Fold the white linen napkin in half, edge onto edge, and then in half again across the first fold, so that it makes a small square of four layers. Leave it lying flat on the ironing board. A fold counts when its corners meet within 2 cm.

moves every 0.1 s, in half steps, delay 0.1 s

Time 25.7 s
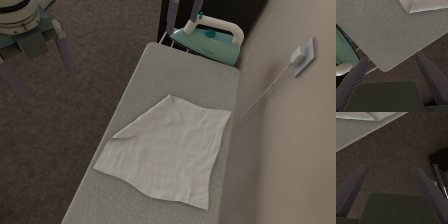C559 R456597318500600500426500433080e406558303 L525605378500600500426500433080e510554430

hold
R500504500 L500504500
R500516500e500516500 L500516500e500516500
R500534500e500534500 L500534500e500534500
R500548500e500548500 L500550500e500548500
R500556500e498552499 L500558500e499552502
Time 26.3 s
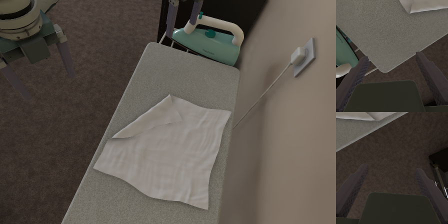C559 R456601318500600500426500433080e406561303 L525608378500600500426500433080e510558430

R500556500e498552499 L500556500e499550502
R500552500e500550500 L500550500e500550500
R500550500e500550500 L500546500e500550500
R500548500e500550500 L500548500e500550500
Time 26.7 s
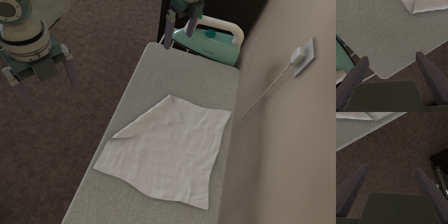C559 R456612318500600500426500433080e406572303 L525619378500600500426500433080e510568430

R500546500e500548500 L500548500e500548500
R500538500e502542501 L500540500e500544500
R500526500e502532501 L500526500e500534500
L500510500
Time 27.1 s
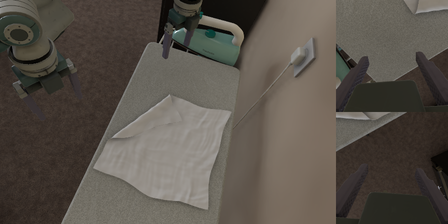C559 R456621318500600500426500433080e406581303 L525628378500600500426500433080e510577430

hold
Re500500500 Le500500500
hold
R500502500
R500502500500500500495 L500500500500500500495
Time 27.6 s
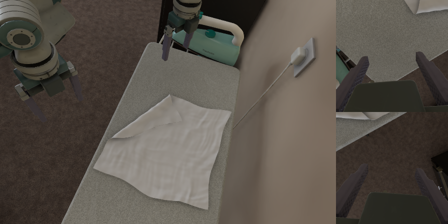C559 R456622318500600500426500433080e406583303 L525630378500600500426500433080e510579430

R501504498500502500500 L500502496500506500500
R505506496500506500490e500492500 L500504488503514499490
R511510490500512500500e496488500 L501506479506528499500
R514514485498518499495e502486501 L501510468508542498495
R518518483498522499500e499488502 L501512461509554496500
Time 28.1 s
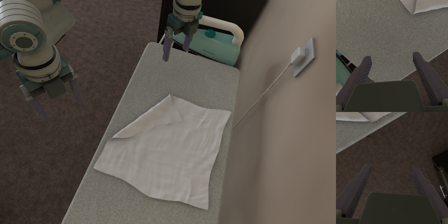C559 R456623317500600500424500435070e406582303 L525630376500600501422501438070e510579427

R521520482497524498495e505492503 L502512456510562495495
R522522481498524499500e508498505 L503516454512564496500
R522522481498524499495e510494506 L504514453512564496495
R521522478498526499500e510496506 L504514453511564498500
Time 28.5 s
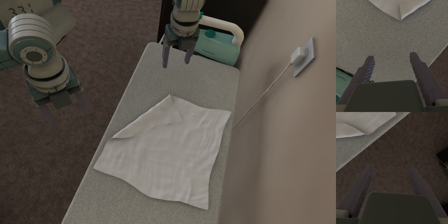C559 R461627313500600498414499449060e407580304 L526633368505600508403506477060e510579416

R521522478497526498495e512498507 L504512453511566498495
R523522479497526498500e514508509 L502512452512566496500
R523522479497526498495e515510510 L502514452510566495495
R522522481498526499500 L503514454510564495500
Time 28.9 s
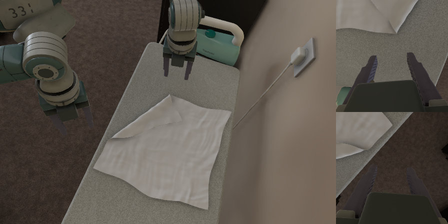C559 R465632309501600497406499465050e410580305 L526635358511598513403508522050e508580404

R520524480498526499495 L503514454511564498495
R522522481498526499500 L502514452511564498500
R522522481497524498495 L504514453512564496495
R522522481497524498500 L504514453510566495500
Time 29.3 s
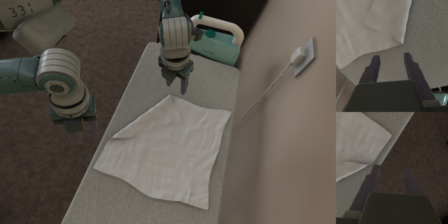C559 R469636305500600496402499483040e414582308 L527638349519597514422507562040e504581395

R520522480497524498500 L503512454511564498500
R520520480498526499500 L503512454511562498500
R521520482498524499500 L503512457509558496500
R517516485498518499500 L503510466508548495500
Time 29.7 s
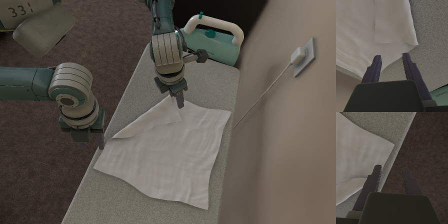C559 R473640301500600494400500500035e418584312 L528641340527596512455502589035e499582387

R512512489498512499497 L501506477506534499497
R507506493498508499497 L500504486503520499497
R504502498498504499497 L500502493500508500497
R500500500498500499497 L501500498500500500497
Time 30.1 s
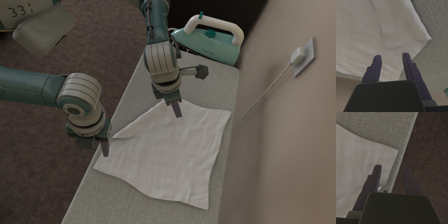C559 R476643299500600493400500510035e422585316 L528642334531595508480498598035e497583383

L502500501
L500500500500500500500
hold
hold
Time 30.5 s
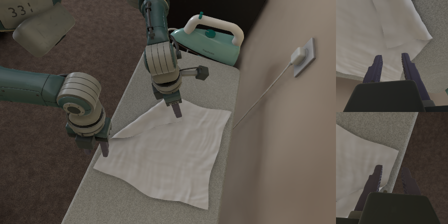C559 R476643299500600492400501510032e421585315 L528642334531595508480498598032e497583383

R501512498 L500512500500502500500
R501526498 L501526498
R501544498 L502546497499506502500
R499554497497500501500 L503554495499508502500
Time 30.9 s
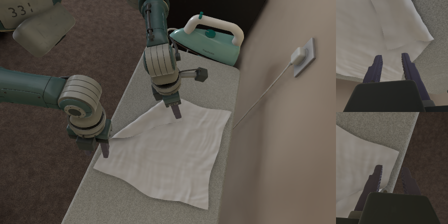C559 R476644299500600492400501510032e422586315 L528644334531595508481498598032e497584383

R499554497 L502554497499506502500
R499544497 L499544497
R501532498 L499532497499502502500e496510495
R501520498 L500520500
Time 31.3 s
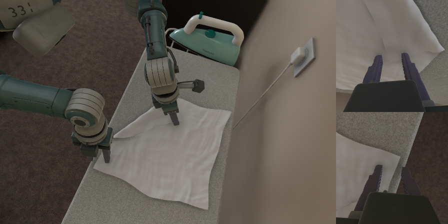C559 R476655298500600491400501510032e422591316 L528655333530595506485498599032e496590383

R502510501 L502508501
L500502500
R500502500
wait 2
R500504500 L500504500
R500508500 L500508500
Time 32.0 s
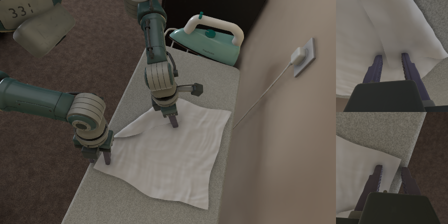C559 R476658298500600491400501510032e422593317 L528657333530595506486499599032e496590383

R500510500 L500510500
R498514499 L500512500
R497514501500500500503
R497514501500502500503
hold
L499512502500500500503
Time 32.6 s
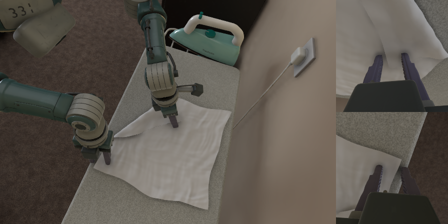C559 R476658298501600492400502510032e422593316 L528657333530595506486499599031e496590383

R500514500499500502500 L499512502500500500503
hold
hold
hold
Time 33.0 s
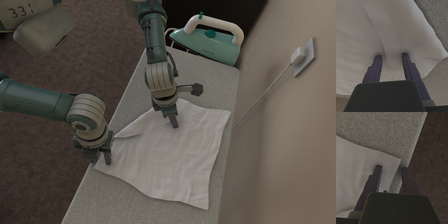C559 R476658298501600492400501510033e422593317 L529657333530595505486499599033e496590383

hold
R497510501 L499508502
R497506501499500502495 L499506502502500501490
L500506500502500501490
R499506502499500502489 L499506497
L500506496
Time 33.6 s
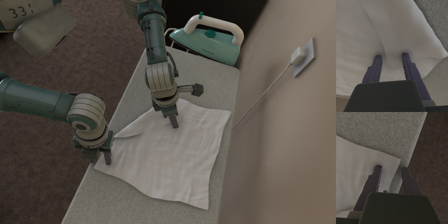C559 R476658298500600492400501509033e422593317 L529657333530595506486498599034e496591382

R499506502500502500484 L499504497501500498490
R499506502 L499504497501500498490
R502506501500500500479 L500504496
L500506493
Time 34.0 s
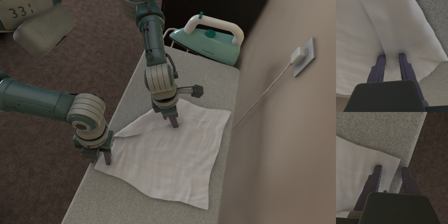C559 R476658298500600492401501510033e422593317 L529657332531595506486498599023e494591381

R502506501499500502467 L499506494500500500490
R497506501 L499506494500500500493
R497506501 L498506496501500503495
L497506493
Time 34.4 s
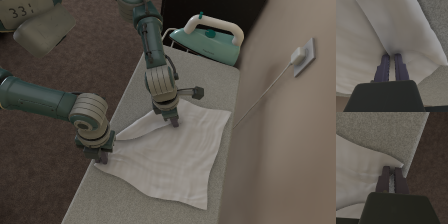C559 R477658298500600491401501510003e424593318 L529657331531595506486498599007e493591379

R497506501500500500500 L497506493500500500500
L497506493
R500506500 L499506494
L498506496499500502490
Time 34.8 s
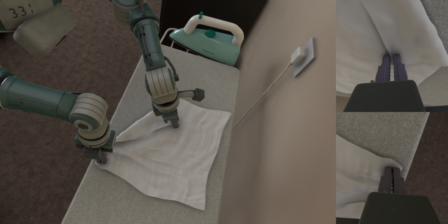C559 R477658298500600491401501510002e424592319 L529657329531595506486498599006e490592377

L497504498
R497498501 L498498503
R497488501 L497488512
R494472501 L498474522
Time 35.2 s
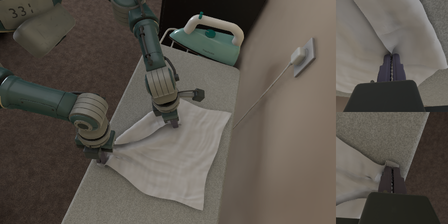C559 R477658298500600491400501510002e424592319 L529657329530595506486499599002e490592376

R494462501 L496464528
R496464500 L496468526
R494474501 L497476519
R497486501 L497488512
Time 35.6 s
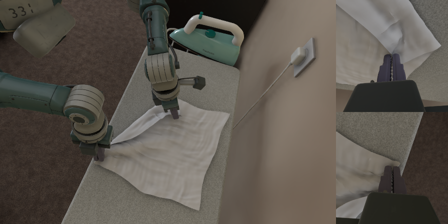C559 R476651298500600491401501510002e422589316 L528651334530595505486499599002e498587384

hold
hold
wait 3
L501502498
hold
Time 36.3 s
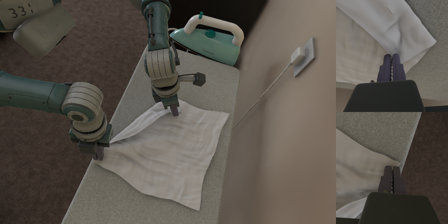C559 R476650298500600491401501510002e422588315 L528650335530595506486499599002e499586386

hold
hold
R498500499 L495496504502494501500
R498498499 L488490511503488502500
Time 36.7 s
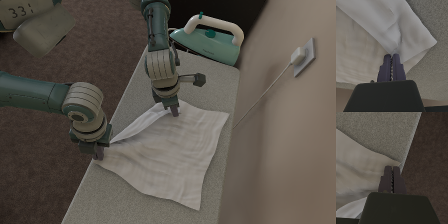C559 R476650298500600491401501510002e422588315 L528650335530595506485498599002e499586386

R496496500500502500500 L476482520506476506500
R496494500502502501500 L466476528506466509500
R496492500502502501500 L457470534507458511500
R496490500502502501500 L452466538509454513500
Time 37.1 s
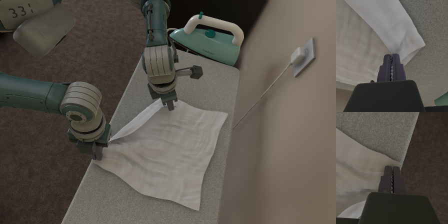C559 R475649298500600491401501511002e421588315 L524647338525596512471495596002e498585385

R494486498500504500500 L448468541510452514500e501480506
R492484497 L444474540510452514500
R490480496503504499500 L440478542510452514500
R490476496503504499500 L436482545509452515500e514492519
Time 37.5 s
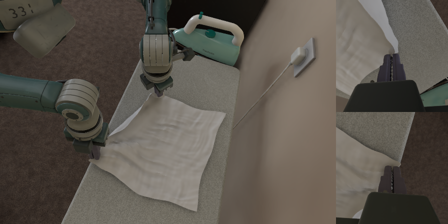C559 R474646297500600492401501513002e420587313 L514640346512596524443487581002e499582387

R489474495503506499500 L434486544509452515500e515484528
R486472496502504501500 L433486543510452514500e515486528
R481470497502504501500 L432486540509454513500e516490531
R475468498502506501500 L430482536509458513500e516498531
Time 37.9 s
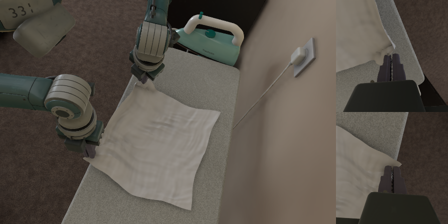C559 R472641297500600494401501516002e418584311 L501637354494595530422477558002e502579392

R467464503503506499500 L430478532507466511500e513502527
R458462507503506502500 L431472527506474509500e510504521
R451462507503504502500 L432470521506478506500
R452462508503504502500 L436470519504482505500
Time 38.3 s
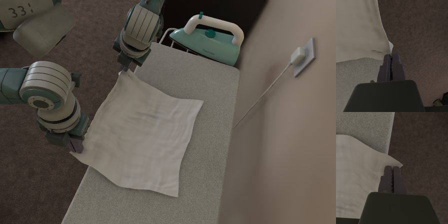C559 R466634297500600495402501519002e411581306 L487633361480593531412469537002e505579397

R459468505502504501500e465498480 L448476515504486505500e503504507
R471476505502504501500e477506488 L462482511502488504500
R483488501 L480492506
R493496500 L491498504501498503500
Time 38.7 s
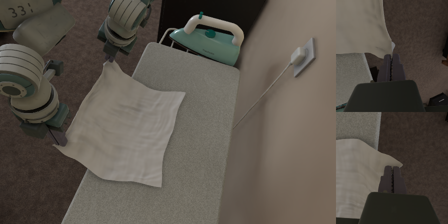C559 R458628299499600497402500522002e404580302 L477627364474592531410466527002e506579399

hold
hold
hold
R492502497500502500500 L497502498
R485502498 L492502497501502503500
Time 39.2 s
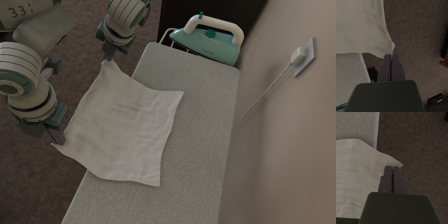C559 R457627299499600497403500522002e404580302 L475627364473591530410465525002e506579399

R478502498498504499500 L488502497
R481504497498506499500 L490504496500502504500
R506506494498508496500e492496497 L513508494499502502500e498496499
R537510490496506491500e515492507 L540512492499504497500e501496503
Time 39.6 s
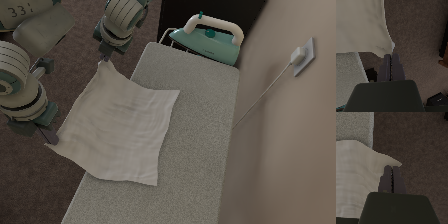C559 R453627299500600496403501525002e400581300 L473627363471591531411463526002e505579398

R565514487495506485500e529496514 L566516490498504492500e501496506
R579522484493506481500 L579522488495504490500e502502504
R585530485492508479500 L586530488494506487500e502498508
R585536485490508475500 L590536488494506484500
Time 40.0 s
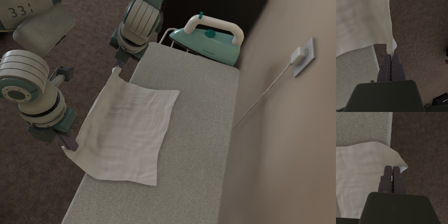C559 R466631297509599493405511529002e405580302 L486631361476593529410468529002e506579399

R581542485491508473500 L588542487494506484500
R575546486491508473500 L585548490494506484500
R569550489490508475500 L579550491494506484500
R563550490491506477500 L574552492494506484500
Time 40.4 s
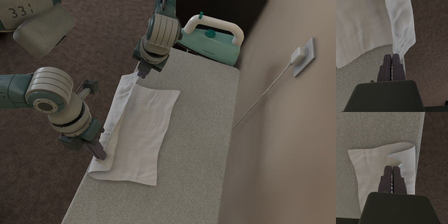C559 R480637295523596488409526533002e410585305 L500637359484595527409476533002e506580399

R549542491492506483500 L556542493496504488500
R534530491494504487500 L540532497496502491500
R519516493 L524518499
R508508495
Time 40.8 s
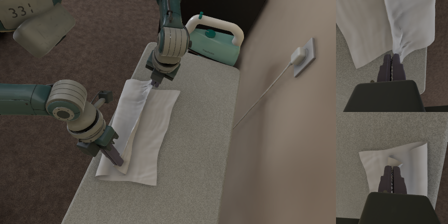C559 R490645294534592483414538535002e413590308 L511645358492597524408484535002e506584398

hold
L504502500501502498500
hold
hold
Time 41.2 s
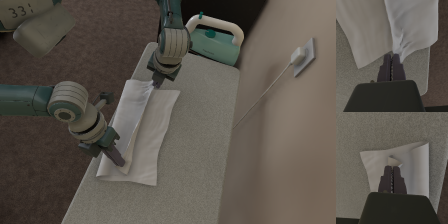C559 R491646294536592483415540535002e414591308 L512646358493597523408485536002e506584398

R509502496498500499500 L511506502
R522502495498500496500 L518510502
R538506496496500495500 L528518504
R548508495496500495500 L536522504
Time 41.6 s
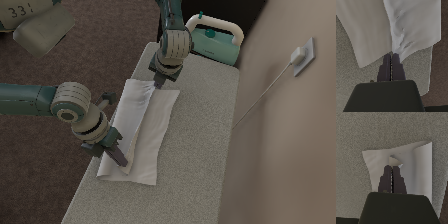C559 R493646293537591482415541534002e415591309 L514647358493597523408485536002e506584398

R544510497496500495500 L536522504
R533510497497500493500 L529520502
R517508496 L518512502
hold
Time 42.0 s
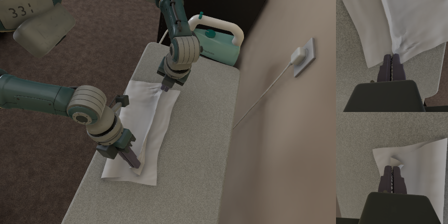C559 R501648293540590481417544533002e422592317 L520651358493597523408485535002e505587396

R502502497498500499500 L505502503
hold
L503502502
hold
L504502500
L509506501
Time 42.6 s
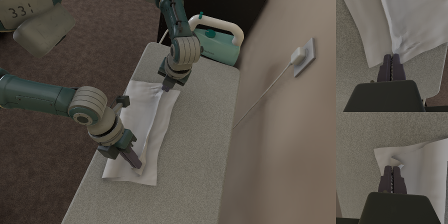C559 R502648293541589481417545533002e423592317 L520651358493597523408485536002e505587396

L514512500
L520518498
L523522498
L522520499
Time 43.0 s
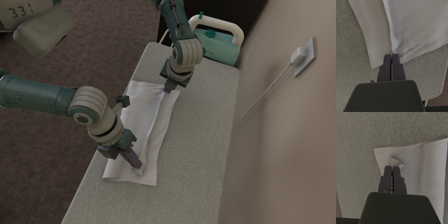C559 R502648293541589481417545533002e423592317 L522653358493597523408485536002e504588394

L519516500501500498510
L513510501501502498508
L511506502501502498518
L511502502
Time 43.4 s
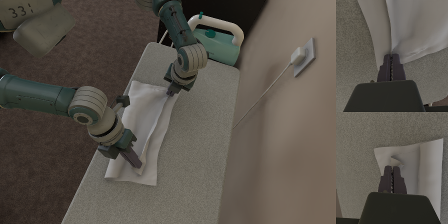C559 R502648293541589481417545533002e423592317 L525656357493597523408485535002e502590391

L512500500499500497527
L515496495
L515488495500500500517
L510470495
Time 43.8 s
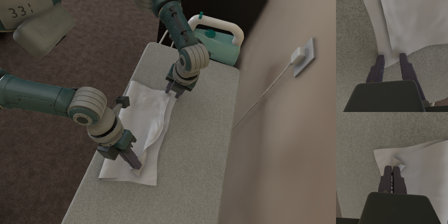C559 R501648293541589480417545533002e423592317 L527656357494597523408486536030e501590390

L503454495498502499481
L490444489491506499500
L473446478479510499462
L457460459465516499500e535468572
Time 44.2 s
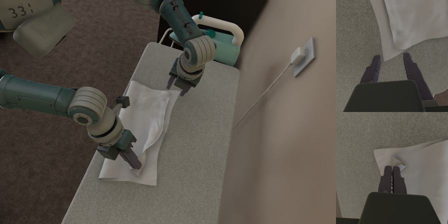C559 R501648293541589480417545533002e423592317 L528648356494598521408486538038e502586390

L450474445453522499500
L452486446457522501500
L463490458464516501500
L480496476480508502500
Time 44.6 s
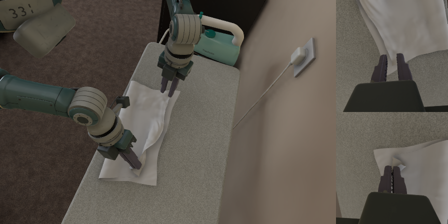C559 R501649293541589480417545533002e423592317 L519641346497600495414500551011e507582403

L492500490493504500500
hold
hold
hold
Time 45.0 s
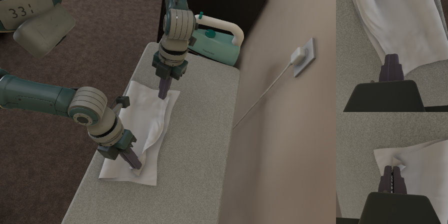C559 R501648293541589480417545533002e423592317 L516641343496599487416504554000e508583406

hold
hold
L501498503
hold
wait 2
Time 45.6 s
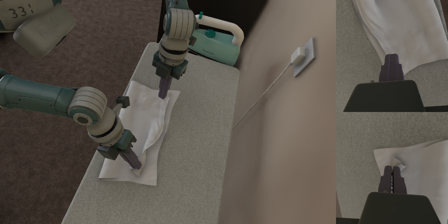C559 R501648293541589480417545533002e423592317 L517641344496599487416504554000e508582406

L489504484494498506500
L479508466487494513500
L462516440477490521500
L449520423471488527500
L439522409466486531500
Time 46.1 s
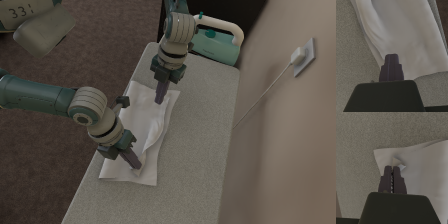C559 R501648293541589480417545533002e423592317 L513642337489597479414502551000e508585405

L440524408465486530500
L447530419468488527500
L460536437474490522500e488540485
L475542461484494514500e488534493
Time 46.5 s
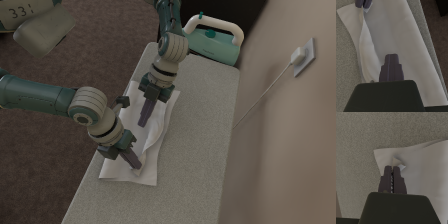C559 R501648293541589480417545533002e423592317 L502647322475588459410496544000e506594400

L487546483491496506500e493526493
L496538495
R502500501 L500524500
R507502497498500496500
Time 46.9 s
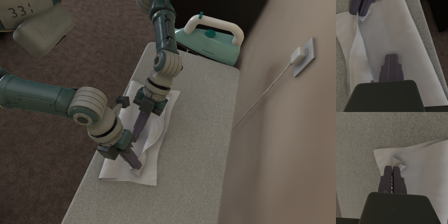C559 R501649293541589480417545533002e423592318 L498656315470581450409492541000e504599399

R516504494495500492500
R525508487494500487500
R531510484492500483500
R531516484492500483500
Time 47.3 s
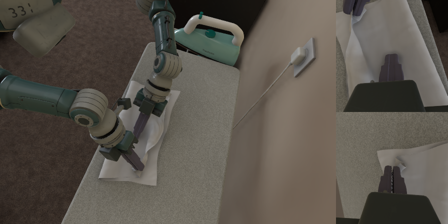C559 R503649292544587479419548532002e424593319 L498656315470581449409492541000e504600399

R528518485491500485500
R524516489494500487500
R515514491495500490500
R509508494
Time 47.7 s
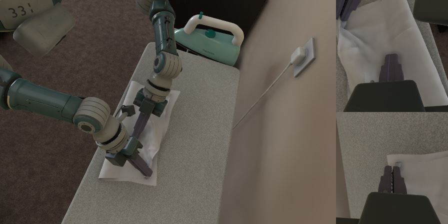C559 R510653289553580474425559529002e425596322 L498656315470581449409492541000e504600399

hold
hold
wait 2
R500500500500500500510
R500498500498500499514
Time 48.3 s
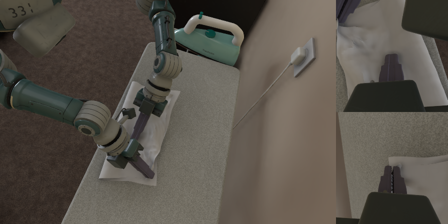C559 R511654288555579473426561528002e426597323 L498656315470580449409492541000e504600399

R503498499
R503500499499500497512
R503500499500500496500 L501504503
R505500496499500494500
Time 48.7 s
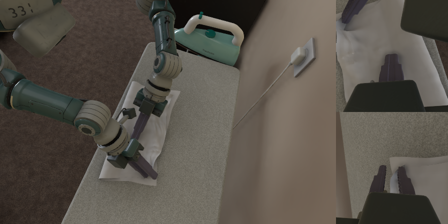C559 R511653288556578473427562528020e426597323 L498656315470581449409492541000e504600399

R510498492495500490500
R515496491492500486500
R514484490492500486500
R509470494495500490489
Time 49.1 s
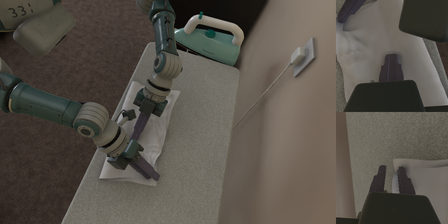C559 R513653287561574471431568526020e424599321 L498656315470580449409492541000e504600399

R494458498500500500500
R479458503505500510480
R463466510510500521500
R453478515513500527500
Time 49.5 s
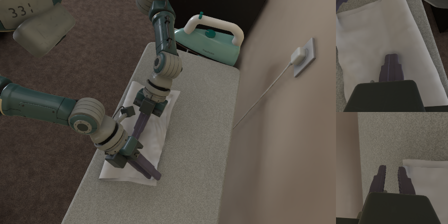C559 R512646286562573470432569526020e421595316 L498656315470580449409492541000e504600399

R458486514512500526500
R469492511509500520500
R484496506507500511500
hold
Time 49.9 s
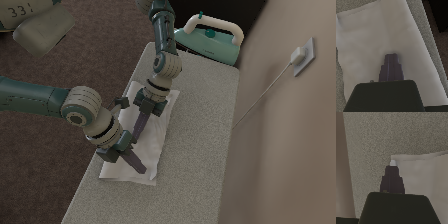C559 R505642288549584476422555530000e421590315 L498656315470580449409492541000e504600399

hold
hold
R502514501497500493500
R505528503496502488500
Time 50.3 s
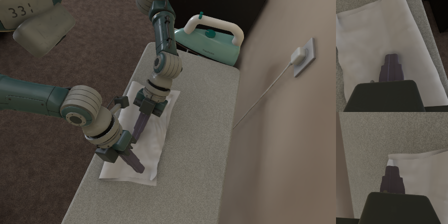C559 R504642289547585477421553531000e421590315 L498656315470580449409492541000e504600399

R507548504494504480500
R514554504493504474500
R518550502492502476500
R524534499492500479500
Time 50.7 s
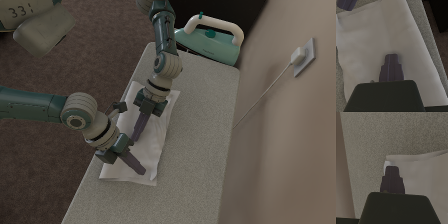C559 R505650289557578473429563530000e416596311 L498656315470580449409492541000e504600399

R530520493492500483500
R532510490492500486500
R534506488493500489500
R528508489495502490500
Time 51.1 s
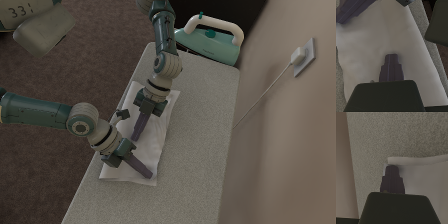C559 R510655288565569469436572527000e418601314 L498656315470580449409492541000e504600399

R519508493
R509506496
L500494504
L502482508
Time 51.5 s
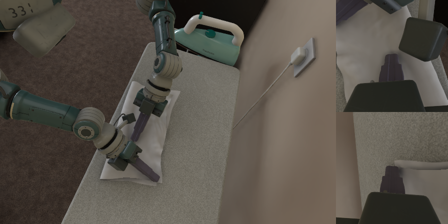C559 R515656286569564467441577525000e422603320 L498656315470580449409492541000e504600399

R497506501 L506464516504500498500
L512452526507500497500
L522456547516500494500
L533468568526500488500
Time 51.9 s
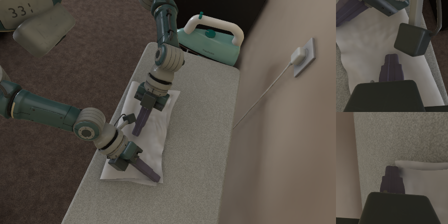C559 R516656286569564467441577525000e422603320 L499651318471582451409492541000e506596401

L543482586538498484500
L548490597544498483500
L551496603546498479500
L553496607546498479500e505466510
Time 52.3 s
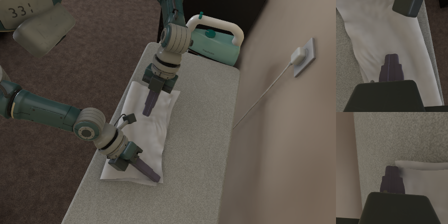C559 R516656286569564467441577525000e422603320 L505646331478592467408492539000e508589405

L550496600545498481500e501470506
L547496594542500482500e501478503
L536498575535500486500e499484502
L525498551524500489500e500492500
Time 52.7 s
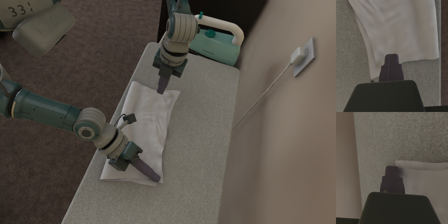C559 R516656286569564467441577525000e422603321 L517645353493600499407493535000e509584408

L512498526513500494500e499496497
L504500509
hold
hold
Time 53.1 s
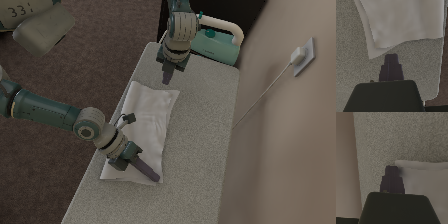C559 R516656286569564467441577525000e422603320 L520644359497599510406494534000e509582408

L502512494497500501500
L502526485494500498500
L504540474488500497500
L507548471486500496500
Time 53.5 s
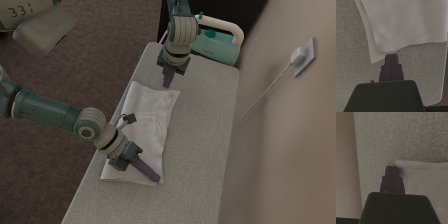C559 R516656286569564467441577525000e422603320 L520647358498600508406495534000e509584407

L508548477488500497500
L507540485
L508528495
L504520500498500499500
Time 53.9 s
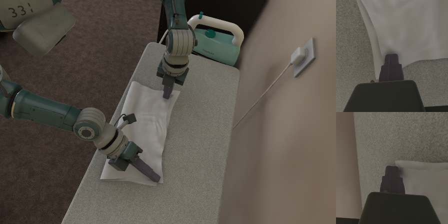C559 R516656286569564467441577525000e422603320 L522656354499600501406499535000e508588406

R494506501 L504512505
R491506499 L506506506
R485506498 L509506508
R481506497 L512506510
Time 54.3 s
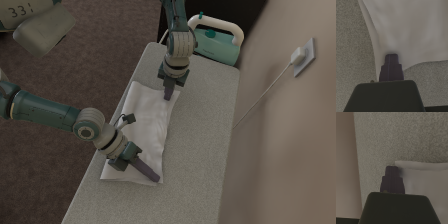C559 R515656286569564467441577525000e422603320 L523658353500600500406500535000e508589407

R479506496 L514506511
R481504497 L513506513
R482506498 L510506511
R485506498 L508506510
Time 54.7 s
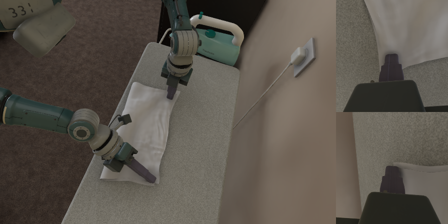C559 R513656286570564467441577525000e418603316 L525658355500600499406500535000e509589407

hold
hold
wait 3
R490496501498498503500
R486484503497494505510
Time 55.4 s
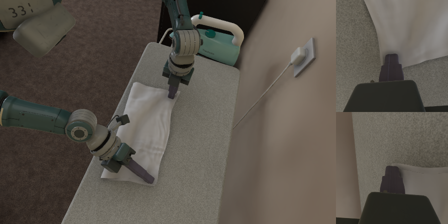C559 R512656285569564467441577525000e417603314 L526658355500600499406500535000e509589408

R481472507493484507508
R477468509488474511513
R471478512483464520500
R472488515478456524515
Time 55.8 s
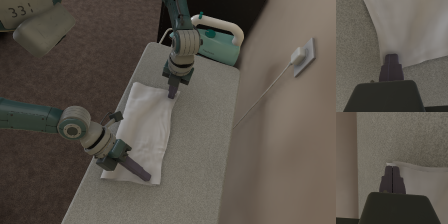C559 R508651286570565470436575515004e412600309 L526658355500600499406500535000e509589408

R472494518475450524500
R470496517475448524519
R470498517477446526500
R470498517476446527509
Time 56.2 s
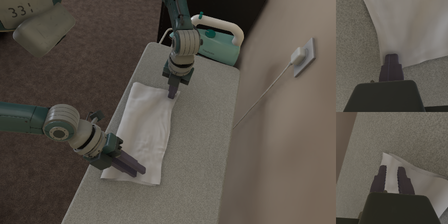C559 R503649289567571479426565486018e409594305 L526658355500600499406500535000e509589408

R470496517474448526500
R469496518474448526506
R470496517475448524500
R470496517475446524506
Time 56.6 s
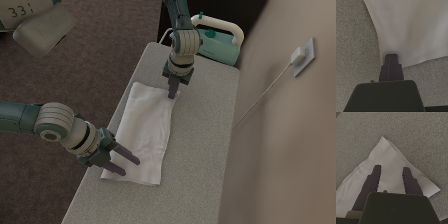C559 R497648292558581490429544445038e408590304 L526658355500600499406500535000e509589408

R470496517474446526500
R472496518474448526506
R470496517474448526500
R470500517475450524500
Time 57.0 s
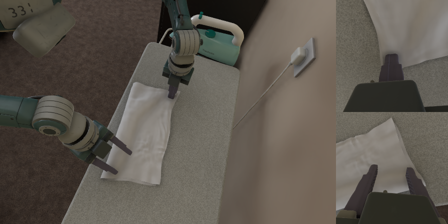C559 R491647295546589494449521417050e409587304 L526658355500600499406500535000e509589408

R474510514480456520500
R481524512485466516500
R489540507491480511500
R495550504
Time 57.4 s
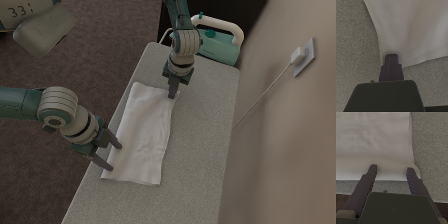C559 R486649298535593493474502403050e410585305 L526658355500600499406500535000e509589408

R499542502
R500528500
hold
hold
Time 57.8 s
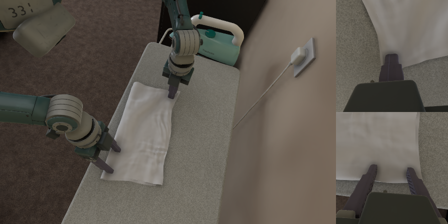C559 R486657298533594492478500402050e411589306 L526658355500600499406500535000e509589408

R498490503
R498476506
R504460524
R509456546502498501500
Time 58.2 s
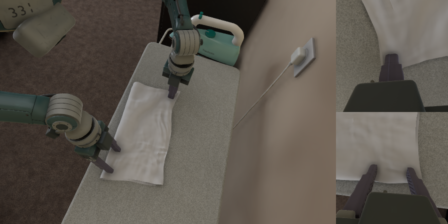C559 R486655298533594492478500402050e411588306 L526658355500600499406500535000e509589408

R516466579501498503500
R521480601501498506500
R521494605
R518508592502498504500
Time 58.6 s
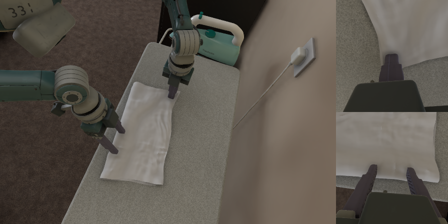C559 R488648309532594493479500402050e415583309 L526658355500600500406500535000e509589408

R511528561
R507546533
R501546513
R500536504
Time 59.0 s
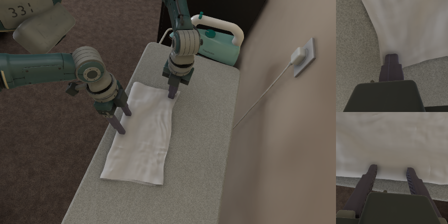C559 R491653325530595494479500402050e421585314 L526658355500600500406500535000e509589408

R497522501
R500506500
R497490501
R500476504
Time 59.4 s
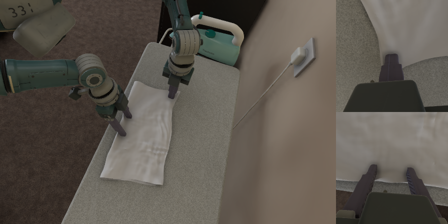C559 R492657326531595494480500402050e421588315 L526658355500600500406500535000e509589408

R502460523
R508456548
R514464580498498499500
R518478602499498497500
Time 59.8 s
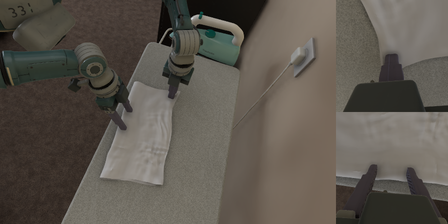C559 R492651330530595494480500402050e422584316 L526658355500600500406500535000e509589408

R518494606
R517508593501498498500
R510530563
R505546534
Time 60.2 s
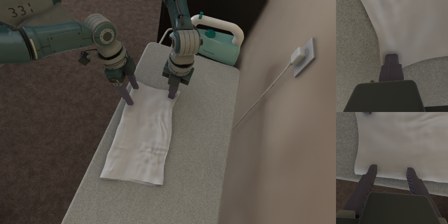C559 R496648349532595494481500402050e429583326 L526658355500600500406500535000e509589408

R501546513
R501536503
R499520502
hold
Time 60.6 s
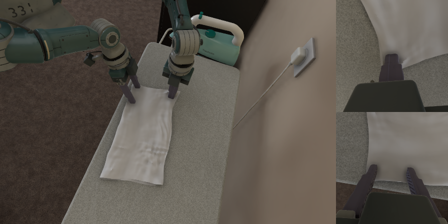C559 R496656354532595494481500402050e431587329 L526658355500600500406500535000e509589408

hold
L499500509
L500496512
L508496514
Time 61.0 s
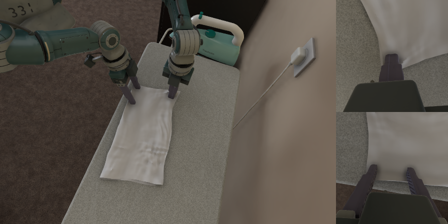C559 R496657354532594494481500402050e431588329 L526658356500600500406500535000e509589408

L514496511
L521498511
L522502509
L519508507
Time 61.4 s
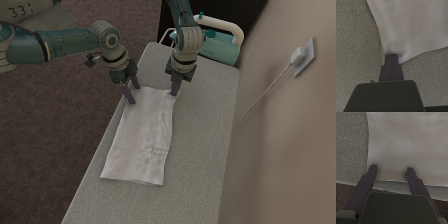C559 R496657354532594494481500402050e431588329 L529657358500600500406500535000e509589409

L511510505
hold
hold
L499494502
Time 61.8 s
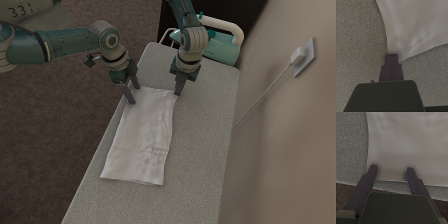C559 R496657354532594494481500402050e431588329 L531658359500600500406500535000e509589409

L496482500
L491464492498504499500
L484450485497512501500
Re498502499 L476448475494522501500e499470494
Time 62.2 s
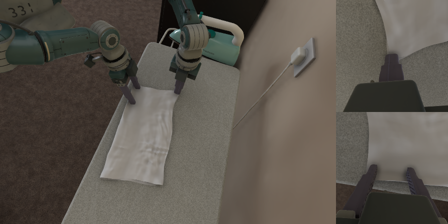C559 R496657354532594494481500402050e431588329 L531655359500600500406500535000e509588410

L468454468494528501500
L470466472494526501500
L478476482496520502500
L488488490497512501500
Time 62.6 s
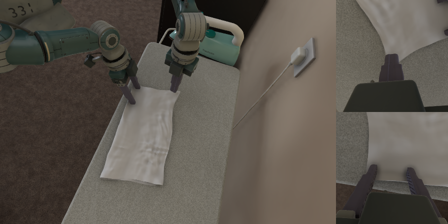C559 R496657354532594494481500402050e431588329 L526645353499600496413501550000e509583408

hold
hold
hold
R498492496
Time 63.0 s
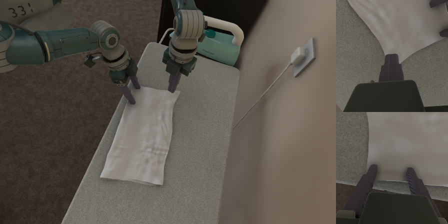C559 R496657354532594494481500402050e431588329 L524643352499600495416502555000e509583408

R496478491499500502504 L500500500
R493462477 L498500489498508499500
R491456461500500500509 L495500473496516495500
R486464437 L489502450491532487500
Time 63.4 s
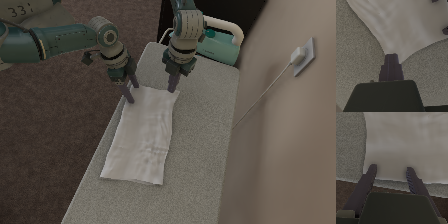C559 R495652351532595494481500402051e430585328 L524643350499600494418503557000e509583408

R481480417500502500508 L483504430487546483500
R477492405500504500500 L481504414485556479500
R477496402498504499504 L481504410483558478500
R477496402 L481504410483558478500
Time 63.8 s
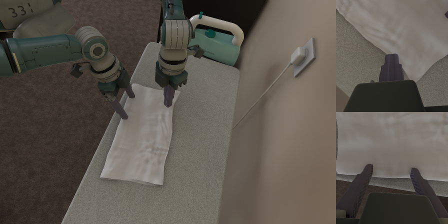C559 R492648334532594494480500402068e423582318 L521644336508599485441517579000e507583401

R478496403498502499505 L480504409483560478500
R478496401500504500500 L481502407484560476500
R478498401500504500500 L481504407483560478500
R478498408 L480506412483556478500
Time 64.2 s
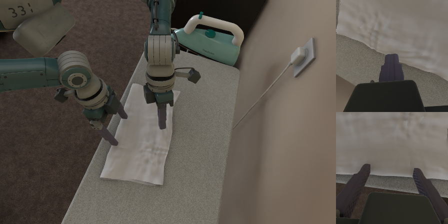C559 R487647315533594493478500403073e415582309 L517645318514594470481532593000e503585392

R480496416498502499500 L481510414484552480500
R486496439 L482522424488538485500
R493498462500502500503 L487534435494522491500
R498500485 L489542453498510496500
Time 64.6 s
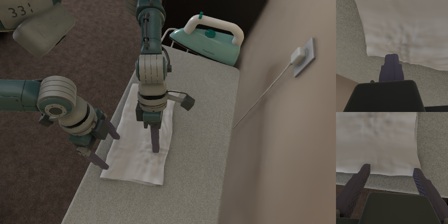C559 R484647300533594492477500403073e409583305 L513648302513590458514540590000e497589383

L493544467498502499500
L496538483
L497528493
L497514501
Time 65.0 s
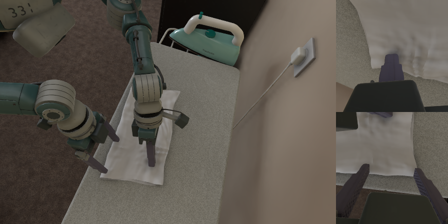C559 R484647299533594492476500403076e409584304 L512656296513589457517541590000e487594375

L493504503
L487504506
L483504508
L483504508
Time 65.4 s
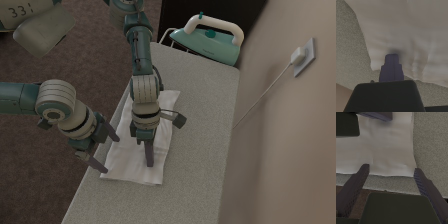C559 R484647299533594492476500403076e409584304 L510656296513589456517541589000e488595376

R499502502 L487504509
R499512502 L491504506
R499526502
R498542499
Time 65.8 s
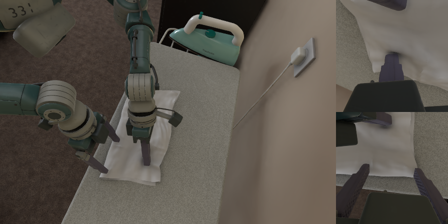C559 R484648299533594492476500403076e409584305 L508656297514589456517541589000e490595378

R498550499
R499544502
R499528502
R499514502500500500497
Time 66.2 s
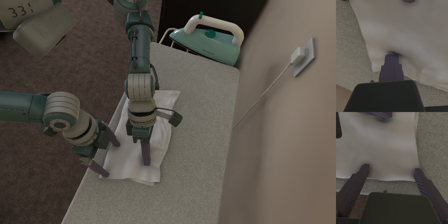C559 R484657299533594492476500403076e410588305 L508656297513589456517541589000e490595378

hold
R497492501500500500500
R498480503500500500509
R501468517499500497500
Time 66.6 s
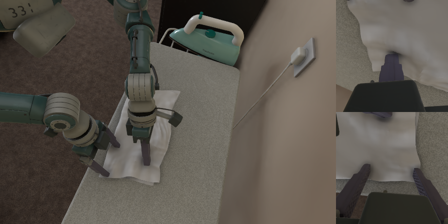C559 R484656299533594492476500403073e410589305 L508656297513589456517541589000e490595378

R506466535500500496500
R508480550499500494500
R511500557497500493500
R507524545499500494500
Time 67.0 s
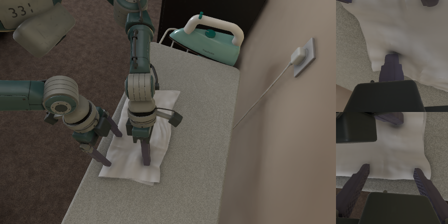C559 R485651306536593491476500403075e409586305 L508656297513589456517541589000e490595378

R503534525
R499532509
R501522503
hold
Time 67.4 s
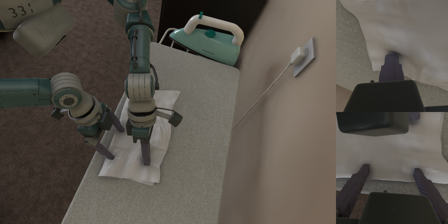C559 R486656310538592491476500403075e410588305 L508656297513589456517541589000e490595378

L498502503
R497494501 L498494503e503490502
R497480501 L498480503e507480504
R500460500 L500460500
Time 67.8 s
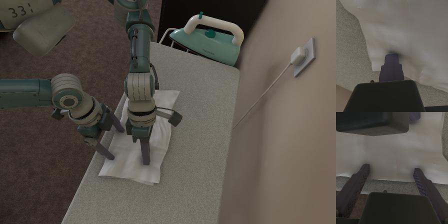C559 R486656311538592491476500403075e411588306 L508656298513589457517541590000e491594378

R501448498 L502448501
R501452498 L500452500
R500466500 L502466501
R499482502 L500482500
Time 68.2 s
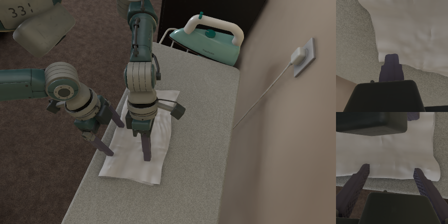C559 R486647310538592491476500403075e410584305 L508647298513589457517541590000e492589379

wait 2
L500500500
hold
R503500507500498500494 L503500507502500501510
R505500518500496500500 L506500520504500500500
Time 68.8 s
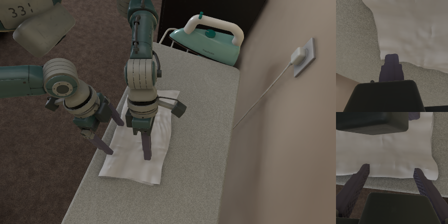C559 R486646311538592491476500403075e410583305 L508645298513589457517541590000e492588379

R510500537498494499488 L514502545508500503517
R514500556498490499500 L523502569514500504500
R518500576499486497494 L529502592517500506521
R523500588499482497500 L532502606522500507500
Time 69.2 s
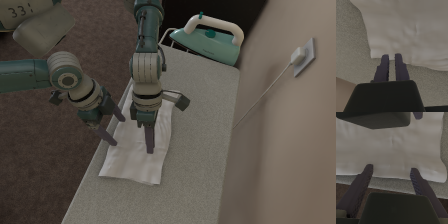C559 R487646315538592491479499402063e412582307 L510645303512591460516538591009e497587384

R523500595498482499494e538492534 L535504612523500508512e542488569
R523500598498482499500 L537504618523500508500e535488567
R523500595498482499494 L537504618522500509509e531490567
R523502595499482497500 L536504615522500509500e523494562
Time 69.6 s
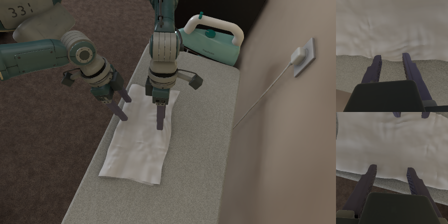C559 R491646333540592495491498400051e419581313 L516646324508596473515526596035e505585397

R521500594499482497497 L537504613523500508504e516494560
R522500589499482497500 L535504610523500508500e513496551
R518500576498486499500 L527504593519500507500e509496541
R515500559498488499500 L522502571516500505500
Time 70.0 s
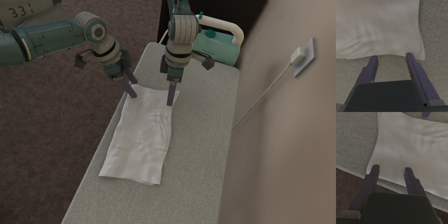C559 R496646354542591499504497400042e427582322 L524646350502599489514510599047e509584410

R508500536 L514502545511500502500
R503500514501496498500 L506502520
hold
R500500500 L500500500
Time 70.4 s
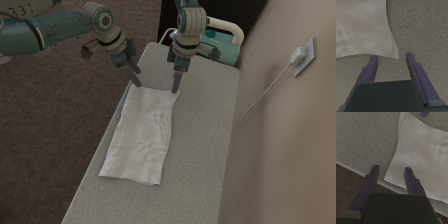C559 R498646362542591501510497401042e430582328 L527647360500600497513503599047e510584414

hold
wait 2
R500510500499496502500 L498510499500502500500
R500522500499494502500 L497522498500504500500
R501536498501490503500 L494538498500508500500
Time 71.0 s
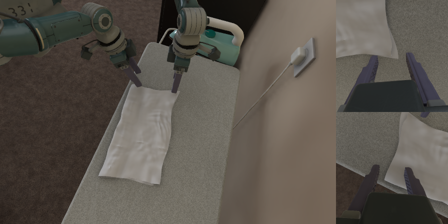C559 R498646362543590502510497401042e430583327 L527647360500600497513503599047e510584414

R499544497501488503500 L492544497500508500500
R499542497499490502500 L495542497
R501536498 L497534498500502500500
R500526500500498500500 L500526500500502500500
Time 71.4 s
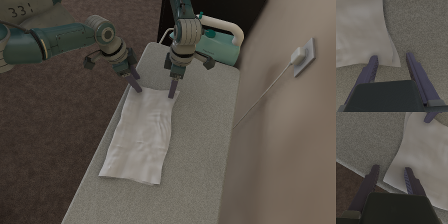C559 R498654362540591505518497402042e430587328 L526655359500600497518503598047e510587414

R500518500500500500492 L500518500500502500492
R499508497500500500500
R499508497500500500485 L501510498500500500484
R500508496 L500510496
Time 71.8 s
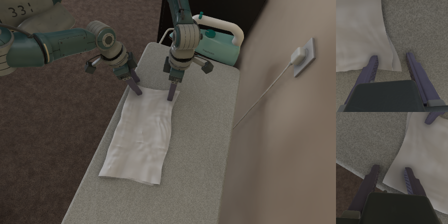C559 R499657362541591505519497402042e430589328 L526658359499600497519503598047e510589413

R500508493499500502483 L499510494500500500476
R499508497 L498510496
R497508501502500501490 L498510503502500501490
R497508498502500501490 L496510502502500501490
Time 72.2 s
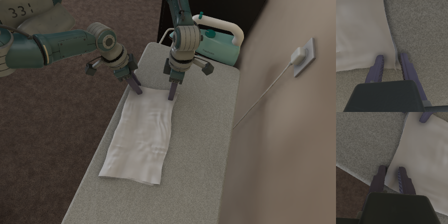C559 R499657360541591504519496402021e430589328 L526658357499600496519504598024e510589412

R497510498503500502494 L496510502503500499490
R498510496502500501494 L494510501503498499492
R496510495 L496510500503498499493
R496510491 L496510495502500501495
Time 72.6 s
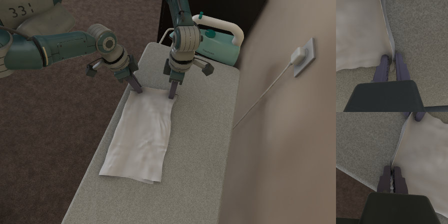C559 R500657359541591505519497402004e429589327 L526658357500600496519504598010e509589411

R498510489 L494510494502500501495
R497510486 L494510491
R497510486 L494510491
R496510483 L494510491
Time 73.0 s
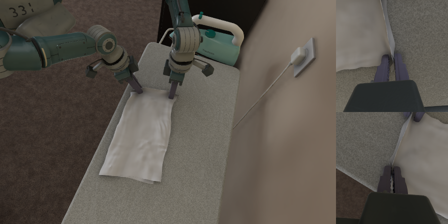C559 R500657359541591506520497402004e429589326 L526658356500600497518503598008e509589410

R496508483499502502500 L493508489
R494500480501504503500 L492500483502500501500
R492490476505506503500 L491490477
R490474470511506502500 L491474473507500500500
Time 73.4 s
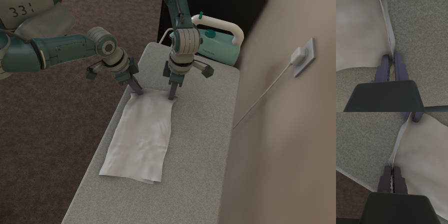C559 R500657357541591506519498402003e428589325 L526657355500600498518502598003e509589408

R493460470514508500500 L493458470511500498500
R494462472512506500500 L493458470
R494472480509506501500 L495468478507500497500
R498486492 L499484490
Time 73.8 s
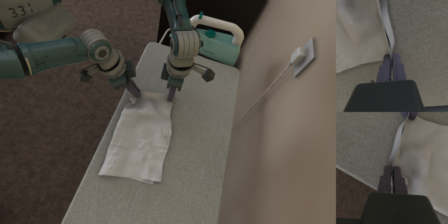C559 R498651351541591511514506401003e425587319 L524651349500600503519497598003e506586400

hold
hold
R500500500
L500500500
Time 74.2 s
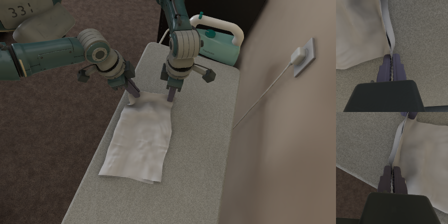C559 R498649350541591512513508401003e424586318 L524649348501600505519495598003e505585397

R499496494502502501500 L499496494
R498490489502504501500 L498488489
R494476475502510501500 L494476475
R492460464503514502500 L490460463499502497500
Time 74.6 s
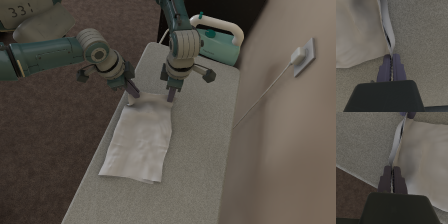C559 R498648348540591512511508401003e424586318 L524648347501600505518495598003e505585396

R491450451505518503500 L489450450499502494500
R489448446510520504500 L488448445497500493500
R488452440515522502500 L487452442494500494500
R487460438521522501500 L487460442489502491500
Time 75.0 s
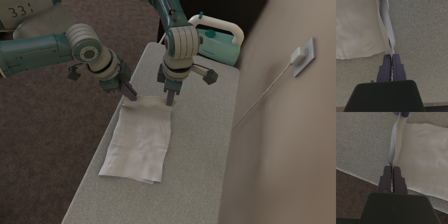C559 R496639340540591511500512401003e420581314 L522639338504600504519495598003e500581387

R487472435525520502500 L486472439486502489500
R488486436529520499500 L486486439483502489500
R486504432529522499500 L486500437481502488500
R486520432525522497500 L487516438481502488500
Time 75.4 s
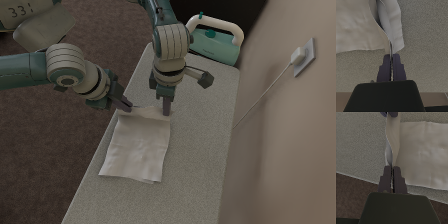C559 R493633326542588522484531406003e413582308 L519633324511599494520504598003e494578381

R485534434520522498500 L485530438481502488500
R485540438515520498500 L486538444483502489500
R489544443510516499500 L489540450485504490500
R490546449507514500500 L490540456486504491500
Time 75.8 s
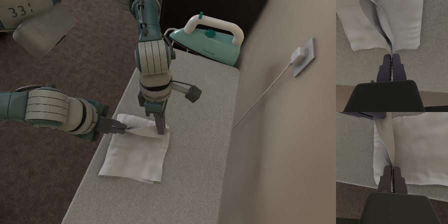C559 R491638314546584527472543414003e408588304 L516638314518597483522512597003e491581378

R492540457504510500500 L492534464487502494500
R493530470503508499500 L494526472490502496500
R497518482 L496516483495502497500
hold
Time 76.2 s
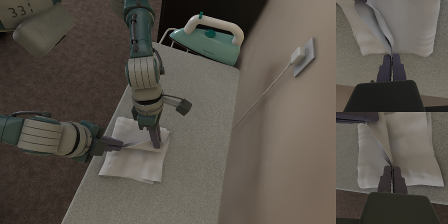C559 R489646305549583527466546418003e406593303 L514645307522594475524519595003e489586376

L501502498
hold
hold
R499504494500504500500 L498506492496500500500
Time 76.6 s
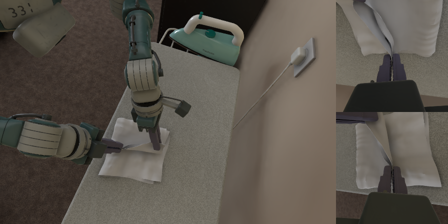C559 R489647304549583526466546418003e406593303 L514645306523594475525520595003e489586375

R497510486500506500500 L496512483494502498500
R495518478502510501500 L494520472490504496500
R494522472499512502500 L492524464486504496500
R495524471499512502500 L493528462483502494500
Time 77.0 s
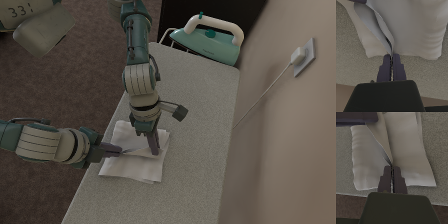C559 R488649302550583525462547420003e406594303 L513648302524592470527524593003e488588374

R495524473499510502500 L493528467484502495500
R497522479500510500500 L495524473486502496500
R497516486498506499500 L497518482489500495500
R498508492498504499500 L499512490
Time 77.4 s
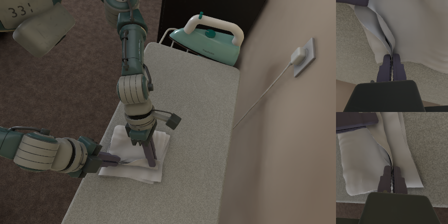C559 R488654297551584520456546423003e405596303 L512653296526588460529532590003e486592373

hold
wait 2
R500500500500500500505
R498498499500500500509 L502500501
R498496499 L503500502
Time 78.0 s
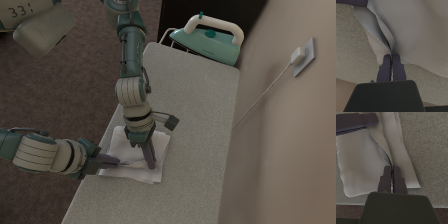C559 R487654296551584519455545423003e405597303 L512654295527587459529533590003e486593374

R499496497500500500513 L505500503
R499496497 L504502505
R499496494 L504502505
R493496489499504502500
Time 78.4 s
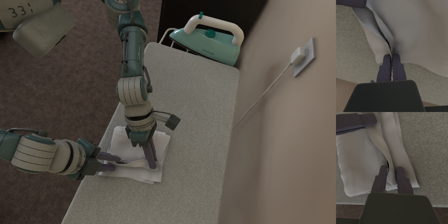C559 R487654296551584519455545423016e405596303 L513654295527587459529534590003e487593374

R490496482498508503500
R486498477498510503500
R486496474498510503500
R487482483498510503500
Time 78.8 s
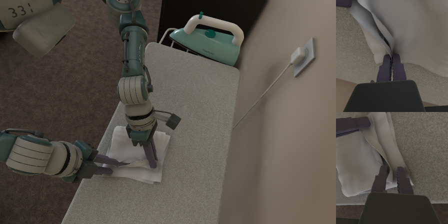C559 R486653292551584516451544425016e403595302 L513654296527587459529534590003e487593374

R490466496498506503492
R495462516499502502484
R498468529
R502478534
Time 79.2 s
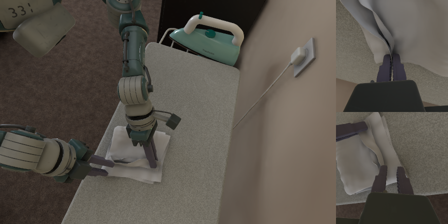C559 R483648291550586513447542426016e401592300 L513654296527587459529534590003e487593374

R502488530
R500496519
hold
hold
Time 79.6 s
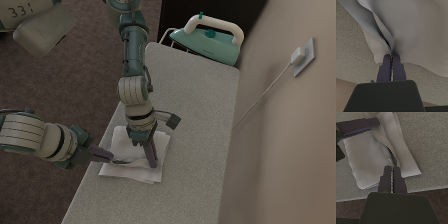C559 R484645296550586513447542426003e399590299 L513654296527587459529534590003e487593374

hold
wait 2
R509500508500496496500
R517500518500492488500
R527502529497486482500
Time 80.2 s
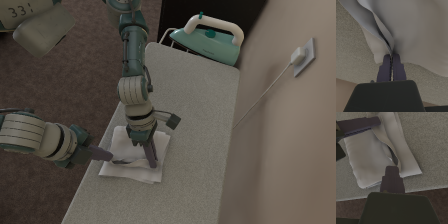C559 R484645297550585513448542426000e399590299 L513654296527587459529534590003e487593374

R534506533496484476500
R530520528497486482500
R520534517499492490500
R511544509
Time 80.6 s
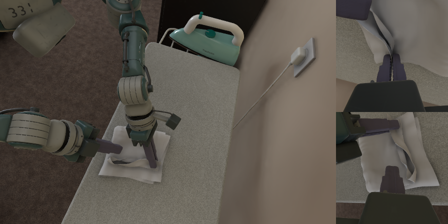C559 R490646303560578518462547421000e399595300 L513654296527587459529533590003e487593374

R507544504499500497500
R502534501
R498520499
R500510500 L500500493497502501500
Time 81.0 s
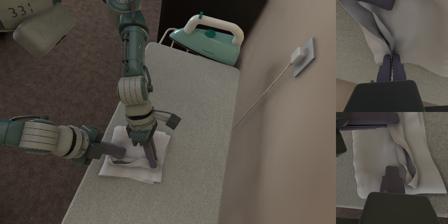C559 R491654304561577518464548420000e400599302 L513654296527587459529533590003e487593374

L499500487494502501506
L496500481492502502500
L495498478492502502514
L496496481492502502500
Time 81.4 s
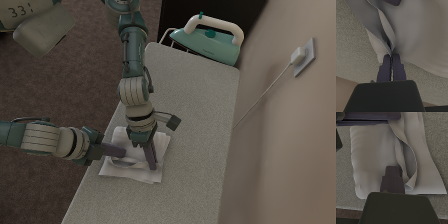C559 R491656304561577518464548420000e400600302 L513654294526586456530536588004e486594374

L496494483492500502514
L497494486492500502500
L498494489493502500510
L498494489493502500500
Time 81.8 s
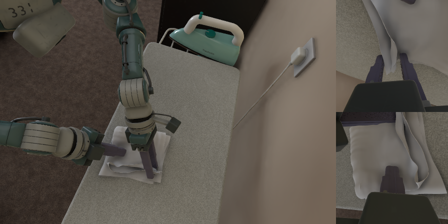C559 R491656304561577518464548420000e400600302 L512653290525584451530541586026e485594373

L499496487493502500500
L497496482488502500500
L497496479484502499500
L498498477481502500500
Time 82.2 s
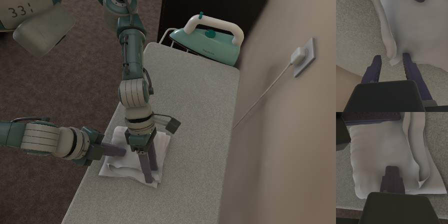C559 R491656304561577518464548420000e400600302 L512652287524581446531547583036e485595373

L499500476481502500500
L497504482486502500500
L498506489
hold
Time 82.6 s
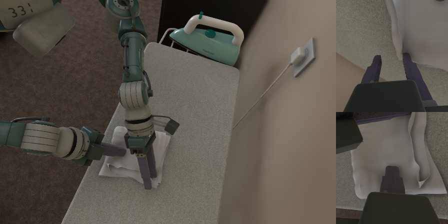C559 R491656304561577518464548420000e400600302 L511652283524574437532555577036e486597375

L500502500498500499500
hold
hold
hold
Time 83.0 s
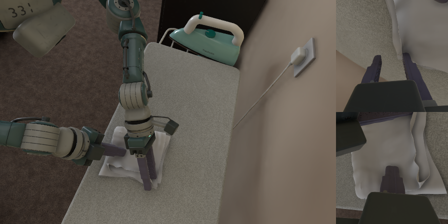C559 R491656304561577518464548420000e400600302 L511653283524572435532557575035e486598375

R496488500
R494474498
R490458494498500503500
R489452488492500505500
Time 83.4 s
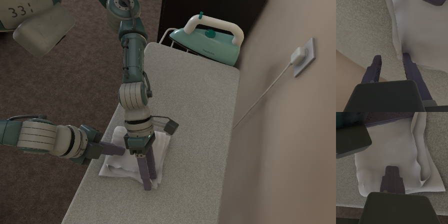C559 R491652304561577518463548420000e399599301 L511653283524572435532557575035e486598375

R487462473480500513500e502452494
R485482457466498521500
R485496445457498527500 L500502500
R484502440450500530500
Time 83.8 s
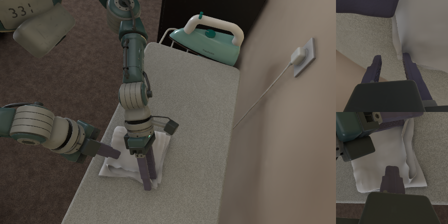C559 R488646298553585505460530413000e400591300 L511653283524572435532557575035e486598375

R485508441453500529500
R489516450458500525500
R493532470473500516500 L500500500
R500544488486500508500 L499494502
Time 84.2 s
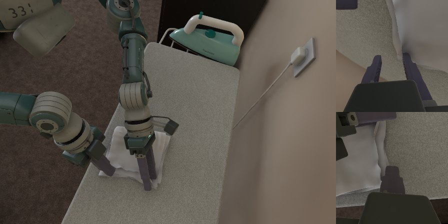C559 R485648287537590478458495409000e408585303 L511653283524572435532557576035e486598375

R503544499 L501480506503500502500
R505532503 L501468513509500501500
R503520502 L505462527518498502500
R502514504 L504468538526498504500
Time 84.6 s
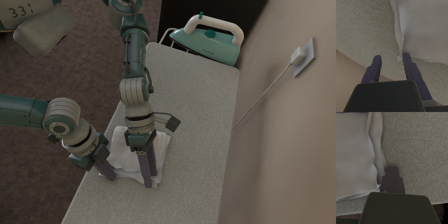C559 R486656287535590475458491410000e410589306 L511648284523575438532554578036e488596375

R501508503 L504474538526498504500
R501506503 L502482530521498504500
R498506503 L501490517
R495506504 L500498507
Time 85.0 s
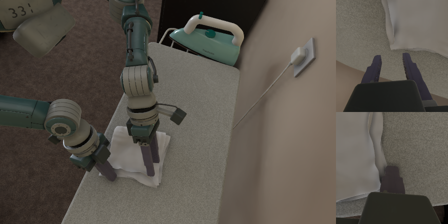C559 R486657287535590475458491410000e411590306 L512644291522584451529542586036e488590375

R490506505
R484506506
R481506504
R481506504
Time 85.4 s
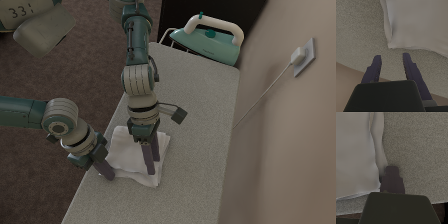C559 R485657287536590475458492410000e409589305 L512643291522585451529542586036e488590375

R479506503 L499500502
R479506503
R482506503
R486506503
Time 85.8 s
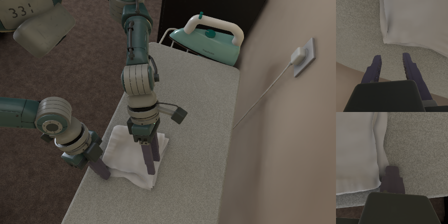C559 R482657288536590475458492410000e406589303 L512643291522585451529542586036e488590375

hold
hold
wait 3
L497502501e500492500
hold
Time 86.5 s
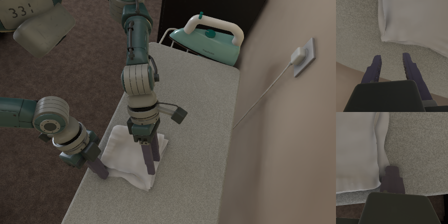C559 R481657288536590475458492410000e405588302 L512643291522585451529542586036e488589375

hold
hold
R494494501
R494482501
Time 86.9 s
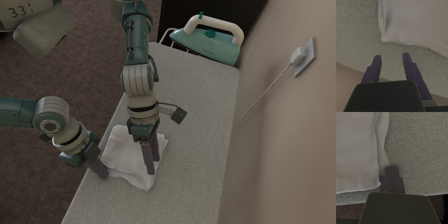C559 R481657288536590475458492410000e405588302 L512643291522585451529542586036e488588375

R498464503503500499500
R502452508507500497500
R509458523517500492500
R516470534525500487500
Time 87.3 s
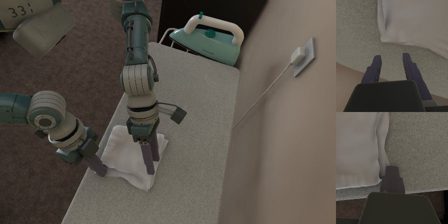C559 R480651289536590477458494409000e404585301 L512643291522585451529542586036e488588375

R523484546531500484500
R524488548532498483500
R521490542528498485500
R514494530521500490500
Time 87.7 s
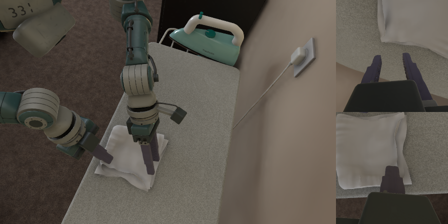C559 R484646297545589494459515410000e402586300 L512644291522585451529542586036e488588375

R509496515511500493500
hold
hold
hold
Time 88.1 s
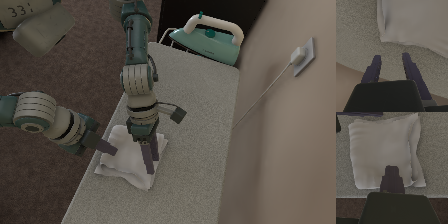C559 R486645301550587503460526412000e401588300 L512644291522585451529542586036e488588375

R499504502 L496506502502500501488
R501508503 L492512505505500503476
R502512504 L487522506507500504500
R503514502499500497500 L484526506508502505465
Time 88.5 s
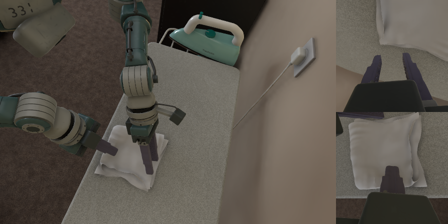C559 R486646301550587503460526412000e401588300 L511645292521586453529541587036e488589375

R503516502 L483530508510502506500
R502518504 L483530508510500506500
R502520504 L487532506508500505500
R503520502 L491532504507500504500
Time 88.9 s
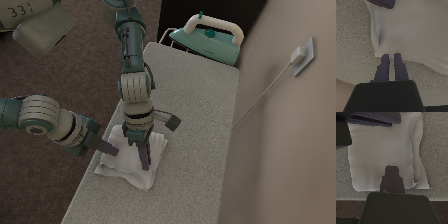C559 R487649302551586503460527412000e401590300 L508650293517589458528537589008e484591372

R503518499 L493530503
R501518498 L496524502
R497514493 L502514501
R492510486
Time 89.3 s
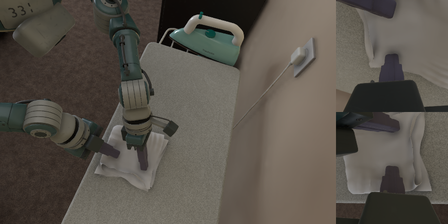C559 R487653302551586503460527412000e402592301 L507656294515591461527535590000e480594370

R486508477
R483508475
R479506473
R478502474
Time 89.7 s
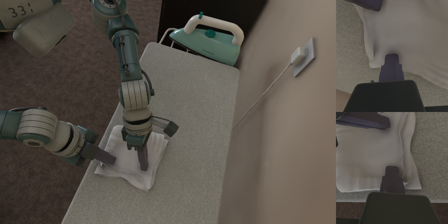C559 R484655297551586503461526412000e400593300 L507656294515591460527535590000e479594369

R480502476
R482504479
R488508485
R494510494
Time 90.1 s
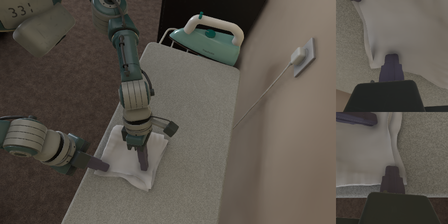C559 R481656293551586503460527412000e396593299 L507656294515591460527535590000e479594369

hold
hold
hold
L502504504
R498504503 L503504507
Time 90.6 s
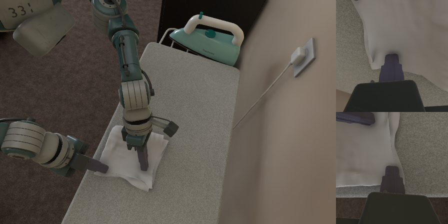C559 R480656292551586503461527412000e396594299 L507656294515591460527535590000e479594369

R498504506 L505504510
R500504507 L506504513
R501504510 L506504516
R501504510500500500500 L506504516
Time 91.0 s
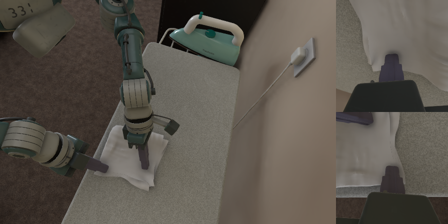C559 R481656292551586503460526412000e395594299 L507656295515590460527535590000e483594372

R501504510 L506504516
L504504512
L504504509
hold
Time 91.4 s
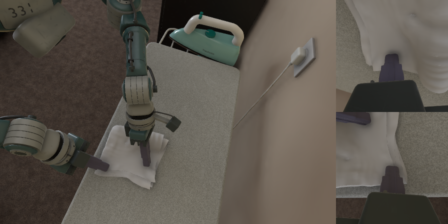C559 R481656293552586502460526412000e395594299 L508656297515590460527535590000e487594375

hold
L501494506
L501484506502498501510
L500472504500490504500
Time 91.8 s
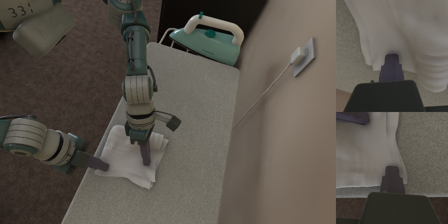C559 R481656293552586502460526412000e396594299 L508656297515591460527535590000e487594375

R500504504 L495468504501478510520
L493476507500464519500
L489488510499452523523
L489498514499446528500
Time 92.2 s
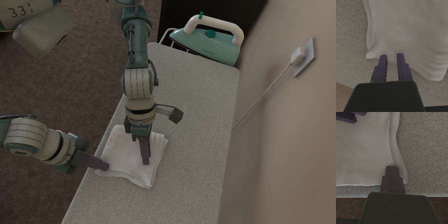C559 R481656294552586502460526412000e396594299 L508651298515591462512536592016e488591375

L489498514499444528514
L490500512498444529500
L488500511499444528511
L488500511500444531500e502492501
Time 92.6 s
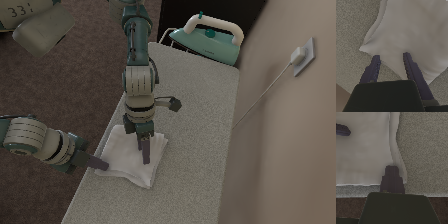C559 R481656294552586502460526412000e396594299 L506650300511593466471536589039e488591375

L489498514501444529511
L491498514499444528500
L489498514499446528510
L490500512498446529500
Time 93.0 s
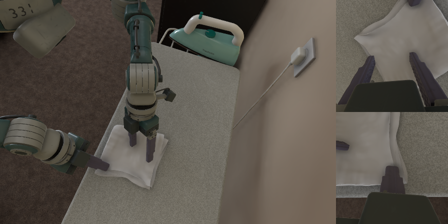C559 R481656294552586502460526412000e395594299 L503650303505595468433526570058e490590376

L488500511500444531508
L489500514501444529500
L487502513499446528500
L493514512499458521500
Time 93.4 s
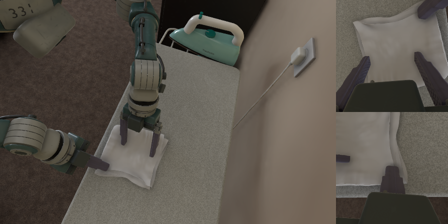C559 R481656294552586502460526412000e395594299 L501649305497595468407509534075e492590379

L496524510499472516500
L497528508499486509500
L500524507501494503500
L502516511503500499500
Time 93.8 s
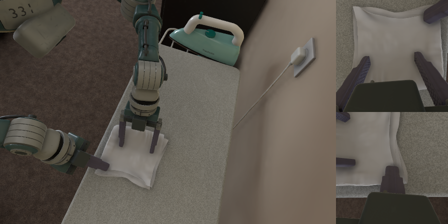C559 R481656294552586502460526412000e395594299 L500654307494594466401500517075e495593382

L504508517507500500500
L506504528510500499500
L509502531511500498500
L513502536512500496500
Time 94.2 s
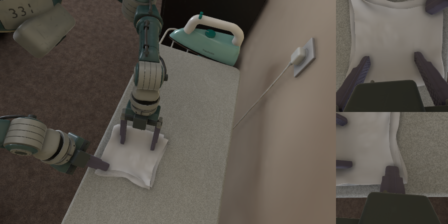C559 R481656294552586502460526412000e395594299 L501655311494595471401500517075e496594383

L510502537514500497500
L510504537513500499500
L509504534513500499500
L510506530511500498500
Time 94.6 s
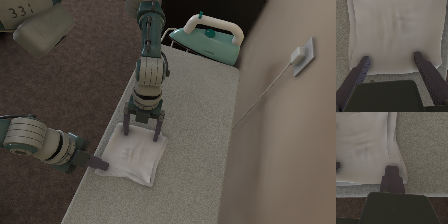C559 R481656294552586503461527412000e395594299 L503656318496598478401500517075e498593385

L506508520508500498500
L501510513507500500500
L500512507
hold
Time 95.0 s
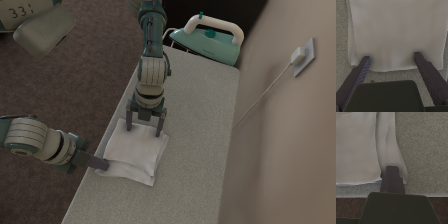C559 R481656294552586503460526412000e396594299 L504657321497599484401500517075e498593386

hold
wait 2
R497490498
R495478492
R498470489
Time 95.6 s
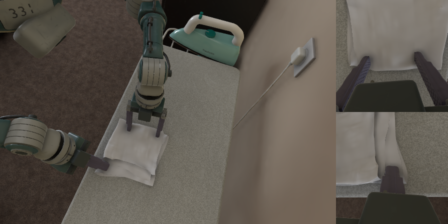C559 R481656294551586503460526412000e395594299 L504657321497599484401500517075e498593385

R498470489
R500480496 L497506501
R506488502 L497506498
R512492507501502498500 L497506493
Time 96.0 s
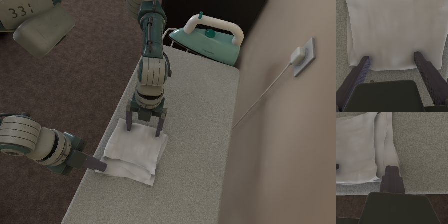C559 R480651292551586503460526412000e395591298 L504657321497599484401500517075e498593385

R514492509 L495506490
R515490510502502497500 L495504485497502501500
R516490508 L494504484
R516490508501502498500 L494504484
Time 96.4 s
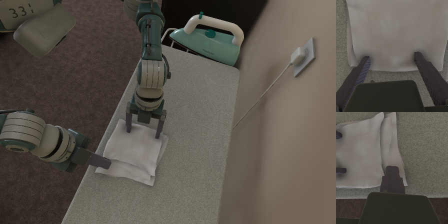C559 R483649293553585503460528413000e397591299 L504657320497599485401500517075e496593383

R516490508499504497500 L494504484
R515490507 L494504487
R508494505 L495504490497500501500
R504496500 L495504492
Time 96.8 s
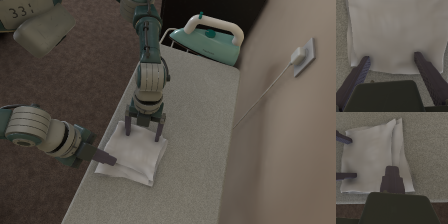C559 R486647295554584502459528413000e399590299 L504657317497599484401500517075e494593381

hold
hold
hold
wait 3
R515502498495502497500 L497504498496500502500
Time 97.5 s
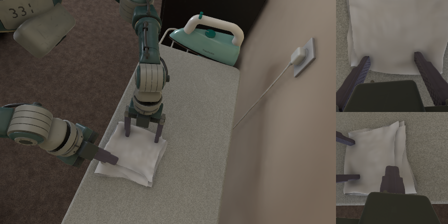C559 R487646295554584502459529414000e399590300 L504657317498599483401500517075e494593381

R536504495488502497500 L497502498491500504500
R560506491480504494500 L497502498485500505500e526500530
R577508487474504493500 L497502498481502504500
R582512486471504493500 L497502498481502504500
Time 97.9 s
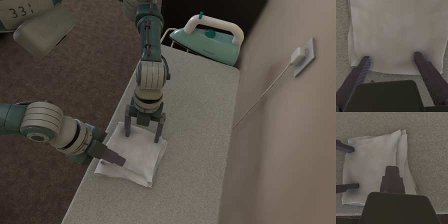C559 R493647294556583495458523412000e405590302 L504657316496598479401500517075e497593384

R575518486473504495500 L498502499482500503500
R552532488482504495500 L498502499486500503500
R529542492490502496500
R510540495
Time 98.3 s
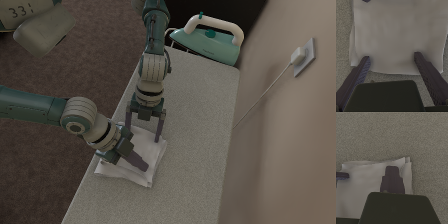C559 R508651292559579480457510411000e419593313 L504657316495594467401501517075e501594391

R504528498 L497502498
R502516501 L497494501
R500506500 L499482502502500501500
L500464504
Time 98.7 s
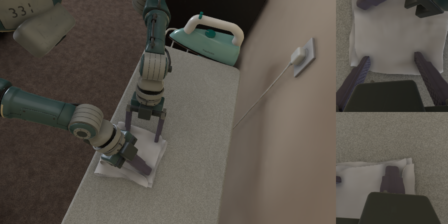C559 R510656291559578479456509410000e421597317 L504656317494594467401500517075e502594392

L501454506504500500500
L501458506
L501468503503500499500
L501482503
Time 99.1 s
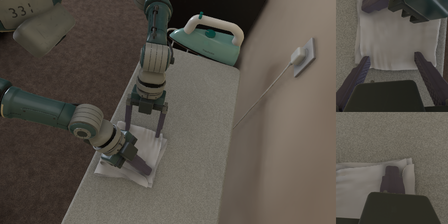C559 R510656291559578479456509410000e421597317 L504649317494595469401500517075e502591392

hold
hold
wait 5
L506510502506500499488
L514520504508500498487
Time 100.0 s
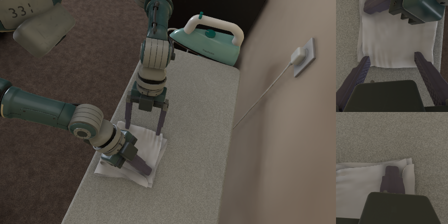C559 R510656291559578479456509410000e421597317 L504646318495595469401500517075e502589392

L518530505511500498500
L517536506511500498500
L510536506510500499500
L506534506508500498500
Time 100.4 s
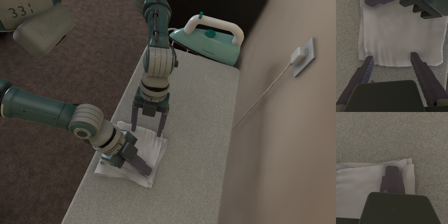C559 R510656291559578479456509410000e421597317 L506651318495597475401500517063e500591388

L503528507
L502520504
L501510503
L499504502
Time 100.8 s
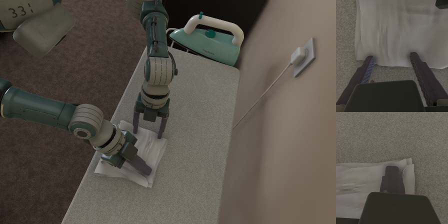C559 R510656291559578479456509410000e421597317 L508657320496598479401500517062e498593386

L496492502
L490478501
L477466502
L465466504
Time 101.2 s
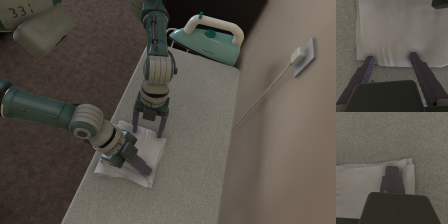C559 R510656291560578479456509410000e421597317 L507655320496598479401500517062e499593387

L457484508
L456502505
L471522505502500501500e501502503
L486532503
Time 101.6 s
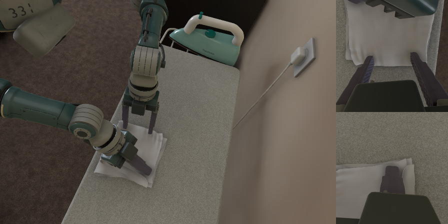C559 R510656291560578479456509410000e421597317 L499652321497598479401500517062e501591389

L496530502
L497522501
L499514502
hold
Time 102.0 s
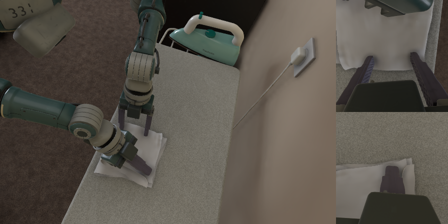C559 R510656291560578479456509410000e421597317 L497657321496598479401500517062e500592388

hold
L499506502
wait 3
R497496501 L499498502
R497486501 L499488502501500498504
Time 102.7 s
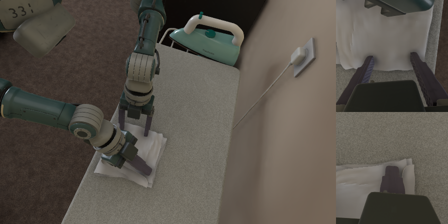C559 R510656291560578479456509410000e421597317 L497657321496598479401499517062e500593389

R495470497500502500500 L501470506
R493456493500502500500 L506456509500502500509
R483456482502504501500 L516452520502502501500
R473464471506506502500 L525458535504504500515
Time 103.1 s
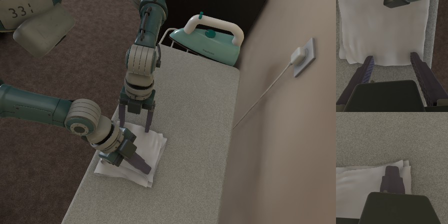C559 R508650290559578478455509411000e420594314 L498651322496598480402500518065e501590389

R462474459508508503500 L533464549506504499500
R456478453508510503500 L539470558506506499503
R454482452506510502500 L541472559507506500500
R458484454506510502500 L538474555507504500500
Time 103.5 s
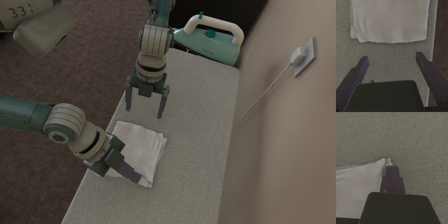C559 R501644282557580479450512414000e414590308 L505644332496598483402500521080e505587397

R468488465505508503500 L528480542506502499500
R477492476503506502500 L520486529503502499500
R489496488 L509492515503502499500
hold
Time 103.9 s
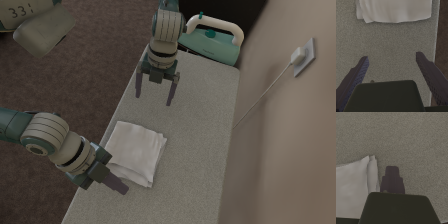C559 R495642276555581478446514417000e409588305 L510640340496599486403499523080e508585403

hold
hold
R496502507499498502500 L499504483496494500483
R491504514499494502500 L496506462490488501465
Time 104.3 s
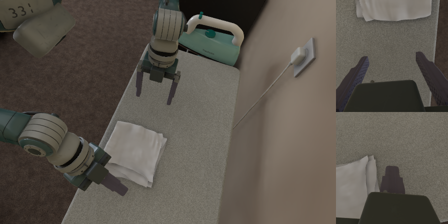C559 R495642276555581478446514417000e409588304 L510640340496599487403499523080e508584403

R486506526496488502500 L491512433482480498500
R482506536495484504500 L488514410476472497460e485506460
R478508543493482507500e475486487 L485518393471466498460
R476510546493482507500 L485518386469464497460
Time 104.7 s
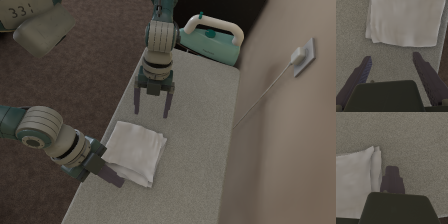C559 R492643281555582480452511413000e405588302 L508642326501597474400502507065e506586398

R474510548493480507500 L483518381468464499460
R474510548494480506500 L484518379466464497460
R476508546494480506500 L485518382468462499460
R476508542494482506500 L486516392470464495467
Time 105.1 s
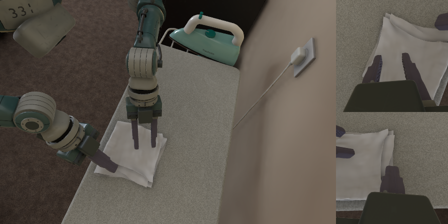C559 R487645291553583483464504407000e400586300 L505646303510589456402502482029e499590386

R480506535494486506500 L487512412476472497500
R487506525496490502500 L492508438482482498500
R495504516499494502500 L498504466489490498500
hold
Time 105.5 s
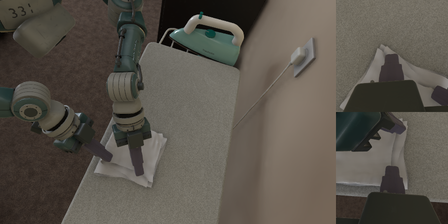C559 R483646296553584485472500404000e398585299 L503648288519582447406500466000e488594375

L499502497498498499500
hold
hold
hold
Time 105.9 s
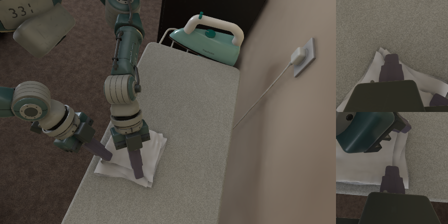C559 R483646297552584485473500404000e398585299 L503648286521581445407500464000e486594374

R504506500499500497500 L501510498
R506512502497500493500 L499522497
R508522503496500491500 L497534493
R507524504498500489500 L497538493
R505522503 L496534495
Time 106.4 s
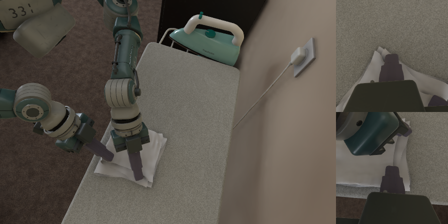C559 R484648297555582484473500404000e397587299 L503652285521581445407500464000e484596373

R502514501 L498522499
R500512500 L503510499
R497514501
R496518502 L503506502
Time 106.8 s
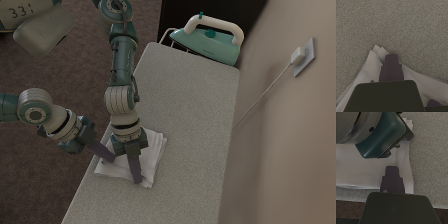C559 R485652298558580484473500404000e397589299 L503656285521581445407500464000e481598372

R494520501 L506506502
R494520498 L508506503
R494514494 L508506503
R495508492 L508506505
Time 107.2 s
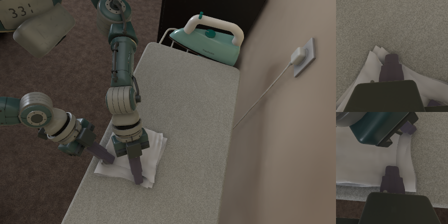C559 R484656298558580484473500404000e397591299 L503656284521581445407500464000e481598371

R495504490 L508506505
R495502490
R496502491 L505506503
R496502495
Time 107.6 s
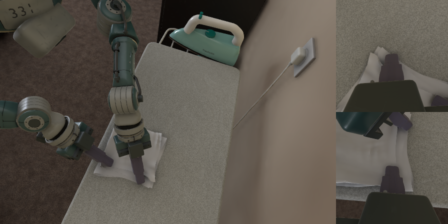C559 R483656296558580484473500404000e396592298 L504656284521581445407500464000e481598371

L504506505
hold
hold
L502496504
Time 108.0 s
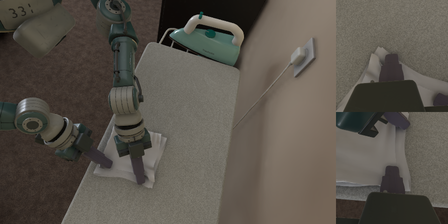C559 R483656295558580484473500404000e395592298 L505656284521581445407500464000e481598371

L502486504
L501472503
L498466506
L499470521e544480528
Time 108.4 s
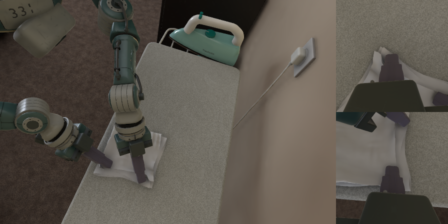C559 R483656295558580484473500404000e395592298 L505654285521581445407500464000e482597372

L502480534e554482539
L501490536
L501494529
L499498516
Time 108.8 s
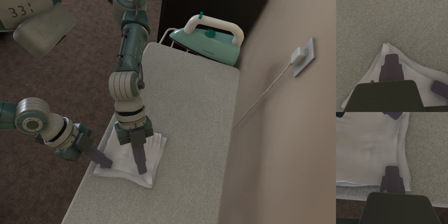C559 R483656295558580484473500404000e395591298 L505649290522581445407500464000e491594378

hold
hold
hold
L502510494
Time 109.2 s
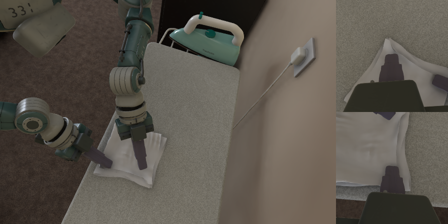C559 R483656295558580484473500404000e395591298 L505649292521581445407500464000e493594380

L506522490
L510530485
L513530480498500499500
L513522475497496498500
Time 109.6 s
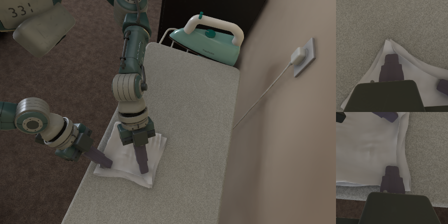C559 R483656295558580484473500404000e395591298 L507653290521581445407500464000e491596378

L513512475494494498500
L512506474492494497500
L511506479494494498500
L506508487497496498500
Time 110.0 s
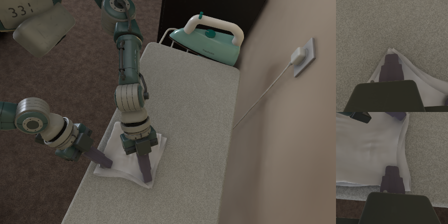C559 R483656295558580484473500404000e395591298 L509656285524579443408500461000e483598373

L503510495
L500508500
L499506502
L497498505
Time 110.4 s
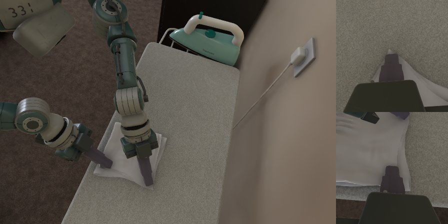C559 R483656295558580484473500404000e395591298 L510656283525578442409500460000e478598370

L497486508502500501513
L497470517502504501500
R500502500 L494458525504510500532
L490466541512524500500
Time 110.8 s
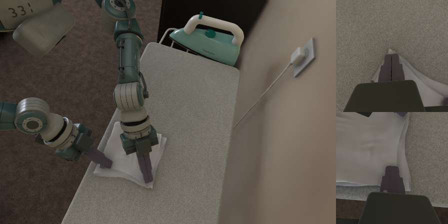C559 R483656295558580484473500404000e395591298 L510653285525578443408500460000e484597373

L487476554519536503540
L485486564524544503532
L484488566526548504536
L483492568526550504500
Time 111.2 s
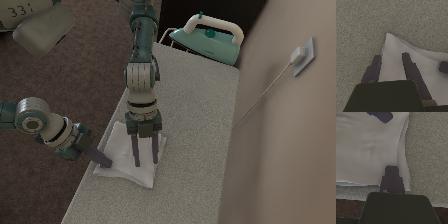C559 R483656295558580484473500404000e395591298 L507647296510585449401503484040e494593381

L482492566526548504500e518482523
L476498568524538503500e519484519
L471506564522526502500e517490525
L467516560519512500500e517496525
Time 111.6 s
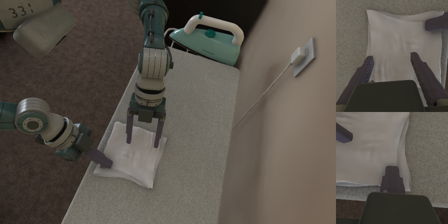C559 R483656295558580484473500404000e395592298 L503646309495593463401501514063e499590386

L469522553515504498500
L476528542513500499500
L484532525510500499500
L493534515
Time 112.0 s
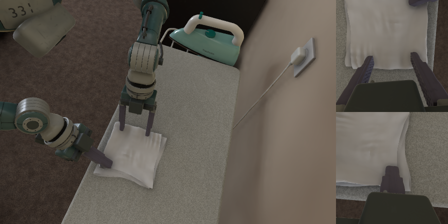C559 R483656295558580484473500404000e395591298 L498650318495596471401500517063e502590391

L496534507
L498528506502500501500
L498520503
L499512502502500501497
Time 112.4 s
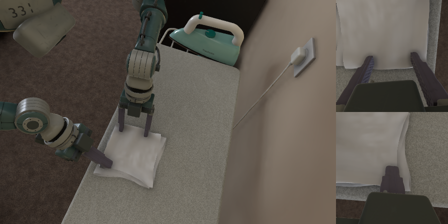C559 R483656295558580484473500404000e395591298 L497656320496596474401500517063e502593391

L496510502502500501509
hold
L496506502500500500490
L498506503
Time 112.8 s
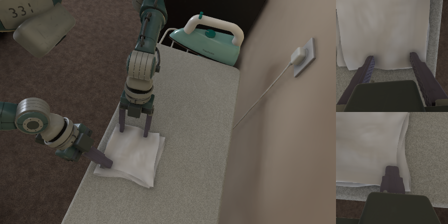C559 R483656295558580484473500404000e395592298 L497657320496597474401500517060e501593391

hold
hold
hold
hold
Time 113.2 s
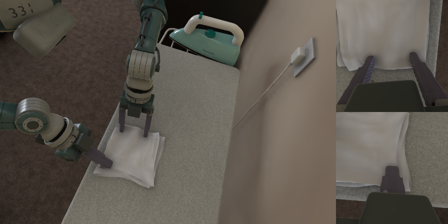C559 R483656295558580484473500404000e395592298 L497657320495596474401500517057e502594391

L499506502502500501509
hold
hold
hold
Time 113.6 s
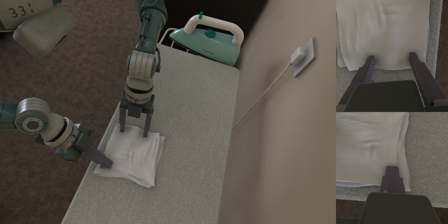C559 R483656295558580484473500404000e395592298 L497657320495596474401499517061e501594391

hold
R500494500 L498498503
R503484499500500500515 L498486503501502498504
R508466495500502500500 L502470504
R511454490502504501540 L507456507501502498506
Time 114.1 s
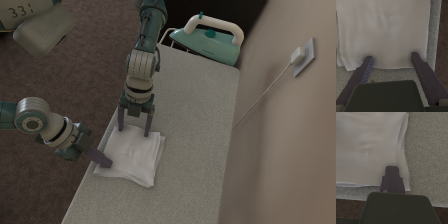C559 R483655295558580484473500404000e396591298 L497656321495597475401500517066e502593391

R509450478504508505539 L517452522504502500500
R506454464509512508540 L524458537507502500506
R504460453511516512540 L534464550510504499500
R501464446513518513540 L539468558510504499500
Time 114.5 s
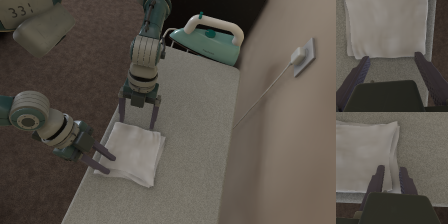C559 R484647292555582483469501405025e397586299 L499648323495597476402500518076e504589394

R501466446515518514540 L541472562511506498500
R500468451514518511533 L539474558511504498500
R500476462511514509500 L529480544510504499500
R498484473506510506500 L520488529
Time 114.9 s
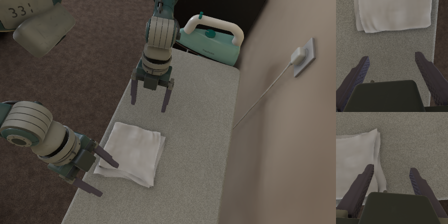C559 R485639281545588486456508410065e404583301 L508641336496599484402500522078e507586401

R500492486502506504500 L509494515e502490508
Le501490506
hold
hold
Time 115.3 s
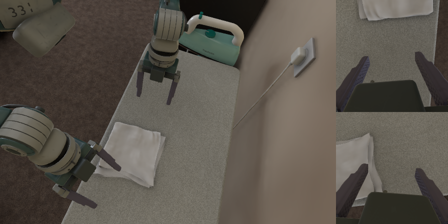C559 R485637277541590487452509413080e408582304 L510639340496599486403499523078e508584404

hold
R500504504500500500484 L496502495500500500493
R497506512500500500468 L489504491500500500483
R496510521 L480508483498498499500
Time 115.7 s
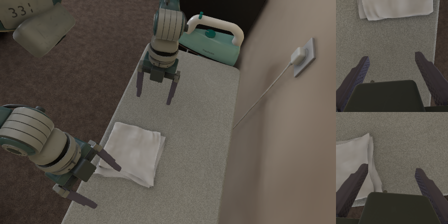C559 R485637277541590486452509413080e407582303 L510640340496599486403499522078e508584403

R496512528500500500460 L472510477496498500476
R497516534501500498460 L468510475496496500500
R496516536500500500460 L467510474496496502484
R496516536500500500460 L468510472496496502500
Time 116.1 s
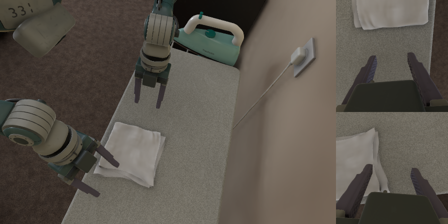C559 R484639283542590486452509413061e405582302 L505641336496599484402500521050e507585401

R497514534500500500460 L469510474494498501489
R496516533500500500460 L468510472496498500500
R495518535502500501467 L467512474496498500500
R497522534 L466516471497496501500
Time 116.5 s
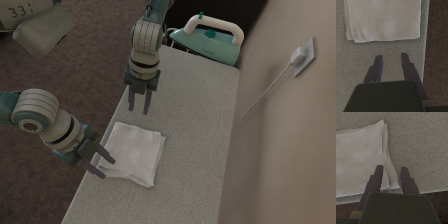C559 R483643289542590486452509413025e403582301 L499643331496598482402500519030e505586397

R499528532 L469518471497498501500
R499536528 L473520468
R499540523 L476520471
R500540514 L482516479
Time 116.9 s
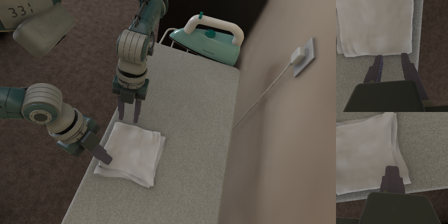C559 R483648296541590486452509413000e403584301 L493647325496598480402500518030e503588392

R500538507 L490508489
R499532502
R500522500
R499512497
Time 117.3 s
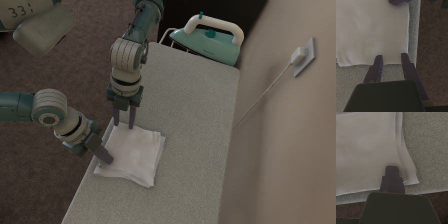C559 R483655298541590487452509413000e404588302 L490649322496598480402500518030e501589389

R497506493
R493504489
R488504485 L500502500
R488504485
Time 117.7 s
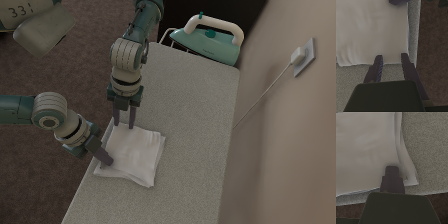C559 R483657297542590487452510413000e404589302 L490649322496598480402500518030e501589389

R491504487
R494504491
hold
hold
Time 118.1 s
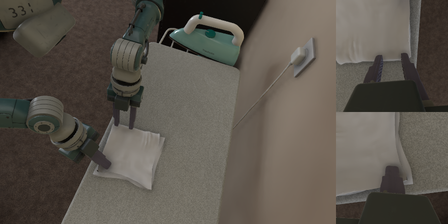C559 R481657295542590487452510413000e402589301 L490649322496598480402500518030e501589389

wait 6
R496504500 L498504499
R497504501 L499510497
R496504502 L498518496
R497504505 L498524496
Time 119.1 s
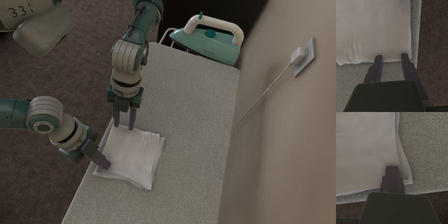C559 R481657295542590487452510413000e402589301 L490650321496598480402500518030e500590389

R497504505 L497530498
R497504505 L498530499
L500526500
L499520502e500500500
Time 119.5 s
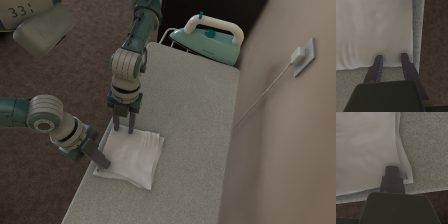C559 R481657295542590486452509413000e402588301 L490656321496598480402500518030e500592388

Re502494501 L499514502e500498500
hold
hold
hold
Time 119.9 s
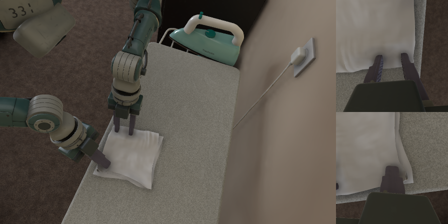C559 R481657295542590486452509413000e402588301 L490657321496598480402500518030e500592388

R498496503 L499498502
R498486503500500500510 L498488503500498500505
R498470499500500500509 L500472504
R500458493500500500523 L504460505500500500514
R503456483 L514456511
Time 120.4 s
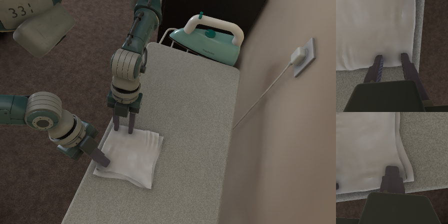C559 R481654296542590486452509413000e402586301 L490655321496598480401500517030e500591388

R503462473500500500538 L521462523503500499523
R504468464 L529468533
R503470457500500500540 L533472538506500499514
R504474456500500500538 L535474539
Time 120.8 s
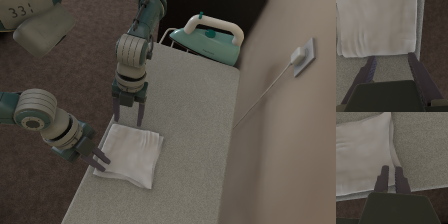C559 R481646291542590486452509413015e401583300 L494647325497598480401500517054e503588392

R506472457500500500540 L536474537506500499510
R504474456500500500536 L536474540
R506472454500500500538 L535472539504500500508
R504474456 L533472538504500500500
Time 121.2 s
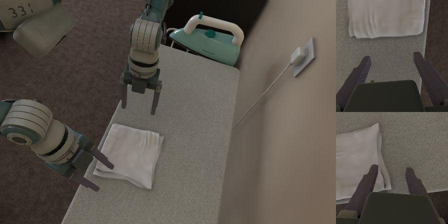C559 R482641282542590487452510413051e403582301 L501642333497599483401500517073e506585398

R507474459 L532476535506500499500
R504480467 L527480529
R503486476 L518486521
R501492487 L510494511
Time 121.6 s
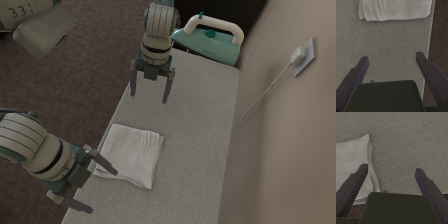C559 R483636275542590487452510413080e407581303 L506637339497599486401500517080e508583403

hold
L500500500
hold
hold
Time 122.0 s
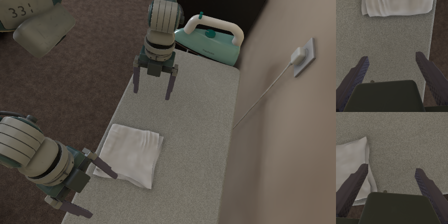C559 R483635272542590487452510413080e408581304 L508636341498599486401500517080e508582405

hold
hold
hold
hold
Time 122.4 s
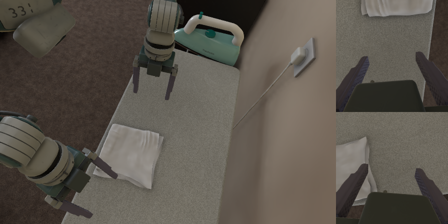C559 R483635272542590487452509413080e408581304 L508636341498599486401500517080e508582405

hold
hold
hold
hold
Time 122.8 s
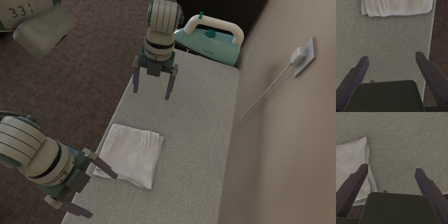C559 R483635272542590487452509413080e408581304 L508636341498599486401500517080e508582405

done
